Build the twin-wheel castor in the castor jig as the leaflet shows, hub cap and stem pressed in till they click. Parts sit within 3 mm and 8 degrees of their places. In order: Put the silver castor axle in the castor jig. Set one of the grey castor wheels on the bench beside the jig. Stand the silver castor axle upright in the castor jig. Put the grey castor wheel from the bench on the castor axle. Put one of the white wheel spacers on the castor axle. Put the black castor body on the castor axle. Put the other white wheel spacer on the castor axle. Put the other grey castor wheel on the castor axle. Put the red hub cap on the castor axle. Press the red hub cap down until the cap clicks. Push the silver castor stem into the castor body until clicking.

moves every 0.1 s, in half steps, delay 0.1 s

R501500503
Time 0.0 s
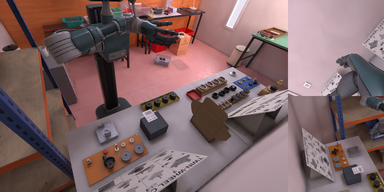C546 R536551405600494507508506400096t515488623i521606624m504606625r487607622l472604602e430564370

B501504496
B505515485
B511531470
B516544457
R509500508 B519552450
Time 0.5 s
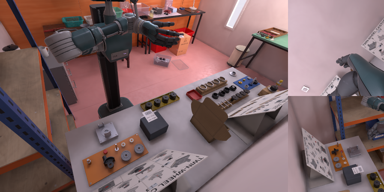C546 R540551401600494499500506400096t515488623i521606624m504606625r487607622l472604602e434563375

B520554447
B519551449
B516544456
B511532468
B506517482
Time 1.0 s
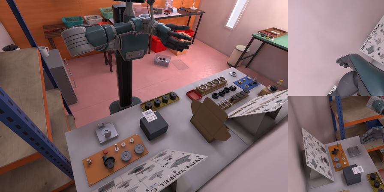C546 R550551394598494483484506402096t515488623i521606624m504606625r487607622l472604602e439564384

hold
hold
hold
hold
hold
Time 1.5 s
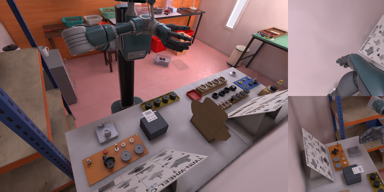C546 R550551392598494482482506402096t515488623i521606624m504606625r487607622l472604602e440564386

hold
hold
hold
hold
Ri499500500m500493500r500499500
Ri497500500m500467494r500480501l501492504
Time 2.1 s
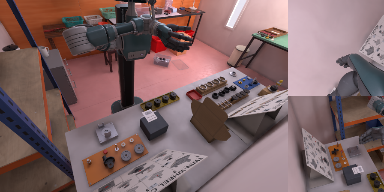C546 R551551392598494481482506402096t515488623i521606624m504606625r487607622l472604602e440564386

Ri495500500m501445473r501448487l503463506
Ri495500500m502449457r502437457l507439486
Rm502472461r502458447l506447460
Rm501492478r502486461l505474456
Rm500497492r501499487
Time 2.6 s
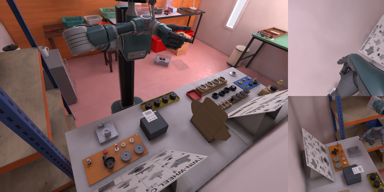C546 R551551392598494481482506402072t515488623i515605624m506545585r489540583l478543589e440564386

Rm500500495r500500498
Rr500500498
Rl500500498
hold
Rr500500499l500500498
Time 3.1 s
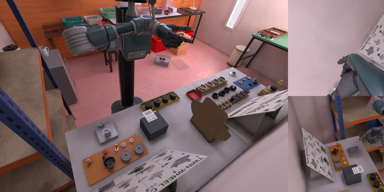C546 R551551392598494482482506402072t515488623i515605624m506544575r490540567l479539562e440564386

Rr500501499l500500498
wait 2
R499510495500502504500t500502501i500492502
R493524484501506510500t500507502i500487502
R483540469503510515500t500512501i500484501
R477554461505512519500t500513501i500488500
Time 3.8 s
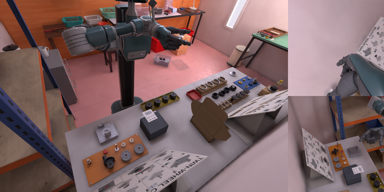C546 R549555390598499479479506402063t515492624i515595626m506544575r490540566l479539560e439564386

R469568450507514523500i500490500
R465574445510516527500i500488500
R462576443511518529500t500504498i500488500
R459576444511518529500t500508499i500489500e468514502
R458578445512518528500t500510500i500495500e468514502
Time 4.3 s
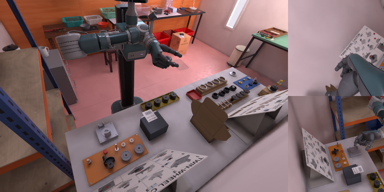C546 R539577372590525465462507408037t515507624i515575626m506544575r490540566l479539560e430570385

R455576446513518526500t500512500i500495500
R452576447514518527500t500511500
R450574447514518527500t500510500
R446574450515518525500t500503500i500493499m500500499r500500499l500500499
R445574452515518525500t501513497i502484496m500500497r500500497l500500498
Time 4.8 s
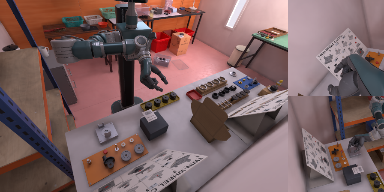C546 R525598357575550456446508416020t515522625i515569626m506544574r490540566l479539560e423576385

R443574451515518525500t500503500i499500500m501500500r499500500l500500499
R442572452518520524500i499506501m500500501r500500501
R438570455518520524500l500500501e482512503
R437570456516520523500
R435568457516520523500
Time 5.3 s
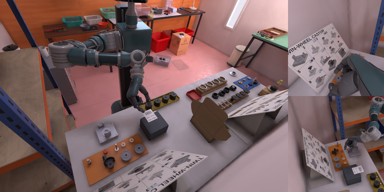C546 R508619343553571455431506428017t515525625i515569625m506544574r490540566l478539559e418580386

R434570459519520523500
R432570458517520522500
R431570460517520522500
R430568461517520522500
R430566466518520520500
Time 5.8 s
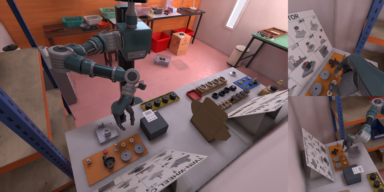C546 R488639331529587461418502443017t515525625i515569625m506544574r490540566l478539560e416586386

R436558472516518516500
R445550475513516514500
R462536482510512511500e504506498
R476522490505506507500
R489508496502504504500
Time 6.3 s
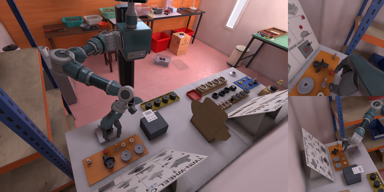C546 R475651325515593468412498453017t515525625i515569625m506544574r490540566l478539560e416589385

hold
hold
R501498503
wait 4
R501498505
R501496505
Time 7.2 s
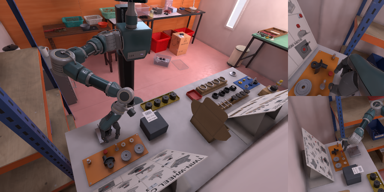C546 R474652325514594469411498454017t515525625i515569625m506544574r490540566l478539560e416589385

hold
hold
hold
R508510498t500506500i500495500
R516520493
R517528491497500501500i500495500
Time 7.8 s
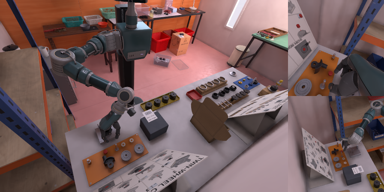C546 R474652325514594469411498454015t515526625i515568626m506544574r490540566l478539560e417589385

R515528490t500507498i501493498m500500499r500500499l501500499
R512526491t499500500i500499500m501500500r499500500l501500500
R510524494t500499500m500500501
R505520496i499502501m500500501r500500501
R504512498
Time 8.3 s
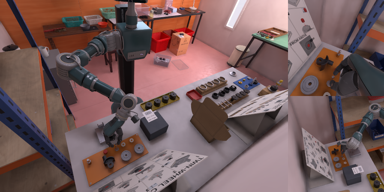C546 R478660322514594468411497454008t515531624i516563625m506544575r490540566l479539559e422593382

hold
hold
hold
Rt500505500i501494500
hold
Ri501494500
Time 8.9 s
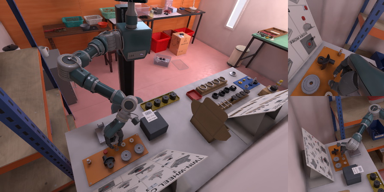C546 R478661321514594468411497454003t515534624i516559626m506544575r490540566l479539560e422594382

Rt500504500i501494500
Rt500504500i501494500
Rt499500500
R501500503t500504499i500495498m500500499r500500499l500500499
Rm500500497r500500497l500500498
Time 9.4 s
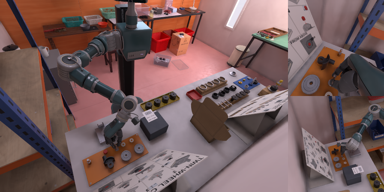C546 R478661321514594467411497454000t515535625i517554626m506544575r490540566l479539559e422594382

R501492503t501508498i501494498l500500497
R499478506m500500497r500500497
R492458514t501506498m500500497r500500497l501501498
R482442527
R472430539
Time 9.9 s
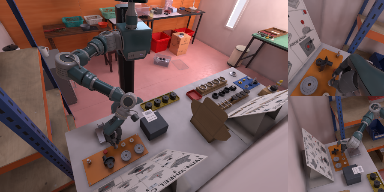C546 R477655323514594467411497454000t515536624i517555626m506544570r490540562l479539556e420592383

R464428550
R458438556
R456452560
R460478556
R466508547
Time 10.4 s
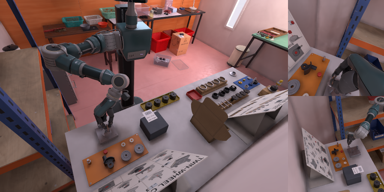C546 R465640338514593467411497454000t515536624i517555626m506544569r490540561l479540556e404586392

R475538534e475514515
R484560523e483516509
R494562515
R498548508
R501526503
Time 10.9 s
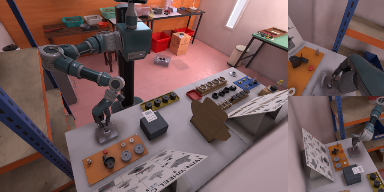C546 R461652343514594468411497454000t515536624i517555626m506544569r490540561l479540556e400590394

R501512503
hold
hold
R501498503
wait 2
R501506503
R501512503
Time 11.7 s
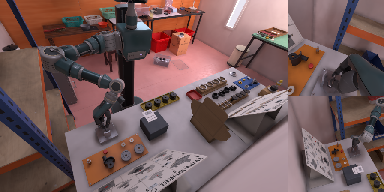C546 R461655343514594468411497454000t515536624i517555626m506544569r490540561l479540556e401591393

R501514503
R501510503
R501506503
hold
hold
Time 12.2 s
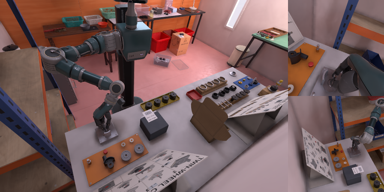C546 R461658343514594468411497454000t515536624i517555626m506544569r490540561l479540556e401592393

R501498503t501505499i500496499m500500499r500501499l500500499
R501494503t500502500i500498500r500500499l500500499
R501478503t500499500i500501500m500500501r500499500l500500501
R501460503t500498500m500500501r500500501l500500501
R501448503i500502499
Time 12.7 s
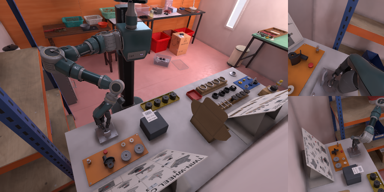C546 R461655343514594468411497454000t515534625i516555626m506544569r490540561l479540555e401592393

R503444502t500498499i499506500
R518458497t501496499i499511500
R535476488500502500500t500489499i498518498m500500502r500500502l500500502
R561496475500506500500t500485500i499521499m500500503
R581510469500508500500t500483500i500518499e586490453
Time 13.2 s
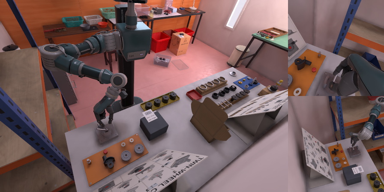C546 R465645341514594468411497455014t515526624i515566625m506544571r490540563l478540557e403588392

R593520464500508500500t500483500i500515500m500500502r500500502l500500501
R596526463500508500500t500487500i500511499m500500502l500500501
R594532462501508498500t500493500i500507500r500500502
R593534464499508497500t500498500
R587536465499506497500l501499501
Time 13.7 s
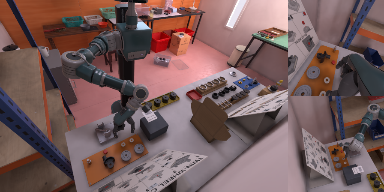C546 R490652331511594468407498462044t515506624i515587625m506544574r490540565l478540559e429589381

R578538469498506499500
R555532477498504499500
R531526486498502499500
R510514494
R504506500
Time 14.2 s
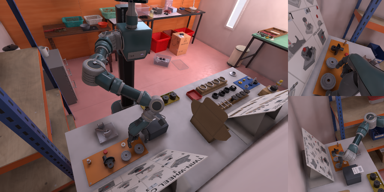C546 R505661324511594467406499466044t515506624i515587625m506544574r490540566l479539560e449595378

hold
hold
hold
R501508498500502500500t500506500i500495500
R502518497
R503524495i500495500
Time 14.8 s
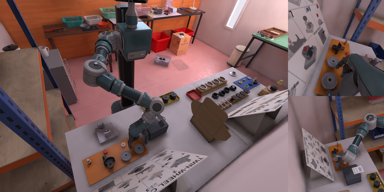C546 R506662323511594467406499467040t515509624i515585625m506544574r490540566l479539560e451596378

R503522495499500497500t500504500i500496500m500500499r500500499l500500499
R503518495t500501500i500499500m499500500r499500500l500501500
R501512498t500502500i500497500m500500499
R502506501t500499500i500501500m500500501l500500501
hold
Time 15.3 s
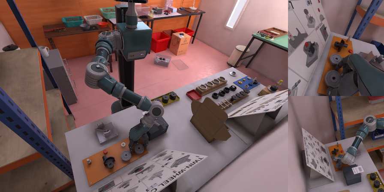C546 R506667322512593467406500467034t515513624i515580625m506544574r490540566l479540559e452599378

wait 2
Rt500503500i500497500
Rt500505500i500495500
Rt500505500
Rt500504500i500495500
Rt500501500i500498500
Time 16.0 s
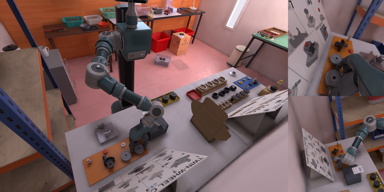C546 R506667322512593467406500467030t515516624i515577626m506544575r490540566l479539560e452600378

Rt500505499i500494499m500500498r500500499l500500499
Rt501510499i501490499m500500497r500500497l501500497
Rt501512498i501489498m500500497
R501498503t501513498i501488498m500500497r500500497l501501497
R501488503m500500497r500500497l501500497
R498474503m500500497l500500498
R484464511500498500500m500500497r500500497l500500498
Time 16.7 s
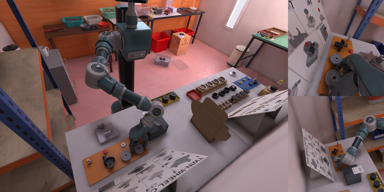C546 R506667322512593467406500467028t515517624i515576625m506544570r490540562l479540556e452599378

R466460519499496502500
R442458528499494502500m500500497r500501497l500501498
R424458539500492500500
R411460545500490500500m500500497r500501498l500501498
R408462546502488501500
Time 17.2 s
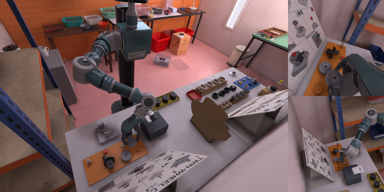C546 R492656328514593467407500462028t515517624i515576625m506544565r490541558l478541553e430591380

R408468546502488501500
R410472547502490501500m500501499r500501499l500501499
R411478545500492500500
R418484540500492500500
R441496530502494501500t500512498r500501499
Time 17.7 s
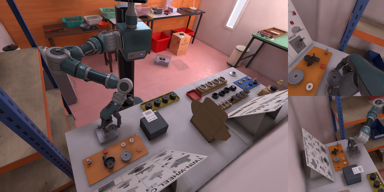C546 R470649339516593468411500454028t515517624i515576625m506545563r490542557l478542551e407589389

R466506519501496503500
R488508509
R497504505
hold
R499498502
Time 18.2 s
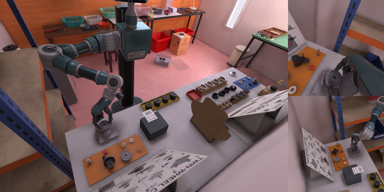C546 R461650343516594469413499451029t515517624i515576625m506545563r490543556l478542551e398590395

hold
hold
R505506503498500499500
R506514501
R506524501
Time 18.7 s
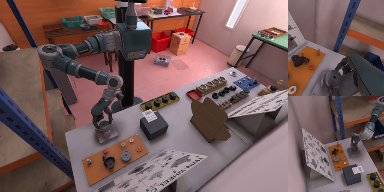C546 R461651343517594469413499451029t515517624i515576625m506545563r490543556l478542551e398590395

R503532502
R501540503e502508497
R501546503e506508494
R501542503
R501536503
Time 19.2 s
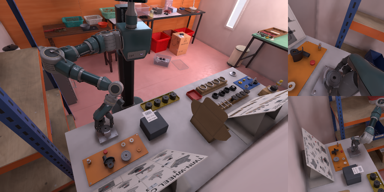C546 R461661343517594469413499451029t515517624i515576625m506545563r490543556l478542551e400593394

R501520503
hold
R501506503
Rt501510499i500493499
Rt501507500i500496500m500500499
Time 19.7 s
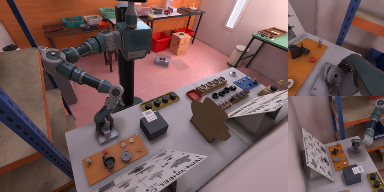C546 R461665343517593469413499451020t515522623i516569624m506545563r490543556l478542551e401595393

R501492503i500497500
R501486503
R501478503m500500501
R501472503
R500466504
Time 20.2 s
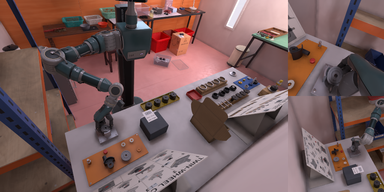C546 R461661343517593469413499451020t515522624i515569625m506545563r490543556l478542551e400593394

R500464504
R501466503
R501472503
R501484503
R501494503
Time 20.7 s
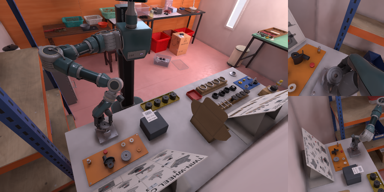C546 R461654343517593469413499451020t515522624i515569625m506545563r490543556l478542551e399591395

hold
hold
R487500490500496500500
R473502479500492500500
R453506466500488500500
R442508457498484499500
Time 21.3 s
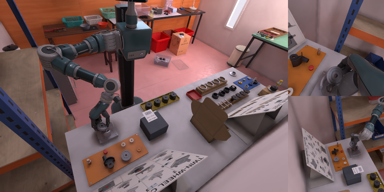C546 R457654340518594470415499448020t515522624i515569625m506545563r490543556l478542551e396592397

R436510451498484499500
R438512452500484500500t500508498i501495499
R449520461500484500500t500510498i501493499
R463530472498486499500m500500499
R479540485498488499500
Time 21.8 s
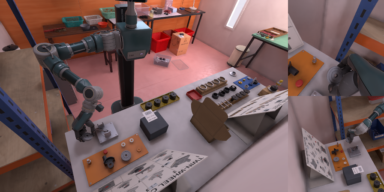C546 R441660327523593473424500435020t515522624i516568624m506545563r490543556l478542551e385595407

R490546494497490501500
R497544498499492502500t500508498i500497499
R498538499500496500500t501508499i500496500
R500526500
R501516503t500507499i500496500
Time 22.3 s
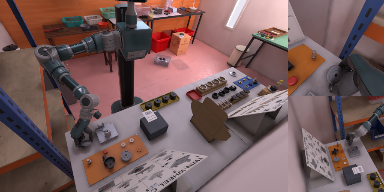C546 R439670325524594474428499430016t515525624i516567625m506545562r490543556l478542551e385597407

R501508503m500500501
R501504503500498500500
Rt500508499i501494499
Rt500509498i501493498
Rt500507499i501495499
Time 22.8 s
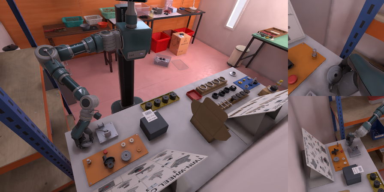C546 R439671325525593474429500430015t516525624i516565624m506545563r490543556l478542551e385598406

Rt500502499i500499500
Rt500499500i499503501
Rt500498500i499503500
Rt500498500i500503500
Rt500497500i500503500
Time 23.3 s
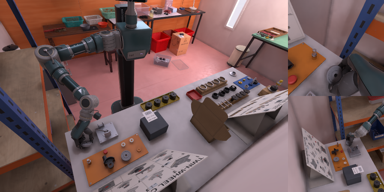C546 R439671325525593474429500430017t516525624i515568625m506545563r490543556l478542551e385598406

Rt500493500i500507500m500499502r500499501l500499501
Rt499485501i500515501m500498504r500497503l500500503
Rt499476500i500523500m500500507r500498506l500499504
Rt498476499i500523499m500500506l501497504
Rt498481499m500500506r500500503l501498505
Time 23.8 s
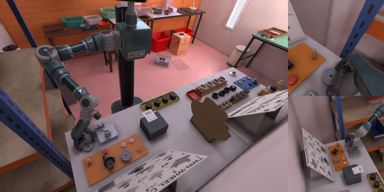C546 R439671325525593474429499430042t517508624i515587625m506544569r490540560l478541554e385598406

Rt498488499i499500500r500500502
Rt499495499i500494501r500500502
Rt498499500i500493501m500500501r500500502l500500502
Rt499507501r500500503
Rt500509501
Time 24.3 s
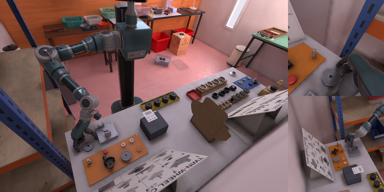C546 R439671325525593474429499430058t515494623i515592625m506543574r490540564l478539559e385598406

Rt500509501
Rt500508500
Rt500507501i500494501
Rt499511501i500490500m500500498r500501498l501500498
Rt499511501i500488500m500500497r500500497
Rt499508500i500493500m500500497r500500497l501501497
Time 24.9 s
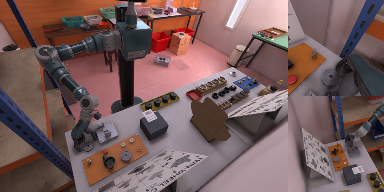C546 R439671325525593474429500430043t516505625i515583625m506543573r490540565l479539559e385598406

Ri500501500m500500497r500500497
Rt499503500i500504500m500500497r500500497l500500498
Rt499500500i500505500m500500497r500501498l500500498
R499502502t499505500i500495500m500500499
R499490502t499509499i501489499m500500499
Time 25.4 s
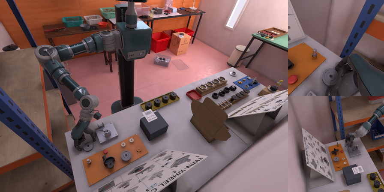C546 R439671325525593474429500430039t517509625i515582625m506544568r490540561l479540556e385598406

R500474504t499512499i501486499m500501498r499501498l500501498
R504462505500496504500t500512499i501488499m500500497r499500497
R509460508502488508500t500510499i500490499m500500497r500501497l500501498
R518460513506480513500t499500501i498501501m500499508r500499507l501498506
R525460521510476515500t499501501i499500501m500500509e501482503
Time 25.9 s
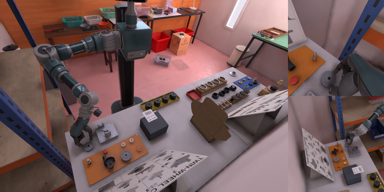C546 R440665326523594476432498427016t516524623i516565624m506544565r490541558l478541553e384597408

R531464525509472517500t499501501i499500501e504478498
R534470529509470517500t500505500l500500502e505488496
R528482523508478514500t500501500i500499500e506494494
Rt501506499i501495499m500500499l500500499
Rt500502500i500499500m500500501l501500500
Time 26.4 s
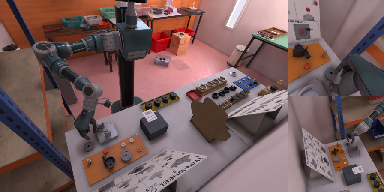C546 R447657332513598488451496413014t515526624i515565625m506544574r490540566l479539560e385593407

Rt500503500i500498500m500500501l501500500
R506498506501498503500t499500500i499500500m500500501
R514496513501492505500t500502500i500498500
R525496521504484509500t500506499i501494499m500500498r500500499l500500499
R535496532505478515500t500501500i500499500m499500500r500500501l499500500
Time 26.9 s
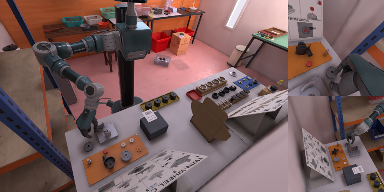C546 R448657333511599489453496412009t515529624i515563625m507544574r490540566l479539560e386593406

R541496538506474517500i500502500
R541498538506474517500m500500501r500500501l500500501
R533506531505478515500
R521518519504486509500l501500500
R510528511502492504500
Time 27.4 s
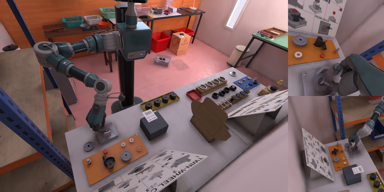C546 R457658342498600496475495403008t515530624i516563625m506544575r490540567l478539560e390591402

R504532505
R501528503500500500500
R499520502
R501512503
R501504503
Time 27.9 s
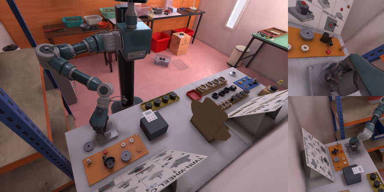C546 R458664343497600496477496403008t515530624i516563625m506544575r490540567l479539560e391593401

hold
hold
R502504501t500504500i500497500
R501506503
R499506502i500497500
Rt501505500i500496500
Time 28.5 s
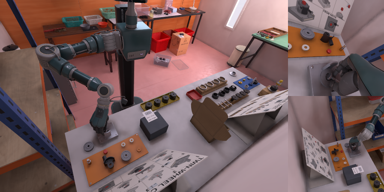C546 R458665343497600496477496403006t514532624i516561625m506544574r490540567l479539560e391593401

hold
Rt501505500i500496500
Rt501506500i501496501
Rt501507499i501496500
Rt501508499i501494499
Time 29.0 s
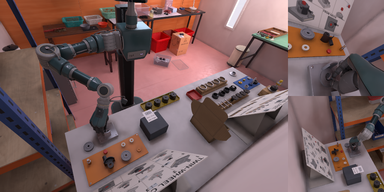C546 R458665343497600497477496403001t514534625i516556626m506544574r490540567l479539560e391593401

R499506502t501508499i500496499
R499504502t501506499i500496499r500500499
R499502502t501510497i501492497m500500497r500500497l500500498
Rt501509497l501500497
Rt501510497i501491497m500500497r500500497
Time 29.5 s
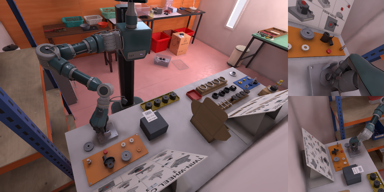C546 R458665343497600497477496403000t514537625i516553626m506544573r490540565l479539559e391593401

Rm500500497r500500497l501500497
R501498503m500500497r500500497
R501494503m500500497r500500497l500500498
R501488503
R501486503i501494498m500500497r500501497l500501498
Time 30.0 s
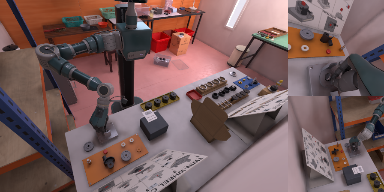C546 R458663343497600496477496403000t514541624i517549625m506544568r490540560l479539555e391593401

R501482503m500500497
R501480503i501494498
R501486503m500501498r500501499l500501499e502490501
hold
Rt502507498r499501499l500501499
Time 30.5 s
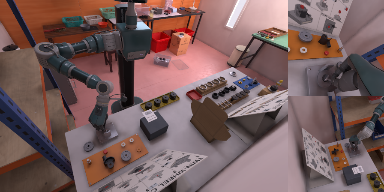C546 R458660343497600496477496403000t514540624i517551625m506544565r490541558l479540552e391591401

hold
R501498503501500503500
R502496501506498510500t501503499i500498499m500499502r500500502l500500502
R500494500511500520500t501495499i499507500m500499507l501499504
R497496501512508523500t501490500i499514501m500499509r500500505l501498506
R495500501508518521500i499512500r500499503
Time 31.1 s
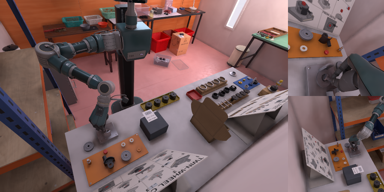C546 R457660343489599500478498403000t514539624i517552625m506544567r490542559l478541554e394590399

R492504502506524517500i499507500m500500502r500500502l500499504
R492508502506524517500m500500502r500500502l500500502
R495514501505520515500m500500501r500500502
R497518501503518511500r500500502
R497518501501514505500
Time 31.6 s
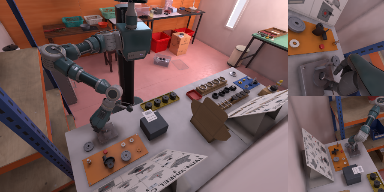C546 R455662343475596511460500408008t515530624i515563625m506543574r490541564l479539559e404588392

R499516502r500499501
R498508499498494499500r500499501
R499502497498484496500
R500498496498476492500t500501500r500500501
R499498497497470489500
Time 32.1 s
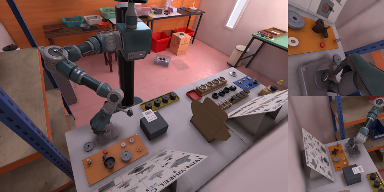C546 R454665342474596511459499409008t515530624i515563625m506543574r490540565l479539559e405589391

R499498497495466488500
R499498497495466488500
R502498497496466486500
R502498497496466486500
R502498497498466487500
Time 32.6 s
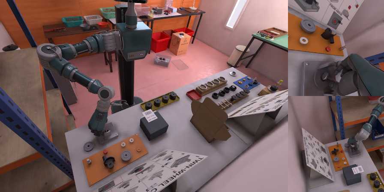C546 R454665340482598502488499401008t515531624i515563625m506543574r490540566l479539559e394591398

R500498496501466487500
R503500495501466487500
R503500495501466487500
R502500497503466488500
R502498497503468488500
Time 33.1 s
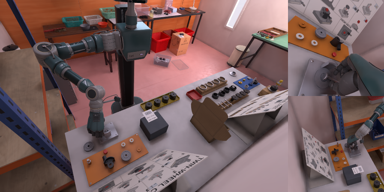C546 R455665338495600498523499403008t515531624i515563625m506543574r490540566l479539559e384594408

R496498500504470486500
R491498504507472483500
R487500502506478485500
R489500498504484489500
R494500499
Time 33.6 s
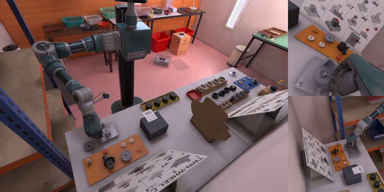C546 R454665338506600502544499410008t515531624i515563625m506543574r490540566l479539559e380596413

hold
hold
R503502506
R505506507
hold
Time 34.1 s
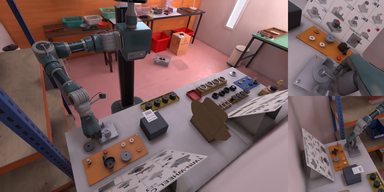C546 R453665337508600503547499412008t515531624i515563625m506543574r490540566l479539559e380596413

hold
hold
Rt500505500i500496500
hold
Rt500505500
Rt500504500i501496500
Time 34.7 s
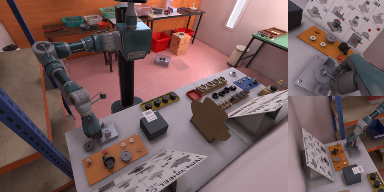C546 R454666338508600503547499412001t515535624i516560625m506543574r490540566l479539559e380596413

Rt500504500i501496500
Rt500504500i501496500
Rt500501499i500498499
Rt501505498i501494498m500500498r500500498l500500499
R501498503m500500497r500500497l501500497
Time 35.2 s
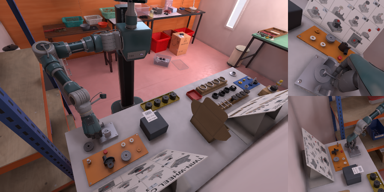C546 R454666338508600503547499412000t515537624i516558626m506544574r490540566l479539559e380596413

R501492503t501506498m500500497
R501484503m500500497r500500497
R501476503m500500497r500500497l500500498e501492503
R502472504t500505499i500494498m500500497
R503468502
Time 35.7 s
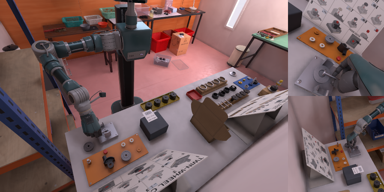C546 R453662338508600503547499412000t515538624i516557626m507544569r490540561l479539555e379595414

R501474503m500500498r500501498l500501499
hold
hold
hold
hold
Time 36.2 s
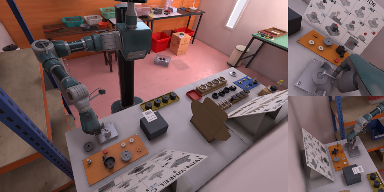C546 R453659338508600503547499412000t515538624i516557625m507544567r490541559l478540554e379595415

R502496504500506500500
R503494506499512502500
R502490508499522502500
R503488511499530502500
R504488514499534502500
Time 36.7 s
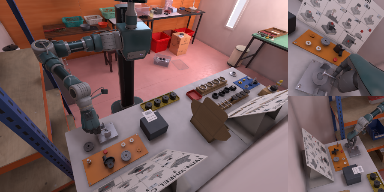C546 R454657339508600502534499406000t515538624i516557625m507544567r490541559l478540554e379595415

R504490514499536502500
R503492511498536503500
R503492511498536503500
R505494512499538502500
R505494512501538503500
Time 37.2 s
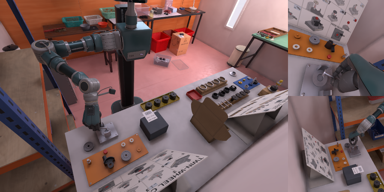C546 R454655342507600499504499400000t515538624i516557625m507544567r490541559l478540554e380594413

R506496510500534504500e522486474
R504496509500530504500e520484477
R503496506501524503500
R503498506502516501500
R501498505500508500500
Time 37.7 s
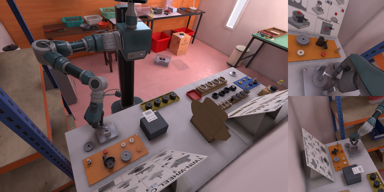C546 R455655343504600498477499403000t515538624i516557625m507544567r490541559l478540554e385591407

hold
hold
R502500501
R502500501500502500500
R503500502500508500500t501504499i501496499
R504500505501514503500
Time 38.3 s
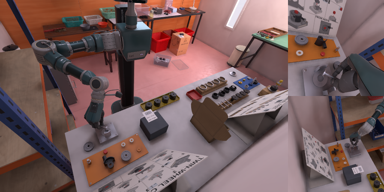C546 R455655343504600498473499404000t515538624i516557625m507544567r490541559l478540554e386590406

R506500506501522503500i501497499m500500501r500500501
R508502507501530503500t500503499i500497499l501500501
R508504507502534504500m500500502r500500502
R508502507502532504500
R506500506501526503500t501503499
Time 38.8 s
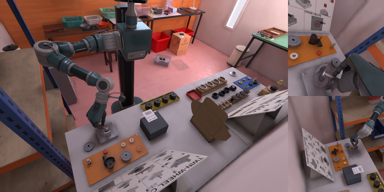C546 R456656344502600498451499413000t515538624i516557626m507544569r490541561l479540555e394588399

R504502505501518503500l500500501
hold
Rt500503499m500500501
R501496503500500500500
Rr500500501
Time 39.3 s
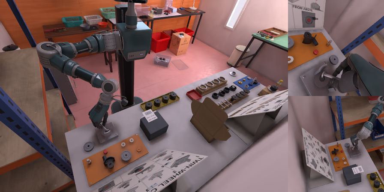C546 R457657345500600499442499419000t515538624i516557626m507544569r490541562l479540556e397588397

R501498503
hold
hold
R501498503498502496500i500498499
R501498503493504491500t500502499
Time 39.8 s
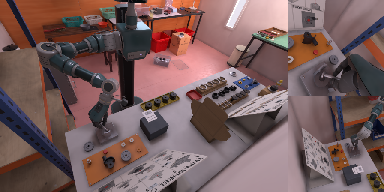C546 R457656345501600499442500419000t515538624i516557625m507544570r490541562l479540556e396588397

R500498504487506486500m500500501l500499501
R500498507483506481500i500498500
R498498508481508477500t500502500r500500501
R499498506479508476500
R500500507480508474500
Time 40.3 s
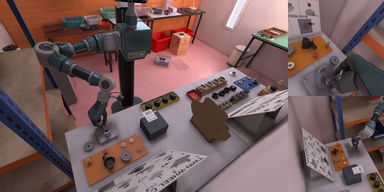C546 R457656345514598487437499422000t515538624i516558626m507544571r490541563l478539557e391591402

R500500507480508474500m500500501
R499500506479508476500t500501500i500499500
R499500506482508480500t500503500i501495500m500500503r500499503l500500502
R501500505486506485500t500504500
R501500505492504490500t500501500i500498499
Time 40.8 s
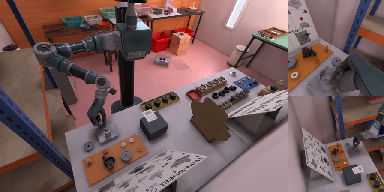C546 R457656346534588467431500427000t515540624i516554626m507544573r490540565l478539558e383596409

R501500503496500495500t500502499i500497499m499500500r500500499l501500500
Rt500503499m500500499l501500499
R501498503500500500500m500500498
R501498503
hold
R500488504500502500500t500498500i500501500
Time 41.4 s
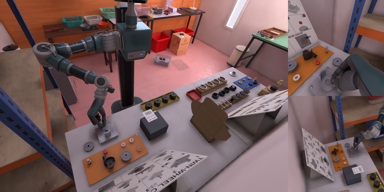C546 R458656346537586465431500428000t515541624i516553626m506544572r490540565l479539558e382596410

R498476508498506499500t500491500i499508500m500500501r500500501l500500501
R488468521497512501500t500486500i499515500m500500502
R476470533497518501500t500487500
R468484544497522498500l500500501
R467502548497522498500
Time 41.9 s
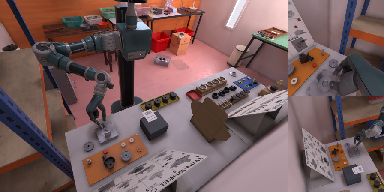C546 R454651349534585461425499434011t515529624i515565626m506544574r490540566l479539559e381596412

R474510540497518501500
R485512526497512501500t500499500
R494510515
R498504508500502500500
hold
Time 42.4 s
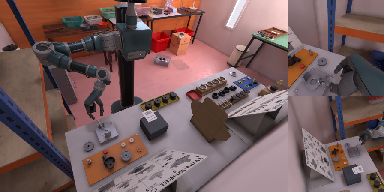C546 R448653357529584454417499445016t515526624i515568626m506544574r490540566l479539560e378598416

hold
hold
R500502500500496500500t500505500i500495499
R498506496498490499500t500502500i500497499l500500499
R496510491498484499500i500497500l501500500
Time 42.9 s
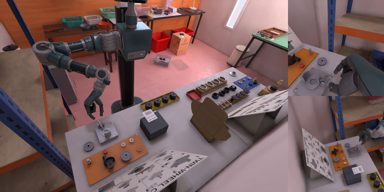C546 R448653357530584455418499443013t515527624i515566625m506544574r490540566l479539560e378598416

R495512488498482499500t500501500i500499500
R500514488498484499500m500500499r500500499l500500499
R503514490t500501500m500500501r500500501l499500500
R509514493500496500500t500501500i500498500m500500499r500500499
R510512494t500502500i500499500m500500501r500500501l500500501
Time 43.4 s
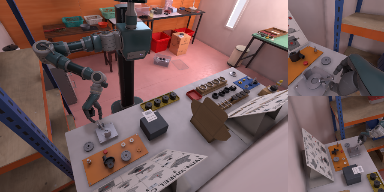C546 R448657354536584458425499434010t515529624i516564625m507544574r490540566l478539559e375599420

R506506497m500500499r499500500l501500500
Rm500500501r500500501l501500500
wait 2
Rt500505500i500496500
hold
Ri500496500
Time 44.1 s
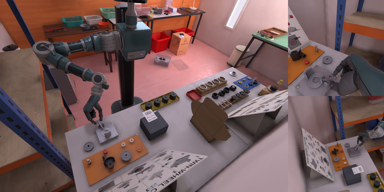C546 R449658353536584458425499433005t515533624i516561625m507544574r490540566l479539559e376599419

Rt499504500i500495500
Rt499504500
Rt500504500i501495500
Rt500502499i500497499
Rt501506497i501493497m500500498r500500498l500500498
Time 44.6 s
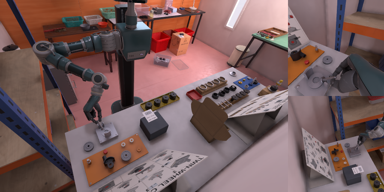C546 R449658353536584458425499433000t515537625i516557626m507544574r490540566l479539559e376599419

Rt501508497i501492497m500500497r500500497
Rm500500497l501500497
R502496501t501509498m500500497r500500497
R504488500502500504500m500500497r500500497l501501497
R507480495508498510500i501492497m500500497
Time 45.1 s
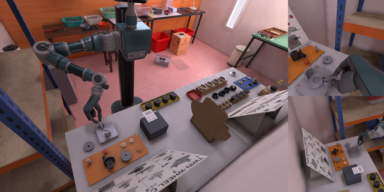C546 R449658353536584458425499433000t515537624i516556625m507544571r491540563l479539557e376599419

R512478491514496515500m500500497r500500497l500500498
R517478487518496520500m500500497l500500498
R518480485521496524500m500500497r499500497l500500498e537474452
R521484484522496527500
R522486483523494528500t502508497m500500497r500501498l500501498
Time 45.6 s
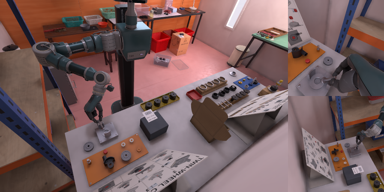C546 R452653350522594473428497431000t515538624i516556625m507544566r490540558l479540553e385593407

R523490481523494528500
R523494481523496528500
R524496482523496528500m500501499r499502499l500501499
R523498484522494527500
R522500485523494525500
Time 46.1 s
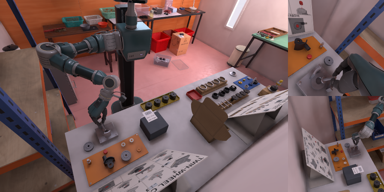C546 R457652346500600493432495427000t515537624i516556625m507544563r490541557l479541551e397588396

R521502484521496524500
R519500488518496520500
R514500492513496514500
R506500497507498509500
hold
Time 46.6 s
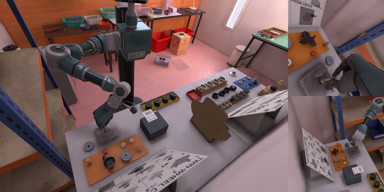C546 R461652342480597510436495423000t515537624i516556625m507545563r490542556l478542551e412586387

R501498503
hold
hold
R502506504
R504512505499500497500
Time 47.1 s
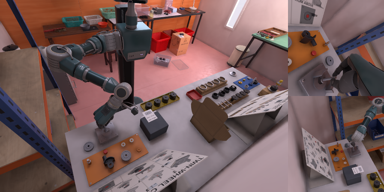C546 R461652342479597511436495423000t515537624i516556625m507545563r490542556l478542551e412586387

R502514504
R501512503
R501508503
hold
hold
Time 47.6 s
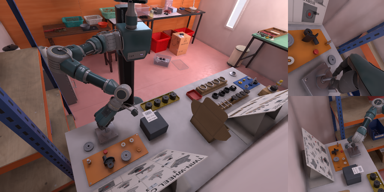C546 R461655342480597511436495423000t515537624i516556625m507545563r490542556l478542551e412587387

Rt501506498i501495498r500501500
Rt500502499i500498499
Rt500499500i500501500r500499500
Rt500499500i500501500r500499500
Rt500498500i500502500
Rt500498500i499502500
Rt500494500i499506500m500500502r500500501l500499501
Rt500494500i499507500m500501504r500498503l500499503
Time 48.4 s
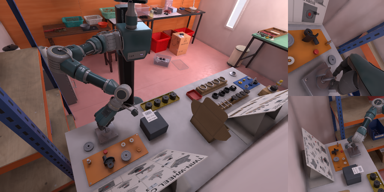C546 R461655342480598511436495423003t515534624i516558625m507545563r490542556l478542551e412587387

Rm500499505r500499506l500499503
Rm499498507l501498506
Rr500500503l500499504
Rm500499504r500500502l500500503
Rm500500502r500500502l500500502
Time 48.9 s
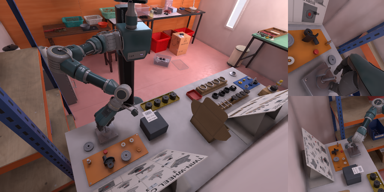C546 R461655342480598511436495423011t515529624i515565625m506543572r490540563l478539557e412587387

Rm500500502r500500502
Rr500500502
R501496503t500496500i500503500r500500502l501500501
R501482503t500491500i500509500m500501501
R499466502498500499500t500486500i500514500
R494460499496502495500t501483500i500517500
R483462493493506491500t501486500i500514500
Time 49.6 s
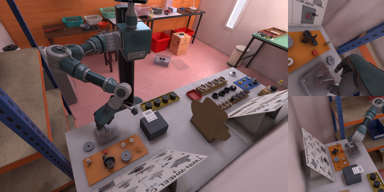C546 R461652342481598510436495423023t515521624i515574625m506544574r490540566l479539559e412586388

R464476482487510486500t500491500i500508500
R446494473481512482500
R439508469476514477500e437516540
R442518468475514476500
R449530468475514476500
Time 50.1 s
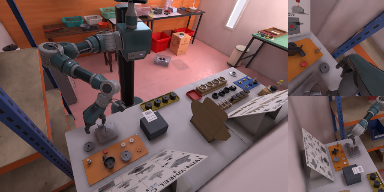C546 R451648336496600498429496430044t515506624i515587625m506544574r490540566l479539559e399587395

R454540471475516476500
R464550474476516477500
R474554480478514478500
R486546487482510483500
R496532495487506490500
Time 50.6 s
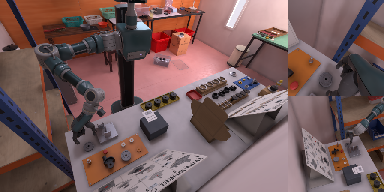C546 R441659327515596476419498441045t515506624i515587625m506544574r490540566l479539559e389594403

R500518500493504496500
R502508501
hold
hold
hold
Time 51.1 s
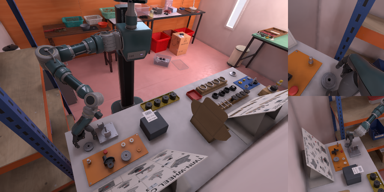C546 R440664326519594470417499444045t515506624i515587625m506544574r490540566l479539559e389596403

R502506501t500506500i500494500
R504516498
R506524494501498498500t500501500i500499500
R507524495t500505500i500496500m500500499r500500499
R504518498t500501500i500499500m500499500r500500501
R504512498t500502500i500497500r500499500
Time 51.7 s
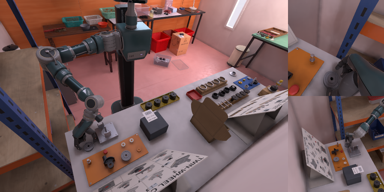C546 R441670324520594471418500443036t515512624i515581625m506544574r490540566l479539559e391597401

Ri500501500m500500501r500500501
hold
R501498503i500501500
hold
Rt500503500i500497500
Rt500505500i500495500
Ri500495500
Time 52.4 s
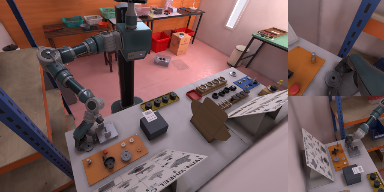C546 R441671324520594471418500443034t515513624i515581625m506544575r490540567l479539559e391598401

Rt500504500i500495500
Rt500502500i500498500m500500499r500500499
Rt501506499i501494499m500500498r500500498l500500499
Rt501511498i501490498m500500497r500500497l500500497
Rt501511498i501489498m500500497r500500497
R501496503t501512499i501488499m500500497r500500497l501501497
R501486503m500500497r500500497
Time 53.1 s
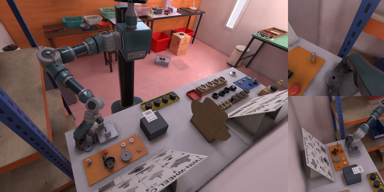C546 R441671324520594471418500443028t515517624i515576625m506544571r490540563l479539557e391598401

R502474504m500500497r500500497l501501498
R510462511497502501500m500500497r500500497l500500498e498484503
R518450520499504502500
R534436534500506500500m500500497r500501497l500500498
R545430545500506500500
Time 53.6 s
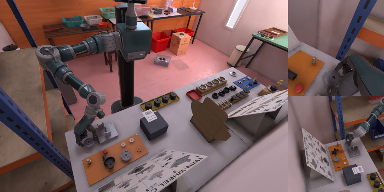C546 R444662326519593470417499445028t515517625i515576626m506544567r490540559l479540553e390595401

R554432555500506500500t500512498m500500497l500501498
R556440558500508500500r500501498
R555456553500506500500
R547476546502504501500i501488498m500501499r499501499l500501499
R533498531502504501500
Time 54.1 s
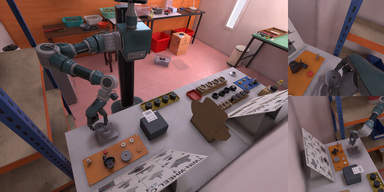C546 R458647341517593469413499450028t515517624i515576626m506544564r490542556l478541551e396590397

R518512517
R507514509
hold
R502500504
hold
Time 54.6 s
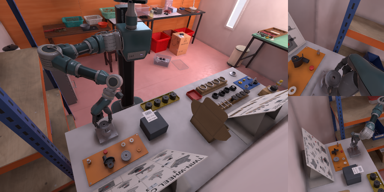C546 R460649343517594469413499451029t514517624i515576626m506545563r490542556l478542551e398590396

hold
hold
R502508501498500499500
R503516502
R502524504
R502532504
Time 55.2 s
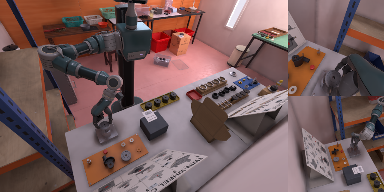C546 R461651343517593468413500451029t514517624i515576626m506545563r490542556l478542551e398591395

R501542503
R502546501e503510495
R501544503e509508493
R501536503t502512498r500501500
R501520503
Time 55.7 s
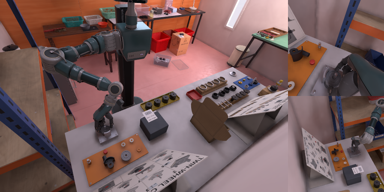C546 R461662343517593468413500451029t514517624i515576626m506545563r490542556l478542551e400594394

hold
hold
hold
Rt500506499i500494499
R502494501t499500500i500499500
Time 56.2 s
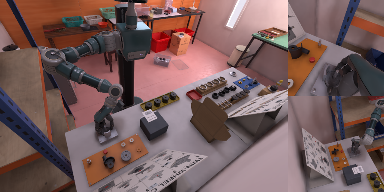C546 R461665343517593468413500451029t515517624i515576626m506545563r490543556l478542551e400595393

R503478502498502499500t500499500i500501500
R505462503497502498500t500499500i500502500
R518446501494506499500t501498500
R533440499490508497500t500497500i500503500m500500501r500500501l500500501
R559456495489510496500t500496500i500504500m500499505r500500503l500498504
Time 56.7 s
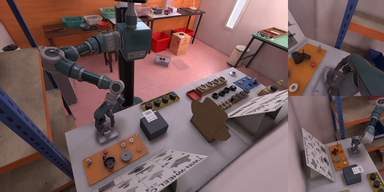C546 R463656343518592465411499454032t515515624i515578626m506545563r490543556l478542551e400593393

R578480490489512496500m500498507r500499504l500499503
R591510486489512496500t500499500m500499507r500498507l500499504
R594530486487512495500m500500506
R588542489485512494500r500501503l501498504
R574546488487510495500r500500502e582528474
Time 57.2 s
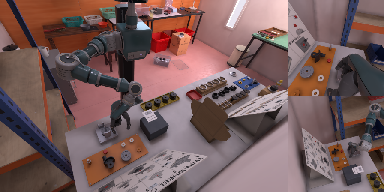C546 R485656339517587453407499464036t515512624i515582626m506543572r490541564l478540556e420593383

R550542490491508495500m500500501l501499503e560524484
R528532496
R512518500498502499500r500499501
R504504500
Rr500500501
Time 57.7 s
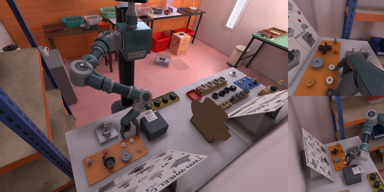C546 R495664336517583447405500469036t515512624i515582626m506543574r490540566l479539559e435599379

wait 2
R501504498t500506500i500495500
R502510497t500511500i500489500
R503514495t500512500i500488500
R504514493498498499500t501500500i500498500
R504512493t501504499i501494499m500500499r500500499l500500499
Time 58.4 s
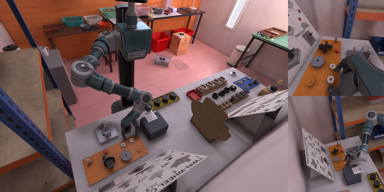C546 R495667335517583448405500469021t515522624i515572626m506543574r490540566l479539559e436600379

R503512495t500501500i500496500m500500501r500500499l500500501
R502508497t500504500r500499500
R504506498t500503500m500500501r500500501l500500501
Rt500503500i501496499r500501500l500500499
Rt499501500i500499500r500501500l501500500
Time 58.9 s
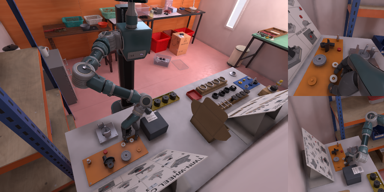C546 R496669333518583447405500468017t515524624i515568626m506543574r490540566l478539560e437602379

hold
hold
Rt500502500i500497500
Rt500504500i500494500
Rt500504500i500494500
Rt500504500i500494500
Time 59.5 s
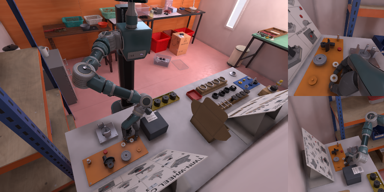C546 R496669333518583447405500468011t515528624i515564626m506543574r490541566l479539560e437602379

Rt500504500i501493500
Rt500503499i501495498m500500499l500500499
R501496503t500505498i501494497m500500497r500500497l500500497
R499486502
R495474504t501506499m500500497r500500497
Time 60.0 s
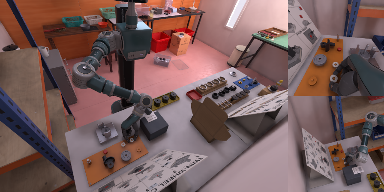C546 R496668333518583447405500468008t515529624i516560625m507543572r490541564l479539558e436601379

R478462510500496500500m500500497r500500497l500500497
R457454514500494500500
R435450520500490500500m500500497r500500497
R421450524500488500500i501495499m500500497r500501498l500501499
R413454526500488500500
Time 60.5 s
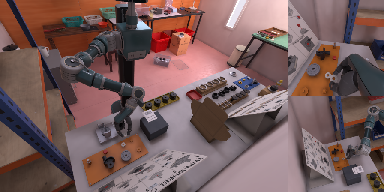C546 R485658336521583448407500462008t515529624i516560625m507544569r490541560l479539555e425596381

R412458527499488502500
R418468526499490502500
R426478524500490500500
R446492517
R471504511500496500500
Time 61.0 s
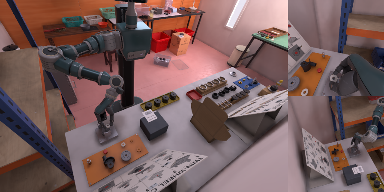C546 R462650343526583451412500453008t515529624i516561625m507544567r490541559l478540554e395593397

R488506505
hold
hold
R501500503
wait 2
R501504503501500498500
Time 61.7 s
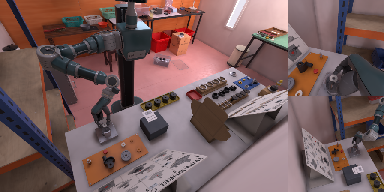C546 R461651343527583451412500452008t515529624i516561625m507544567r490541559l478540554e393593399

R499512502503500495500
R499516502
R501518503
R502526504
R501534503
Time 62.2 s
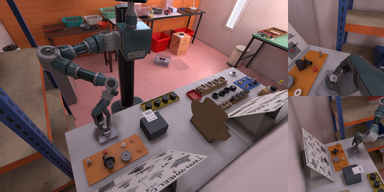C546 R460656343528583452412503452008t515529624i516561625m507544567r490541559l478540554e393595399

R501536503
R502530501
Re504498498
R501504503
hold
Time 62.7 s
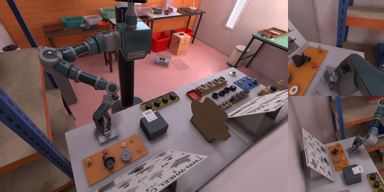C546 R460662343528583452412502452008t515529624i516561625m507544567r490541559l478540554e394596398

R501500503
Rt501504499i500497499l500500499
Rt500501500i500499500l500500499
R501496503t500499500i500501500l500500501
R501478503t500499500i500502500l500500501
R501460503t500498500i500502500
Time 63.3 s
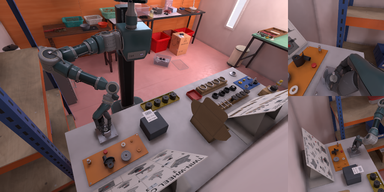C546 R460660343528583452412503452010t515528625i516562626m507544567r490541559l478540554e394596398

R501446503t500498500i500502500
R502442497502500501500t500495500i500507500m500500501r500500501
R508456482t500490500i499512500m500499503r500500502l501499502
R515474458502500504500i499511500m500500505l501499503
R523492430506500506500t500495500m500500505r500500502l501499503
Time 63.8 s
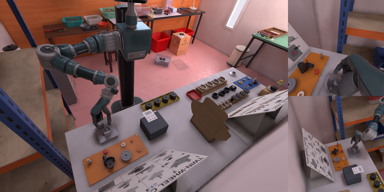C546 R461649340528584453412503452022t515520625i515572626m507543569r490541561l478539555e393593399

R530504409508500507500m500501504r500500502e560486456
R534514399509498508500i500501500l500500502
R534520399508498510500r500500502
R531528404507500509500r500500502
R530530413506500506500l500500501
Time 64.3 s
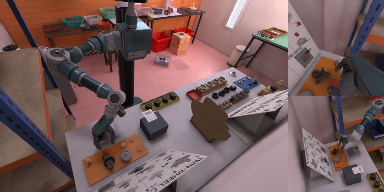C546 R469653315522589460412500452028t515517625i515576626m507544574r490541564l479539559e409590388

R522530439504500505500r500499501
R514524464r500499501
R506514485499500502500
R502506497
Rr500500501
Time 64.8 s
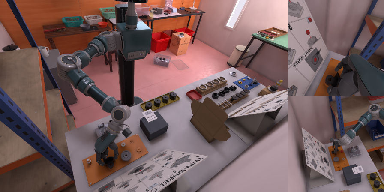C546 R473659303519591463412499452028t515517625i515576626m507544574r490540565l478539559e422594382

hold
hold
R503506499502500501500t500506500i500494500
R504516498
R505522496t500502500i500498500
R504520493t500506499i500494499m500500499r500500498l501500499
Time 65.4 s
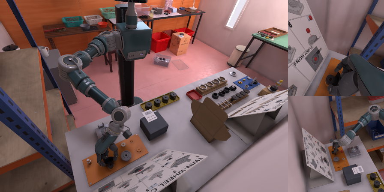C546 R473661302519591464412499452022t515521625i515572626m507544574r490540566l478539560e424595382

R505516496t500501500i500499500m499500501r499500500l501500500
R504512498
Rr500500501
hold
R501498503
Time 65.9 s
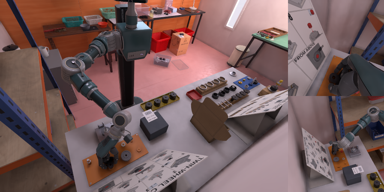C546 R474665301519591464412499452019t515524625i515570626m506544574r490540566l479539559e426597381

hold
Rt500504500i500496500
Rt500506500i500494500
Rt500506500
Rt500501500i500494500
Rt500505498i500494498m500500499r500500499
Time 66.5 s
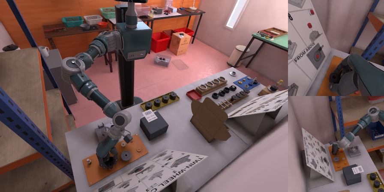C546 R474665301519591464412499452014t515526625i515567626m506544574r490540566l479539560e426597381

Rt500511497i501489497m500500497r500500497l500500498
R501496503t501517495i502486495
R501486503m500500497r500500497l501500497
R500474504t501511497i501491497m500500497r500500497
R496462514t501507499i501495499m500500497r500500497l501501497
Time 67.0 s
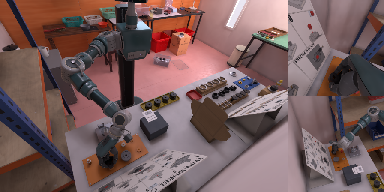C546 R474663301519591464412499452012t515528624i515565625m506544571r490540563l479539557e426597381

R492454530t501506499i501494499m500500497r500500497
R484446555502498501500m500500497r500500497l500500498e458468517
R478442577t501507498i501492498m500500497r500501498l500501498
R473444591503500502500t501509498i501491497m500500497
R471450597503500502500t501510498i501489497m500500497r499501498
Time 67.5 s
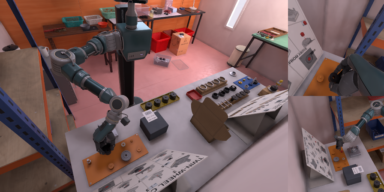C546 R470651314519592464413499451013t515527624i515566626m506544566r491541559l479540553e416590385

R469460600503500502500t501512497i501489497l500501499
R469470600503500502500t501513497i502487497m500501498r499501498
R473492591503500502500t501515496i502486496l500501499
R479512576503500502500r500501499
R488528548r500501499l500500499e484506511
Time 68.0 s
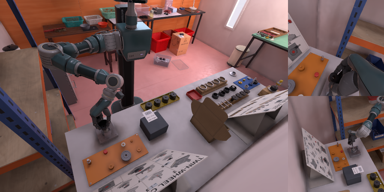C546 R462644338518592466413499451012t515528624i515565625m506545563r490542557l478542552e400587394

R495530525r500501499
R499520509t501512497i502488497
R500510504502500501500t501508498i501493498
Rt501506499i501494499m500500501
Rr500500501l501500501
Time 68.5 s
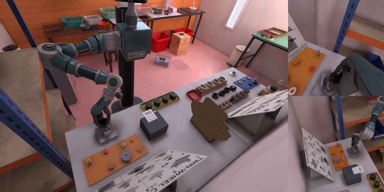C546 R460649343517593468413499451013t515528624i515566625m506545563r490543556l478542551e398589396

Rm500500502
Ri501493498r500500502
hold
R503498502503500502500
R503498502509500505500
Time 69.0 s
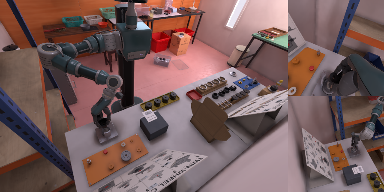C546 R460649343517593468413499451013t515527625i515566625m506545565r490543558l479542552e398589396

R503500502514500508500
R503500502515500511500
R506500501513498510500
R505500503509498508500
hold
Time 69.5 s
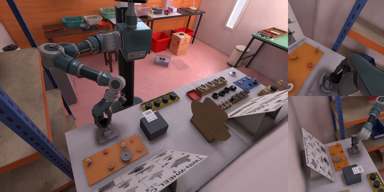C546 R461650343510597479413498450013t515527625i515566625m506545565r490543558l479542552e402587393

R501498503
hold
hold
R499506502501502498500
R499516502502502497500
R501528503
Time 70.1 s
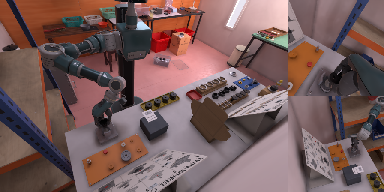C546 R461652343510598481413499451013t515527625i515566625m506545565r490543558l479542552e403588392

R501536503
R501540503
R502536501
R501522503
hold
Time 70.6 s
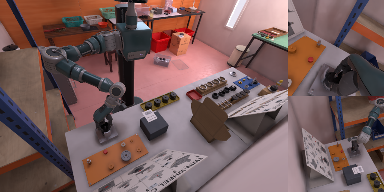C546 R461660343510598481413499451013t515527625i515566625m506545565r490543558l479542552e404591391

hold
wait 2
R502498501t500505499i501495499
R502494501t500502500i500498500
R503478502498500499500t500499500i500501500
R506462501495500497500t500499500i500501500
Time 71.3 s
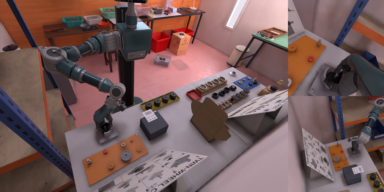C546 R461660343510598481413499451014t515526625i515566626m506545565r490543558l479542552e403591392

R520456493493500496500t500498500i500502500
R538462483490500497500t500498500i500502500
R560486468487502495500t500494500i500505500m500500502r500500502l500499501e548490473
R577512459484502491500t500495500i500505500r500498503l500500503e564500466
R578536458484500491500m500499507r500499503l500500504
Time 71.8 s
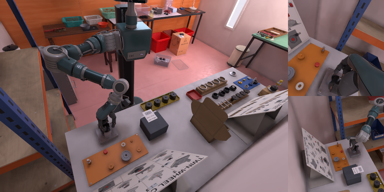C546 R469652339514595474413499451019t515523625i515570626m506545565r490542558l479541552e408588389

R568548463486500492500m500499507l500499503
R546546476488500493500r500500502l500499502
R526534487491500495500r500500502l500500502
R509518496m500500501r500500502l500500502
R504506500m500500501r500500502
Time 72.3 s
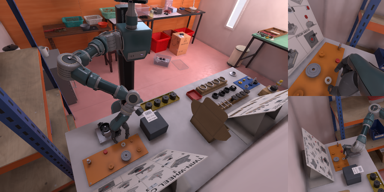C546 R484662329519591464412499452024t515520625i515574626m506544573r490541562l478540557e422593382

Rr500500502
R501500503
Rr500499501l501499501
Rr500499501
Rt500504500i500496500l501499501
R501506498t500503499i500497499
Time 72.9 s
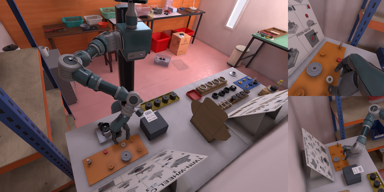C546 R485664329520591463412499452024t515520625i515573626m506544574r490540566l479539559e423594382

R503514495499502502500t501508499i501492499m500500499r500500499l500500499
R504520493t500501500i500499500m500500501r500500501l500500501
R506520494t500504499i500495499m500500499r500500499l500500499
R503514495t499500500i499500500m500500501r500500501l500500501
R504510498t500503500i500497500
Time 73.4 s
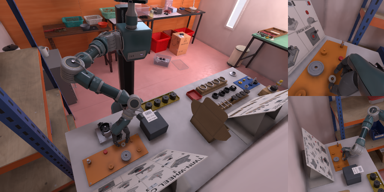C546 R485668327519591463412499452014t515526624i516567625m506544573r490540565l479539559e425596381

Rt501507499i501493499m500500498r500500498l500500498
Rt500499500i500501500m500500501r500500501l501500500
Rm500500501r500500501
Ri499504501r500500501l500500501
hold
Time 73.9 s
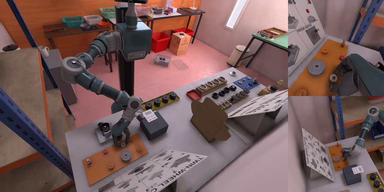C546 R485669327519591463412499452014t515526624i516567625m506543574r490540566l479539559e426597381

Rt500502500i499499500
Rt500504501i500495500
Ri500494500
Rt500504500i500495500
Rt500505500i501494500
Rt500504499i500496499m500500499
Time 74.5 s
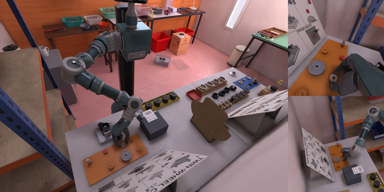C546 R485669327519591463412499452010t515529625i515564626m506543574r490540566l478539559e426597381

R501498503t500507498i501493498m500500497r500500497l501501498
R499486502i501494498
R495468504t500509498i501492498m500500497r500500497l501500497
R482448515m500500497r500500497l500500498
R463436527m500500497r500500497l500500498
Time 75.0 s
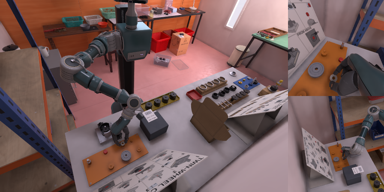C546 R484663328519591462412499452008t515530625i515562626m507544571r490540562l479540556e423594382

R442434540
R429442551m500500497r500501498l500501498
R422456554
R426470552501500498500
R445490539e442498540
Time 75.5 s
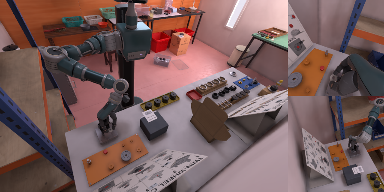C546 R465650340520591463412499452008t515531625i515562626m507544567r490541560l478541554e401590393

R470504524
R488508512
hold
R498500503
hold
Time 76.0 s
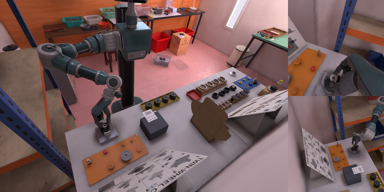C546 R461651343520591463412500452008t515531625i515562626m507544567r490541559l478541554e397590396

hold
hold
R503506502499500502500
R505514503496500502500
R504518505
R502518504
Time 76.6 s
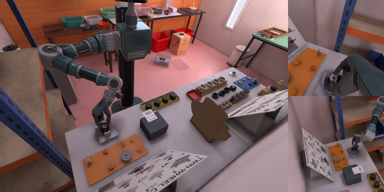C546 R461653343519590462412498452008t515531625i515562626m507544567r490541559l478541554e398591395

R501520503
R501520503
R501512503
hold
hold
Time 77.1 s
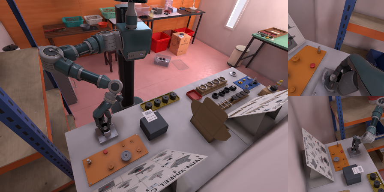C546 R461657343519590462412498452008t515531625i515562626m507544567r490541559l478541554e398592395

hold
Rt501504499i501496499
R502494501t500499500i500499500
R504482500498500499500i500501500
R509472496t500499500i500502500
R522470483497500498500t500498500i500502500
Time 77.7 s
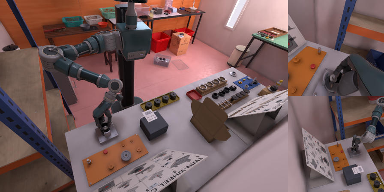C546 R461655343519590461412498452010t515529625i515563626m507544567r490541559l478541554e398592395

R538478467493500496500t500497500i500503500
R554492451491498495500t500492500i500508500m500500502r500500502l500500502
R565506441490498494500t500488500i500512500r500499504l501498503
R568518435490500494500t500485499i500516499m500500502r500499504l500498503e569506462
R567526437488500493500t500485499i500516499m500500505r500500504l500499503e569508466
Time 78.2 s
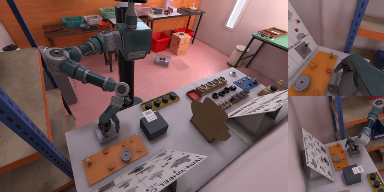C546 R476653329524586455412499452029t515517625i515577626m507544569r490540563l479539557e412591387

R561532443488498493500m500500505r500500502e563518472
R552536451490498494500r500500502
R536530466m500500502l501500501
R520524482498500496500
R509512493497500498500
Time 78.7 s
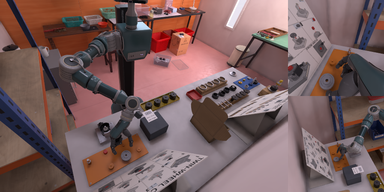C546 R488661317528582450413500451044t515506624i515587625m507544574r490540566l479539559e425595382

R503504499l500500501
hold
hold
hold
R504506498t500506500i500494500
R510516492501500498500m500500499r500500499l500500499
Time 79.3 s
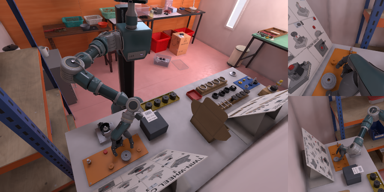C546 R488662316528581449413499451044t515506624i515587625m507544574r490540566l479539560e425596381

R511520490t500502500i500497500m499500500r499500500l500500499
R509518489t500501500i500498500
R507514492500498500500t500506500i500494500m500500499r500501499l500500499
R505512496t500501500i500499500m500500501r500500501l500500501
Rt500500501r500500501
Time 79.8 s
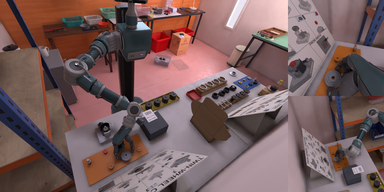C546 R490668313529581450413500451032t515514624i515579625m506544573r490540565l478539559e428599380

R502500501m500500501
R502498501
hold
Rt500503499i500497500
Rt500505499i500495500
Rt500505500
Rt500504500i500495500
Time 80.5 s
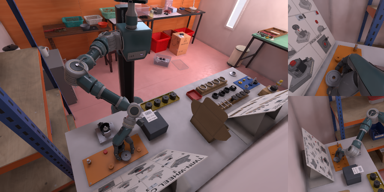C546 R491668313529581450413500451032t515514624i515579625m506544575r490540566l478539560e429599380

Rt500503500i500497500m500500499l501500499
Rt500507499i500493499m500500497r500501498l501500498
Rt501511499i501489499r500500497l501500497
Rm500500497r500500497
R501496503t500512498i501488498m500500497r500500497l501500497
R501486503i501488498m500500497r500500497
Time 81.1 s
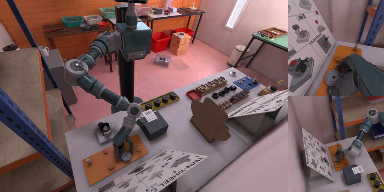C546 R491668313529581450413500451029t515516624i515577625m506544571r490540563l479539557e429599380

R497472505t501512498m500500497r500500497l500500498
R485460517m500500497r500500497l500500498
R468454535
R450450554m500500497r500501497l500501498
R435450568
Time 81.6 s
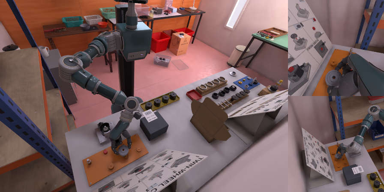C546 R486659317529581449413500451029t515516624i515576625m506544567r490540559l479539554e423595382

R428456576m500500497l500501498
R426462579499502502500e417484547
R428470579m500501498r500501499l500501499
R435478571
R453494553
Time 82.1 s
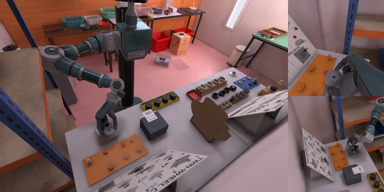C546 R465649339528581449413500451029t515516624i515576625m506545563r490541557l478541551e397591396

R471504534r499501499
R487506518
hold
R500500504
hold
hold
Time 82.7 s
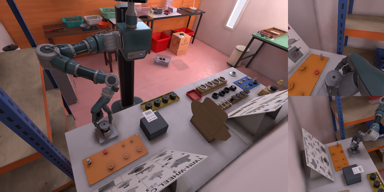C546 R460650343528581449413500451029t515516624i515576625m506545562r490542556l478541551e392592400

hold
R502506501
R504514500501498498500
R503518502
R501518503
R501522503
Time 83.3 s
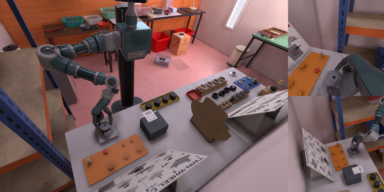C546 R461653343529581450413501451029t515516624i515576625m506545562r490542556l478541551e393593400

R502524501
R502514501
R501504503
hold
hold
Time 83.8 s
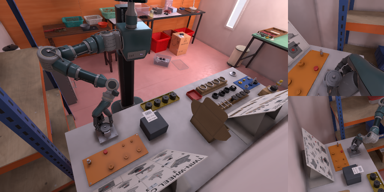C546 R461657343529581450413500451029t515516624i515576625m506545562r490542556l478541551e393595399

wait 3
Rt500509499i501491499r500501500
R502494501t500503500i500497500
R501482498t500499500i500501500r500499500
R501472491502496501500t500499500i500501500r500499500
R499472469502492504500t500498500i500502500
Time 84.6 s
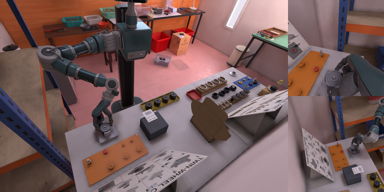C546 R461655343529582450413500450032t514515624i515578625m506545562r490542556l478541551e393594399

R498480443506486506500t500498500i500502500
R499498423506482506500t500497500i500503500m500500501e507488495
R502520418508480507500i500503500m500499505r500498503l500499504
R504540430507480509500m500498507r500499506l500499503
R507554448506482506500m500498508l501498504
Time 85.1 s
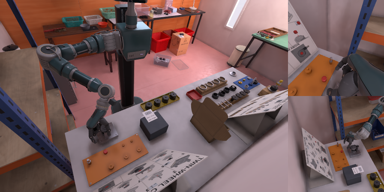C546 R461655325531586459421499438036t514512624i515581625m506544566r490540558l478541553e394592398

R507548472502488504500m500500506r500500503l501499504
R506534490501492503500m500501504r500500502l501499504
R505518499r500500502l500500503
R502506501500498500500m500500502r500500502
Rm500500501r500500502l500500501
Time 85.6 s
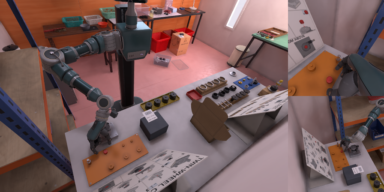C546 R462664319532588464427498432036t514511624i515582625m506544573r490540564l478539559e398594395

Rr500500502
hold
hold
R503504499t500506500i500494500
R506510497t500511500i500489500
R507514495t500512500i500488500
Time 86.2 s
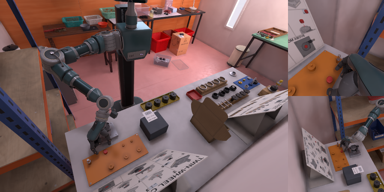C546 R462665319532588464427499431032t515514624i515579625m506543574r490540566l478539559e399595395

R507514495t500510500i500495500
R507512495t500503500i500495500
R506512497t500503500
R504510498t501502499i501495499
R503506499t500501500i500499500
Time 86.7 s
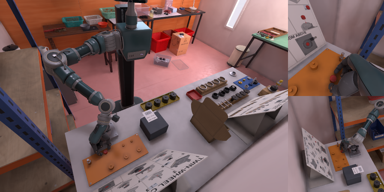C546 R464669317532588464427499431015t515526624i515568625m506543574r490540566l478539559e402596392

Rt500503499i500497499
R502500501t500506499i500493499m500500498r500500498l501500499
Rt500510498i501489498m500500497r500500497l501500497
Rt500508498m500500497r500500497
Rt499495501i499506501m500500502r500500502l500500502
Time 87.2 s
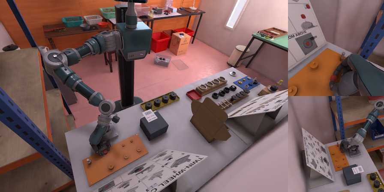C546 R464669317532588464427499431007t516530623i516562624m506543572r490540564l479539557e402596392

Rt499497501i499502501l500500503
Rt500502500i500497499m500500501r500500501l500500501
R501496503m500500497r500500497l500500498
R500484504i501496499
R500464507500504500500m500500497r500500497l501500497
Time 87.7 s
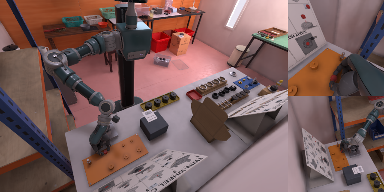C546 R464669317532588464427499431008t516530624i515562624m506543572r490540564l479539558e402596392

R499440522500508500500i500498500m500500497r500501498l501501498
R497424540500510500500r500501498e478474517
R493424563500512500500l500501499e472470523
R491434578500514500500t500504499i500497499e471480525
R489454586500514500500t500505499i500496499m500500499r500501499l500500499
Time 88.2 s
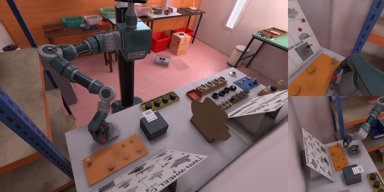C546 R463653327530587462422499438008t516530624i515562625m506543568r490541561l479540555e397591396

R490472584502512501500i501495499m500501498r500501498l500500498
R493492563502508501500t501506499m500500497r500501498l500501498
R498508538500506500500t501507498i501493498m500500497r500501497l500501498
R499512518i501494498m500500497l500501498
R500506507t500508498i501492498m500501498r500501498
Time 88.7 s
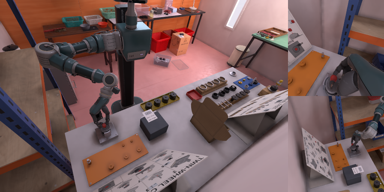C546 R460649342526587459417499445007t516531624i516561625m507544565r490542558l478541553e392591400

hold
hold
hold
R502506504
R503514506
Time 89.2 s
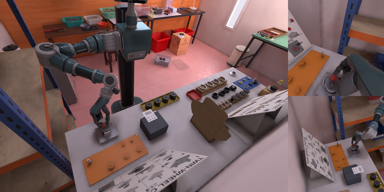C546 R460650343526588459417499445007t515531624i516561625m507545563r490543557l478541551e392591400

R504516505
R502514504
hold
R501502503
hold
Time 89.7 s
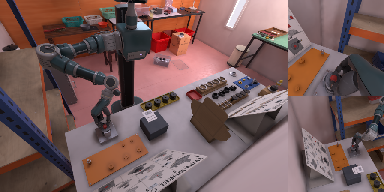C546 R461653343526588459417499445007t515531624i516561625m507545563r490543557l478541551e393592399

Rt502507499m500500499r499500499
Rt501505499i501494498r500500499
Rt500502500i500498500m500501500
Rt499500500i500501500m500500501r501500500
Rt499499500i500502500
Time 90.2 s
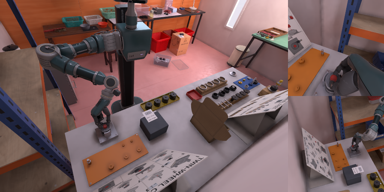C546 R461653343526588459417499445008t516530624i516562626m507545563r490543556l478541551e393592399

Rt499498500i500502500
Rt500497500i500502500
Ri500502500
Rt500499500i500503500m500500502r499500503l500499501
Rm500501504r499499504l501498505
Rt499499500i499502500m500498508r500497505
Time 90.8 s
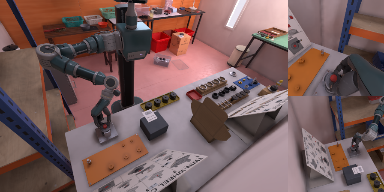C546 R461653343526588459417499445014t515527624i516566625m507545566r490542559l478540553e393592399

R501496503m500499507r500498505l500499503
R501488503t500499500r500501503l500500502
R502482504m499500502r500501503l500500502
R509482508m499500502r500500502
R515484514l500500502
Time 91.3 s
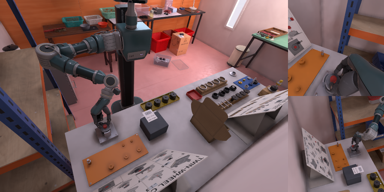C546 R461651343526588459417499445014t515526624i515568625m506543573r490541564l478539558e393591400

R519490516r500499501
R520496514m500500501
R513502510r500500501
R506506506
R501516503
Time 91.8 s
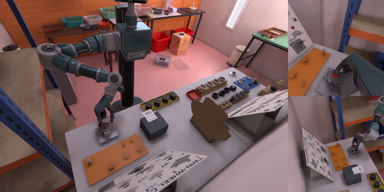C546 R465650346526588459417499445014t515526624i515568626m506543574r490540566l478539559e395591398

R502520501
R503520502
hold
R501506503e502494501
R497494501
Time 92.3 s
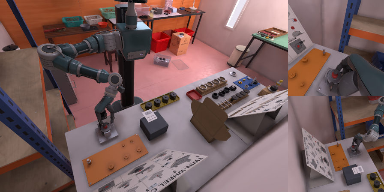C546 R465650346526587458416498445013t515526624i516566625m506543574r490541566l478539559e396591397

R491492495
R483494490i499501500
R482500492
R485508494
R493516496i500499500
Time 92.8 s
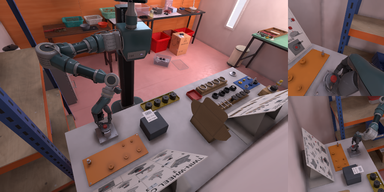C546 R461650344526588459417499445014t515526624i515568625m506543574r490541566l478539559e393590399

R498518499
R501512503
hold
hold
hold
Rt499504500i500495500
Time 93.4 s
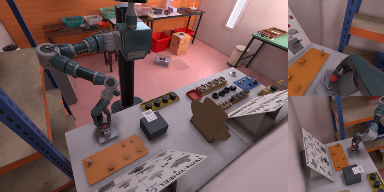C546 R461653343526588459417499445014t515526624i515567625m506543574r490541566l478539559e393592399

hold
Rt500505500i501494500
Rt500504500i501494500
Rt500504500i501494500
Rt500503499i500496499
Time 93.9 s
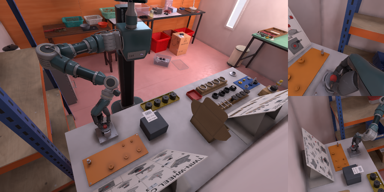C546 R461653343526588459417499445008t515530625i516562626m506543574r490541566l478539559e393592399

Rt500508497i501493497m500500497r500500498l501500498
Rt500509497i501492497r500500497
R501496503m500500497l501501497
R501492503t500505499i501495499m500500497r500500497
R502492501m500500497r500500497l500500498
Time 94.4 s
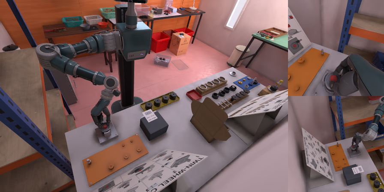C546 R460653343526588460417499445007t515530624i516561626m506544571r490541563l479540556e393592399

R502494501m500500497l500500498
Rr499501498
hold
hold
R501502503t501503499i500498499
R501504503t500501500i500500501r501499500
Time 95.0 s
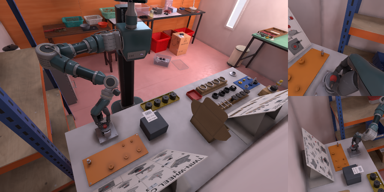C546 R461652343526588459417499445007t515530624i516561626m506544568r490541560l479540554e393591399

Rt500499500i500501500
R501496503t500498500i500501500
R502488501501500503500t500497500i500502499
R500480496504498505500t500497500i500503500
R500478479510494511500t500495500i499507500m500500502r500500502l500500502
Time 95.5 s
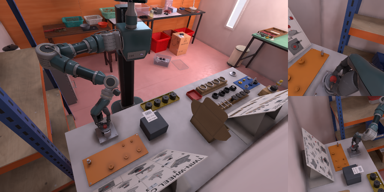C546 R460651342525588461417499444012t515527624i516564626m506544568r491540560l479540554e393591399

R500480465515492518500t500497500l500499503
R500484452519488523500t500499500m500501503r499500502l500498503
R498488448521488524500m500500502r499500502l500499503
R496492447523488525500m500500502
R498494448522488527500m500500502r500500502
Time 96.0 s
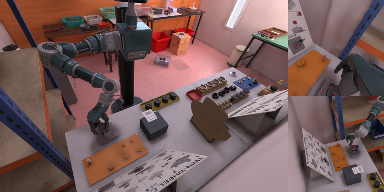C546 R459648330510597479424494436018t515524624i515570626m506544571r490540563l478539558e401586394

R497496450522486527500m500500502r500500502l501500501e548480473
R496500451521486524500m500500502r500500502
R497500450521488524500m500500502
R498504452522488527500
R499506451522488527500
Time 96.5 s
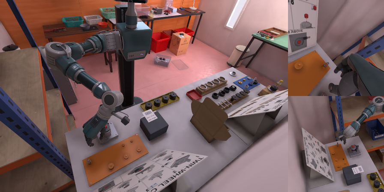C546 R457648318490599497433491427017t515524624i515570626m506543574r490540566l479539559e412583388

R496508451520488526500
R496512451520486526500
R493516452521486524500
R494522455519488523500
R493528464517490522500
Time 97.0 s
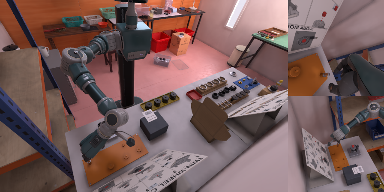C546 R455651305467593515444493418017t515524624i515570626m506544574r490540566l479539559e430585381

R494526478513492517500
R495520493507494511500
R497510501501496505500
R499504502501498503500
hold
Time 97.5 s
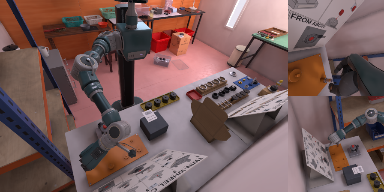C546 R454656301455587521449494414017t515524624i515570626m506544574r490540566l479539559e441591379

hold
hold
R496508507t500503500i500495499
R488520512498500499500
R483528513t501507499i501492498m500500498r500500498l500501498
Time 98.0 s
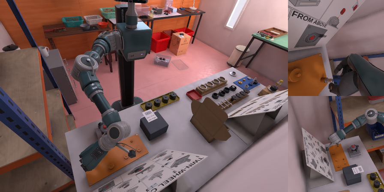C546 R453658301455587521449494414015t515526624i515567625m506544574r490540566l479539559e441591379

R484528511t501500500i500501500m499500500r500500501l500501500
R488522509t500503499i500497499m500500499r500501500
R491514507t499499501i499501501m500500501r500500501l500500501
R497506505t500502500i500499500
R500502504t501506499i501495499m500500498r500500498l500500498
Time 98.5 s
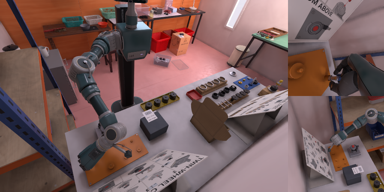C546 R449664303456587520449494414010t515529624i515564625m506543574r490540566l479539559e437594379

Rt500499500i500501500m500500501r500500501l500499500
Ri499502501m500500501r500500501
Rt499500501i499502501
Rt500504500i500497500
Rt500505500i500495500
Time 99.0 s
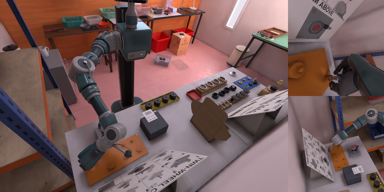C546 R449664303456587520449494414009t515530624i515564625m506543574r490540566l478539559e437594379

Rt500505500i500495500
Rt500504500i501495500
Rt500504500i501495500
Rt500501500i500498500
Rt500505498i500496498m500500499r500500499l501501500
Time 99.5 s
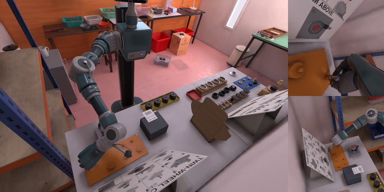C546 R449664303456587520449494414001t515535625i516559626m506543574r490540566l478538559e437594379

R501496503t501508497i501493497m500500497r500500497l501501498
R501486503
R501474503t501508498i501493498m500500497r500500497l501500497
R500470504498502496500m500500497r500500497
R500468507496506491500m500500497r500500497l500500498
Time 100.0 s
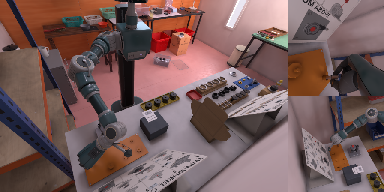C546 R449661303456587520449494414000t515536624i516558625m506544571r490540563l479539557e436593379

R495464516493512484500m500500497r500500497l500500498
R494462526493516477500
R490466536490518473500m500500497r500501498l500501498
R489474542489520471500
R491480548489520471500
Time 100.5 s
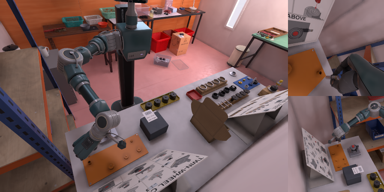C546 R448653309476595518438499421000t515536624i516558625m506544567r490541559l479540553e425587382

R491484548491520472500m500501498r499501499l500501499
R492486546491520472500
R492490546490520469500
R492492546490520469500
R492496546491520472500
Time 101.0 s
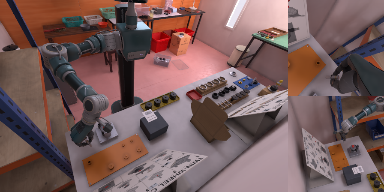C546 R447650321509599509425513435000t515536624i516558625m507545564r490542558l478541552e402586393

R493498544491520472500
R493498544489520471500
R492498546490520469500
R492500546490520469500
R493502544489518471500
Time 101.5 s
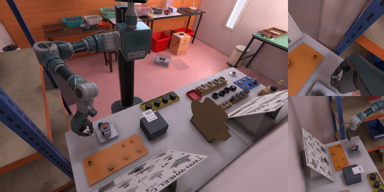C546 R445650332536593496420529447000t515536624i516558625m507545564r490542558l478541552e387591405

R494504545489518471500
R494506545491520472500
R494506545491520472500
R494506545489520471500
R495508548489520471500
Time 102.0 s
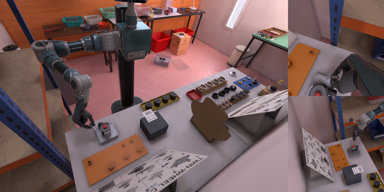C546 R444651342556581481421544457000t515536624i516558625m507545564r490542558l478541552e377596417

R495510548490520469500
R496512546489520471500
R498514547489520471500e473526574
R501516547489520471500e476526572
R502520545489518471500e482528571
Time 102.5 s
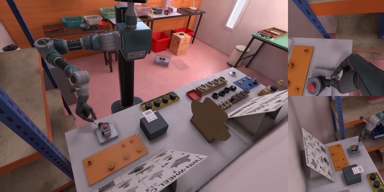C546 R443654354571558460430563467000t515536624i516558625m507545564r490542558l478541552e368603439

R502524545489518471500e485520570
R507530536489520471500e489514554
R511534525492518474500e496512530
R511530509495512481500e499506509
R508520498496508486500e499496497
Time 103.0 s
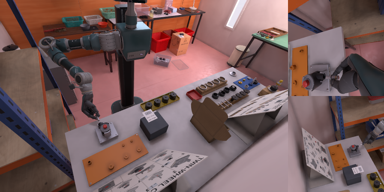C546 R445661361575538446441575471000t515536624i516558625m507545564r490542558l478541552e365607449

R506510497e500492493
R504504500499502497500e500494496
R502500501e501496498
hold
hold
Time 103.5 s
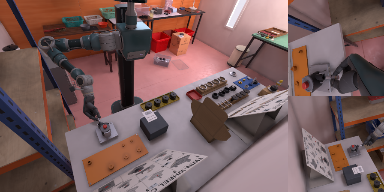C546 R446663361575533443444578472000t515536624i516558625m507545564r490542558l478541552e366606448

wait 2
R506498494499498502500
R509496489
R511498485
R511498485
R512498484
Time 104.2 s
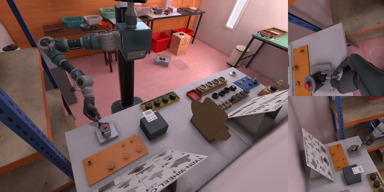C546 R447663358575534444444578471000t515536624i516558625m507545564r490542558l478541552e366605444

R512498484
R512500484
R511500485
hold
hold
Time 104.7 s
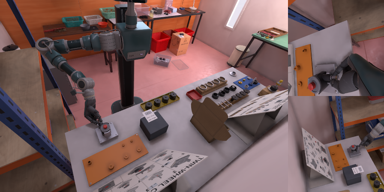C546 R449663354575534444444578471000t514537624i516558625m507545564r490542558l478541552e368603438

R503498499
R500498504
R498500508
R497500510
hold
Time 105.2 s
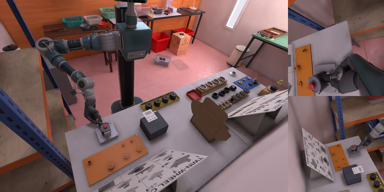C546 R449663355575534444444578471000t515537624i516558625m507545564r490542558l478541552e368603439

hold
hold
R502498501
R503498499
hold
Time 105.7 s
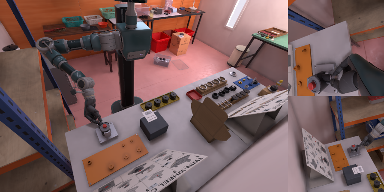C546 R449663355575534444444578471000t515537624i516558625m507545564r490542558l478541552e367604439

hold
hold
R502500501t501504499i501496499
R501500503t499500500i500499500
R495498513t500499500i500501500
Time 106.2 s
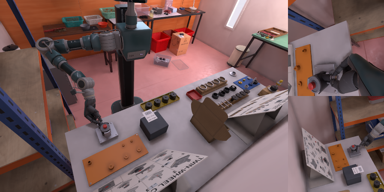C546 R449663355575534444444578471000t515536624i516558625m507545564r490542558l478541552e368603439

R489496523499500502500t500498500i500502500e492500530
R486486529502500504500t500498500i499502500e491496534
R486472529509500505500t500497500i499503500e493498535
R489446523516500509500t500492500i499508500m500500502r500500502l500499502e493496528
R492428518522500513500t501489500i500511500m500497504l500499504e496498511
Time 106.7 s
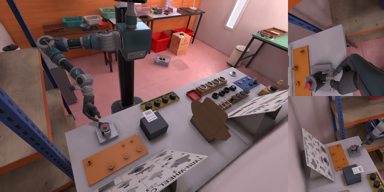C546 R446660360574537444442577474005t515533625i515561626m507545564r490542558l478541552e366603446

R496434514521498512500i500508500m500498505r501497504
R499450509516498509500t500495500m500500503r501498504l500500503
R501474505m500501506
Rr500500502l500500502
Rm500500502r499501503l501499503
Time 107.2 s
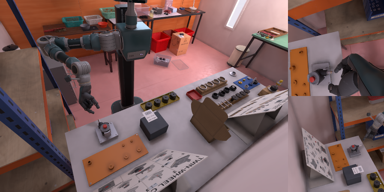C546 R444646363571551451436575485020t515523625i515571626m507544570r491539563l478540557e366603446

Rm500500501l501499502
hold
hold
hold
R502500501
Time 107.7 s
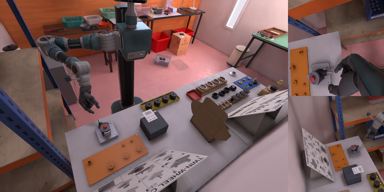C546 R444646363571551451436575484020t515522625i515571626m507543574r490540566l479539560e366603445

hold
hold
hold
hold
hold
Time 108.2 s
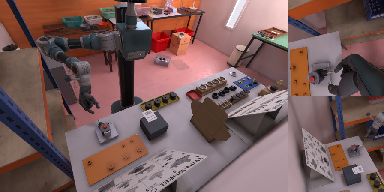C546 R444647363571551451436575484020t515522625i515571626m507543574r490540566l479539560e366603445

done
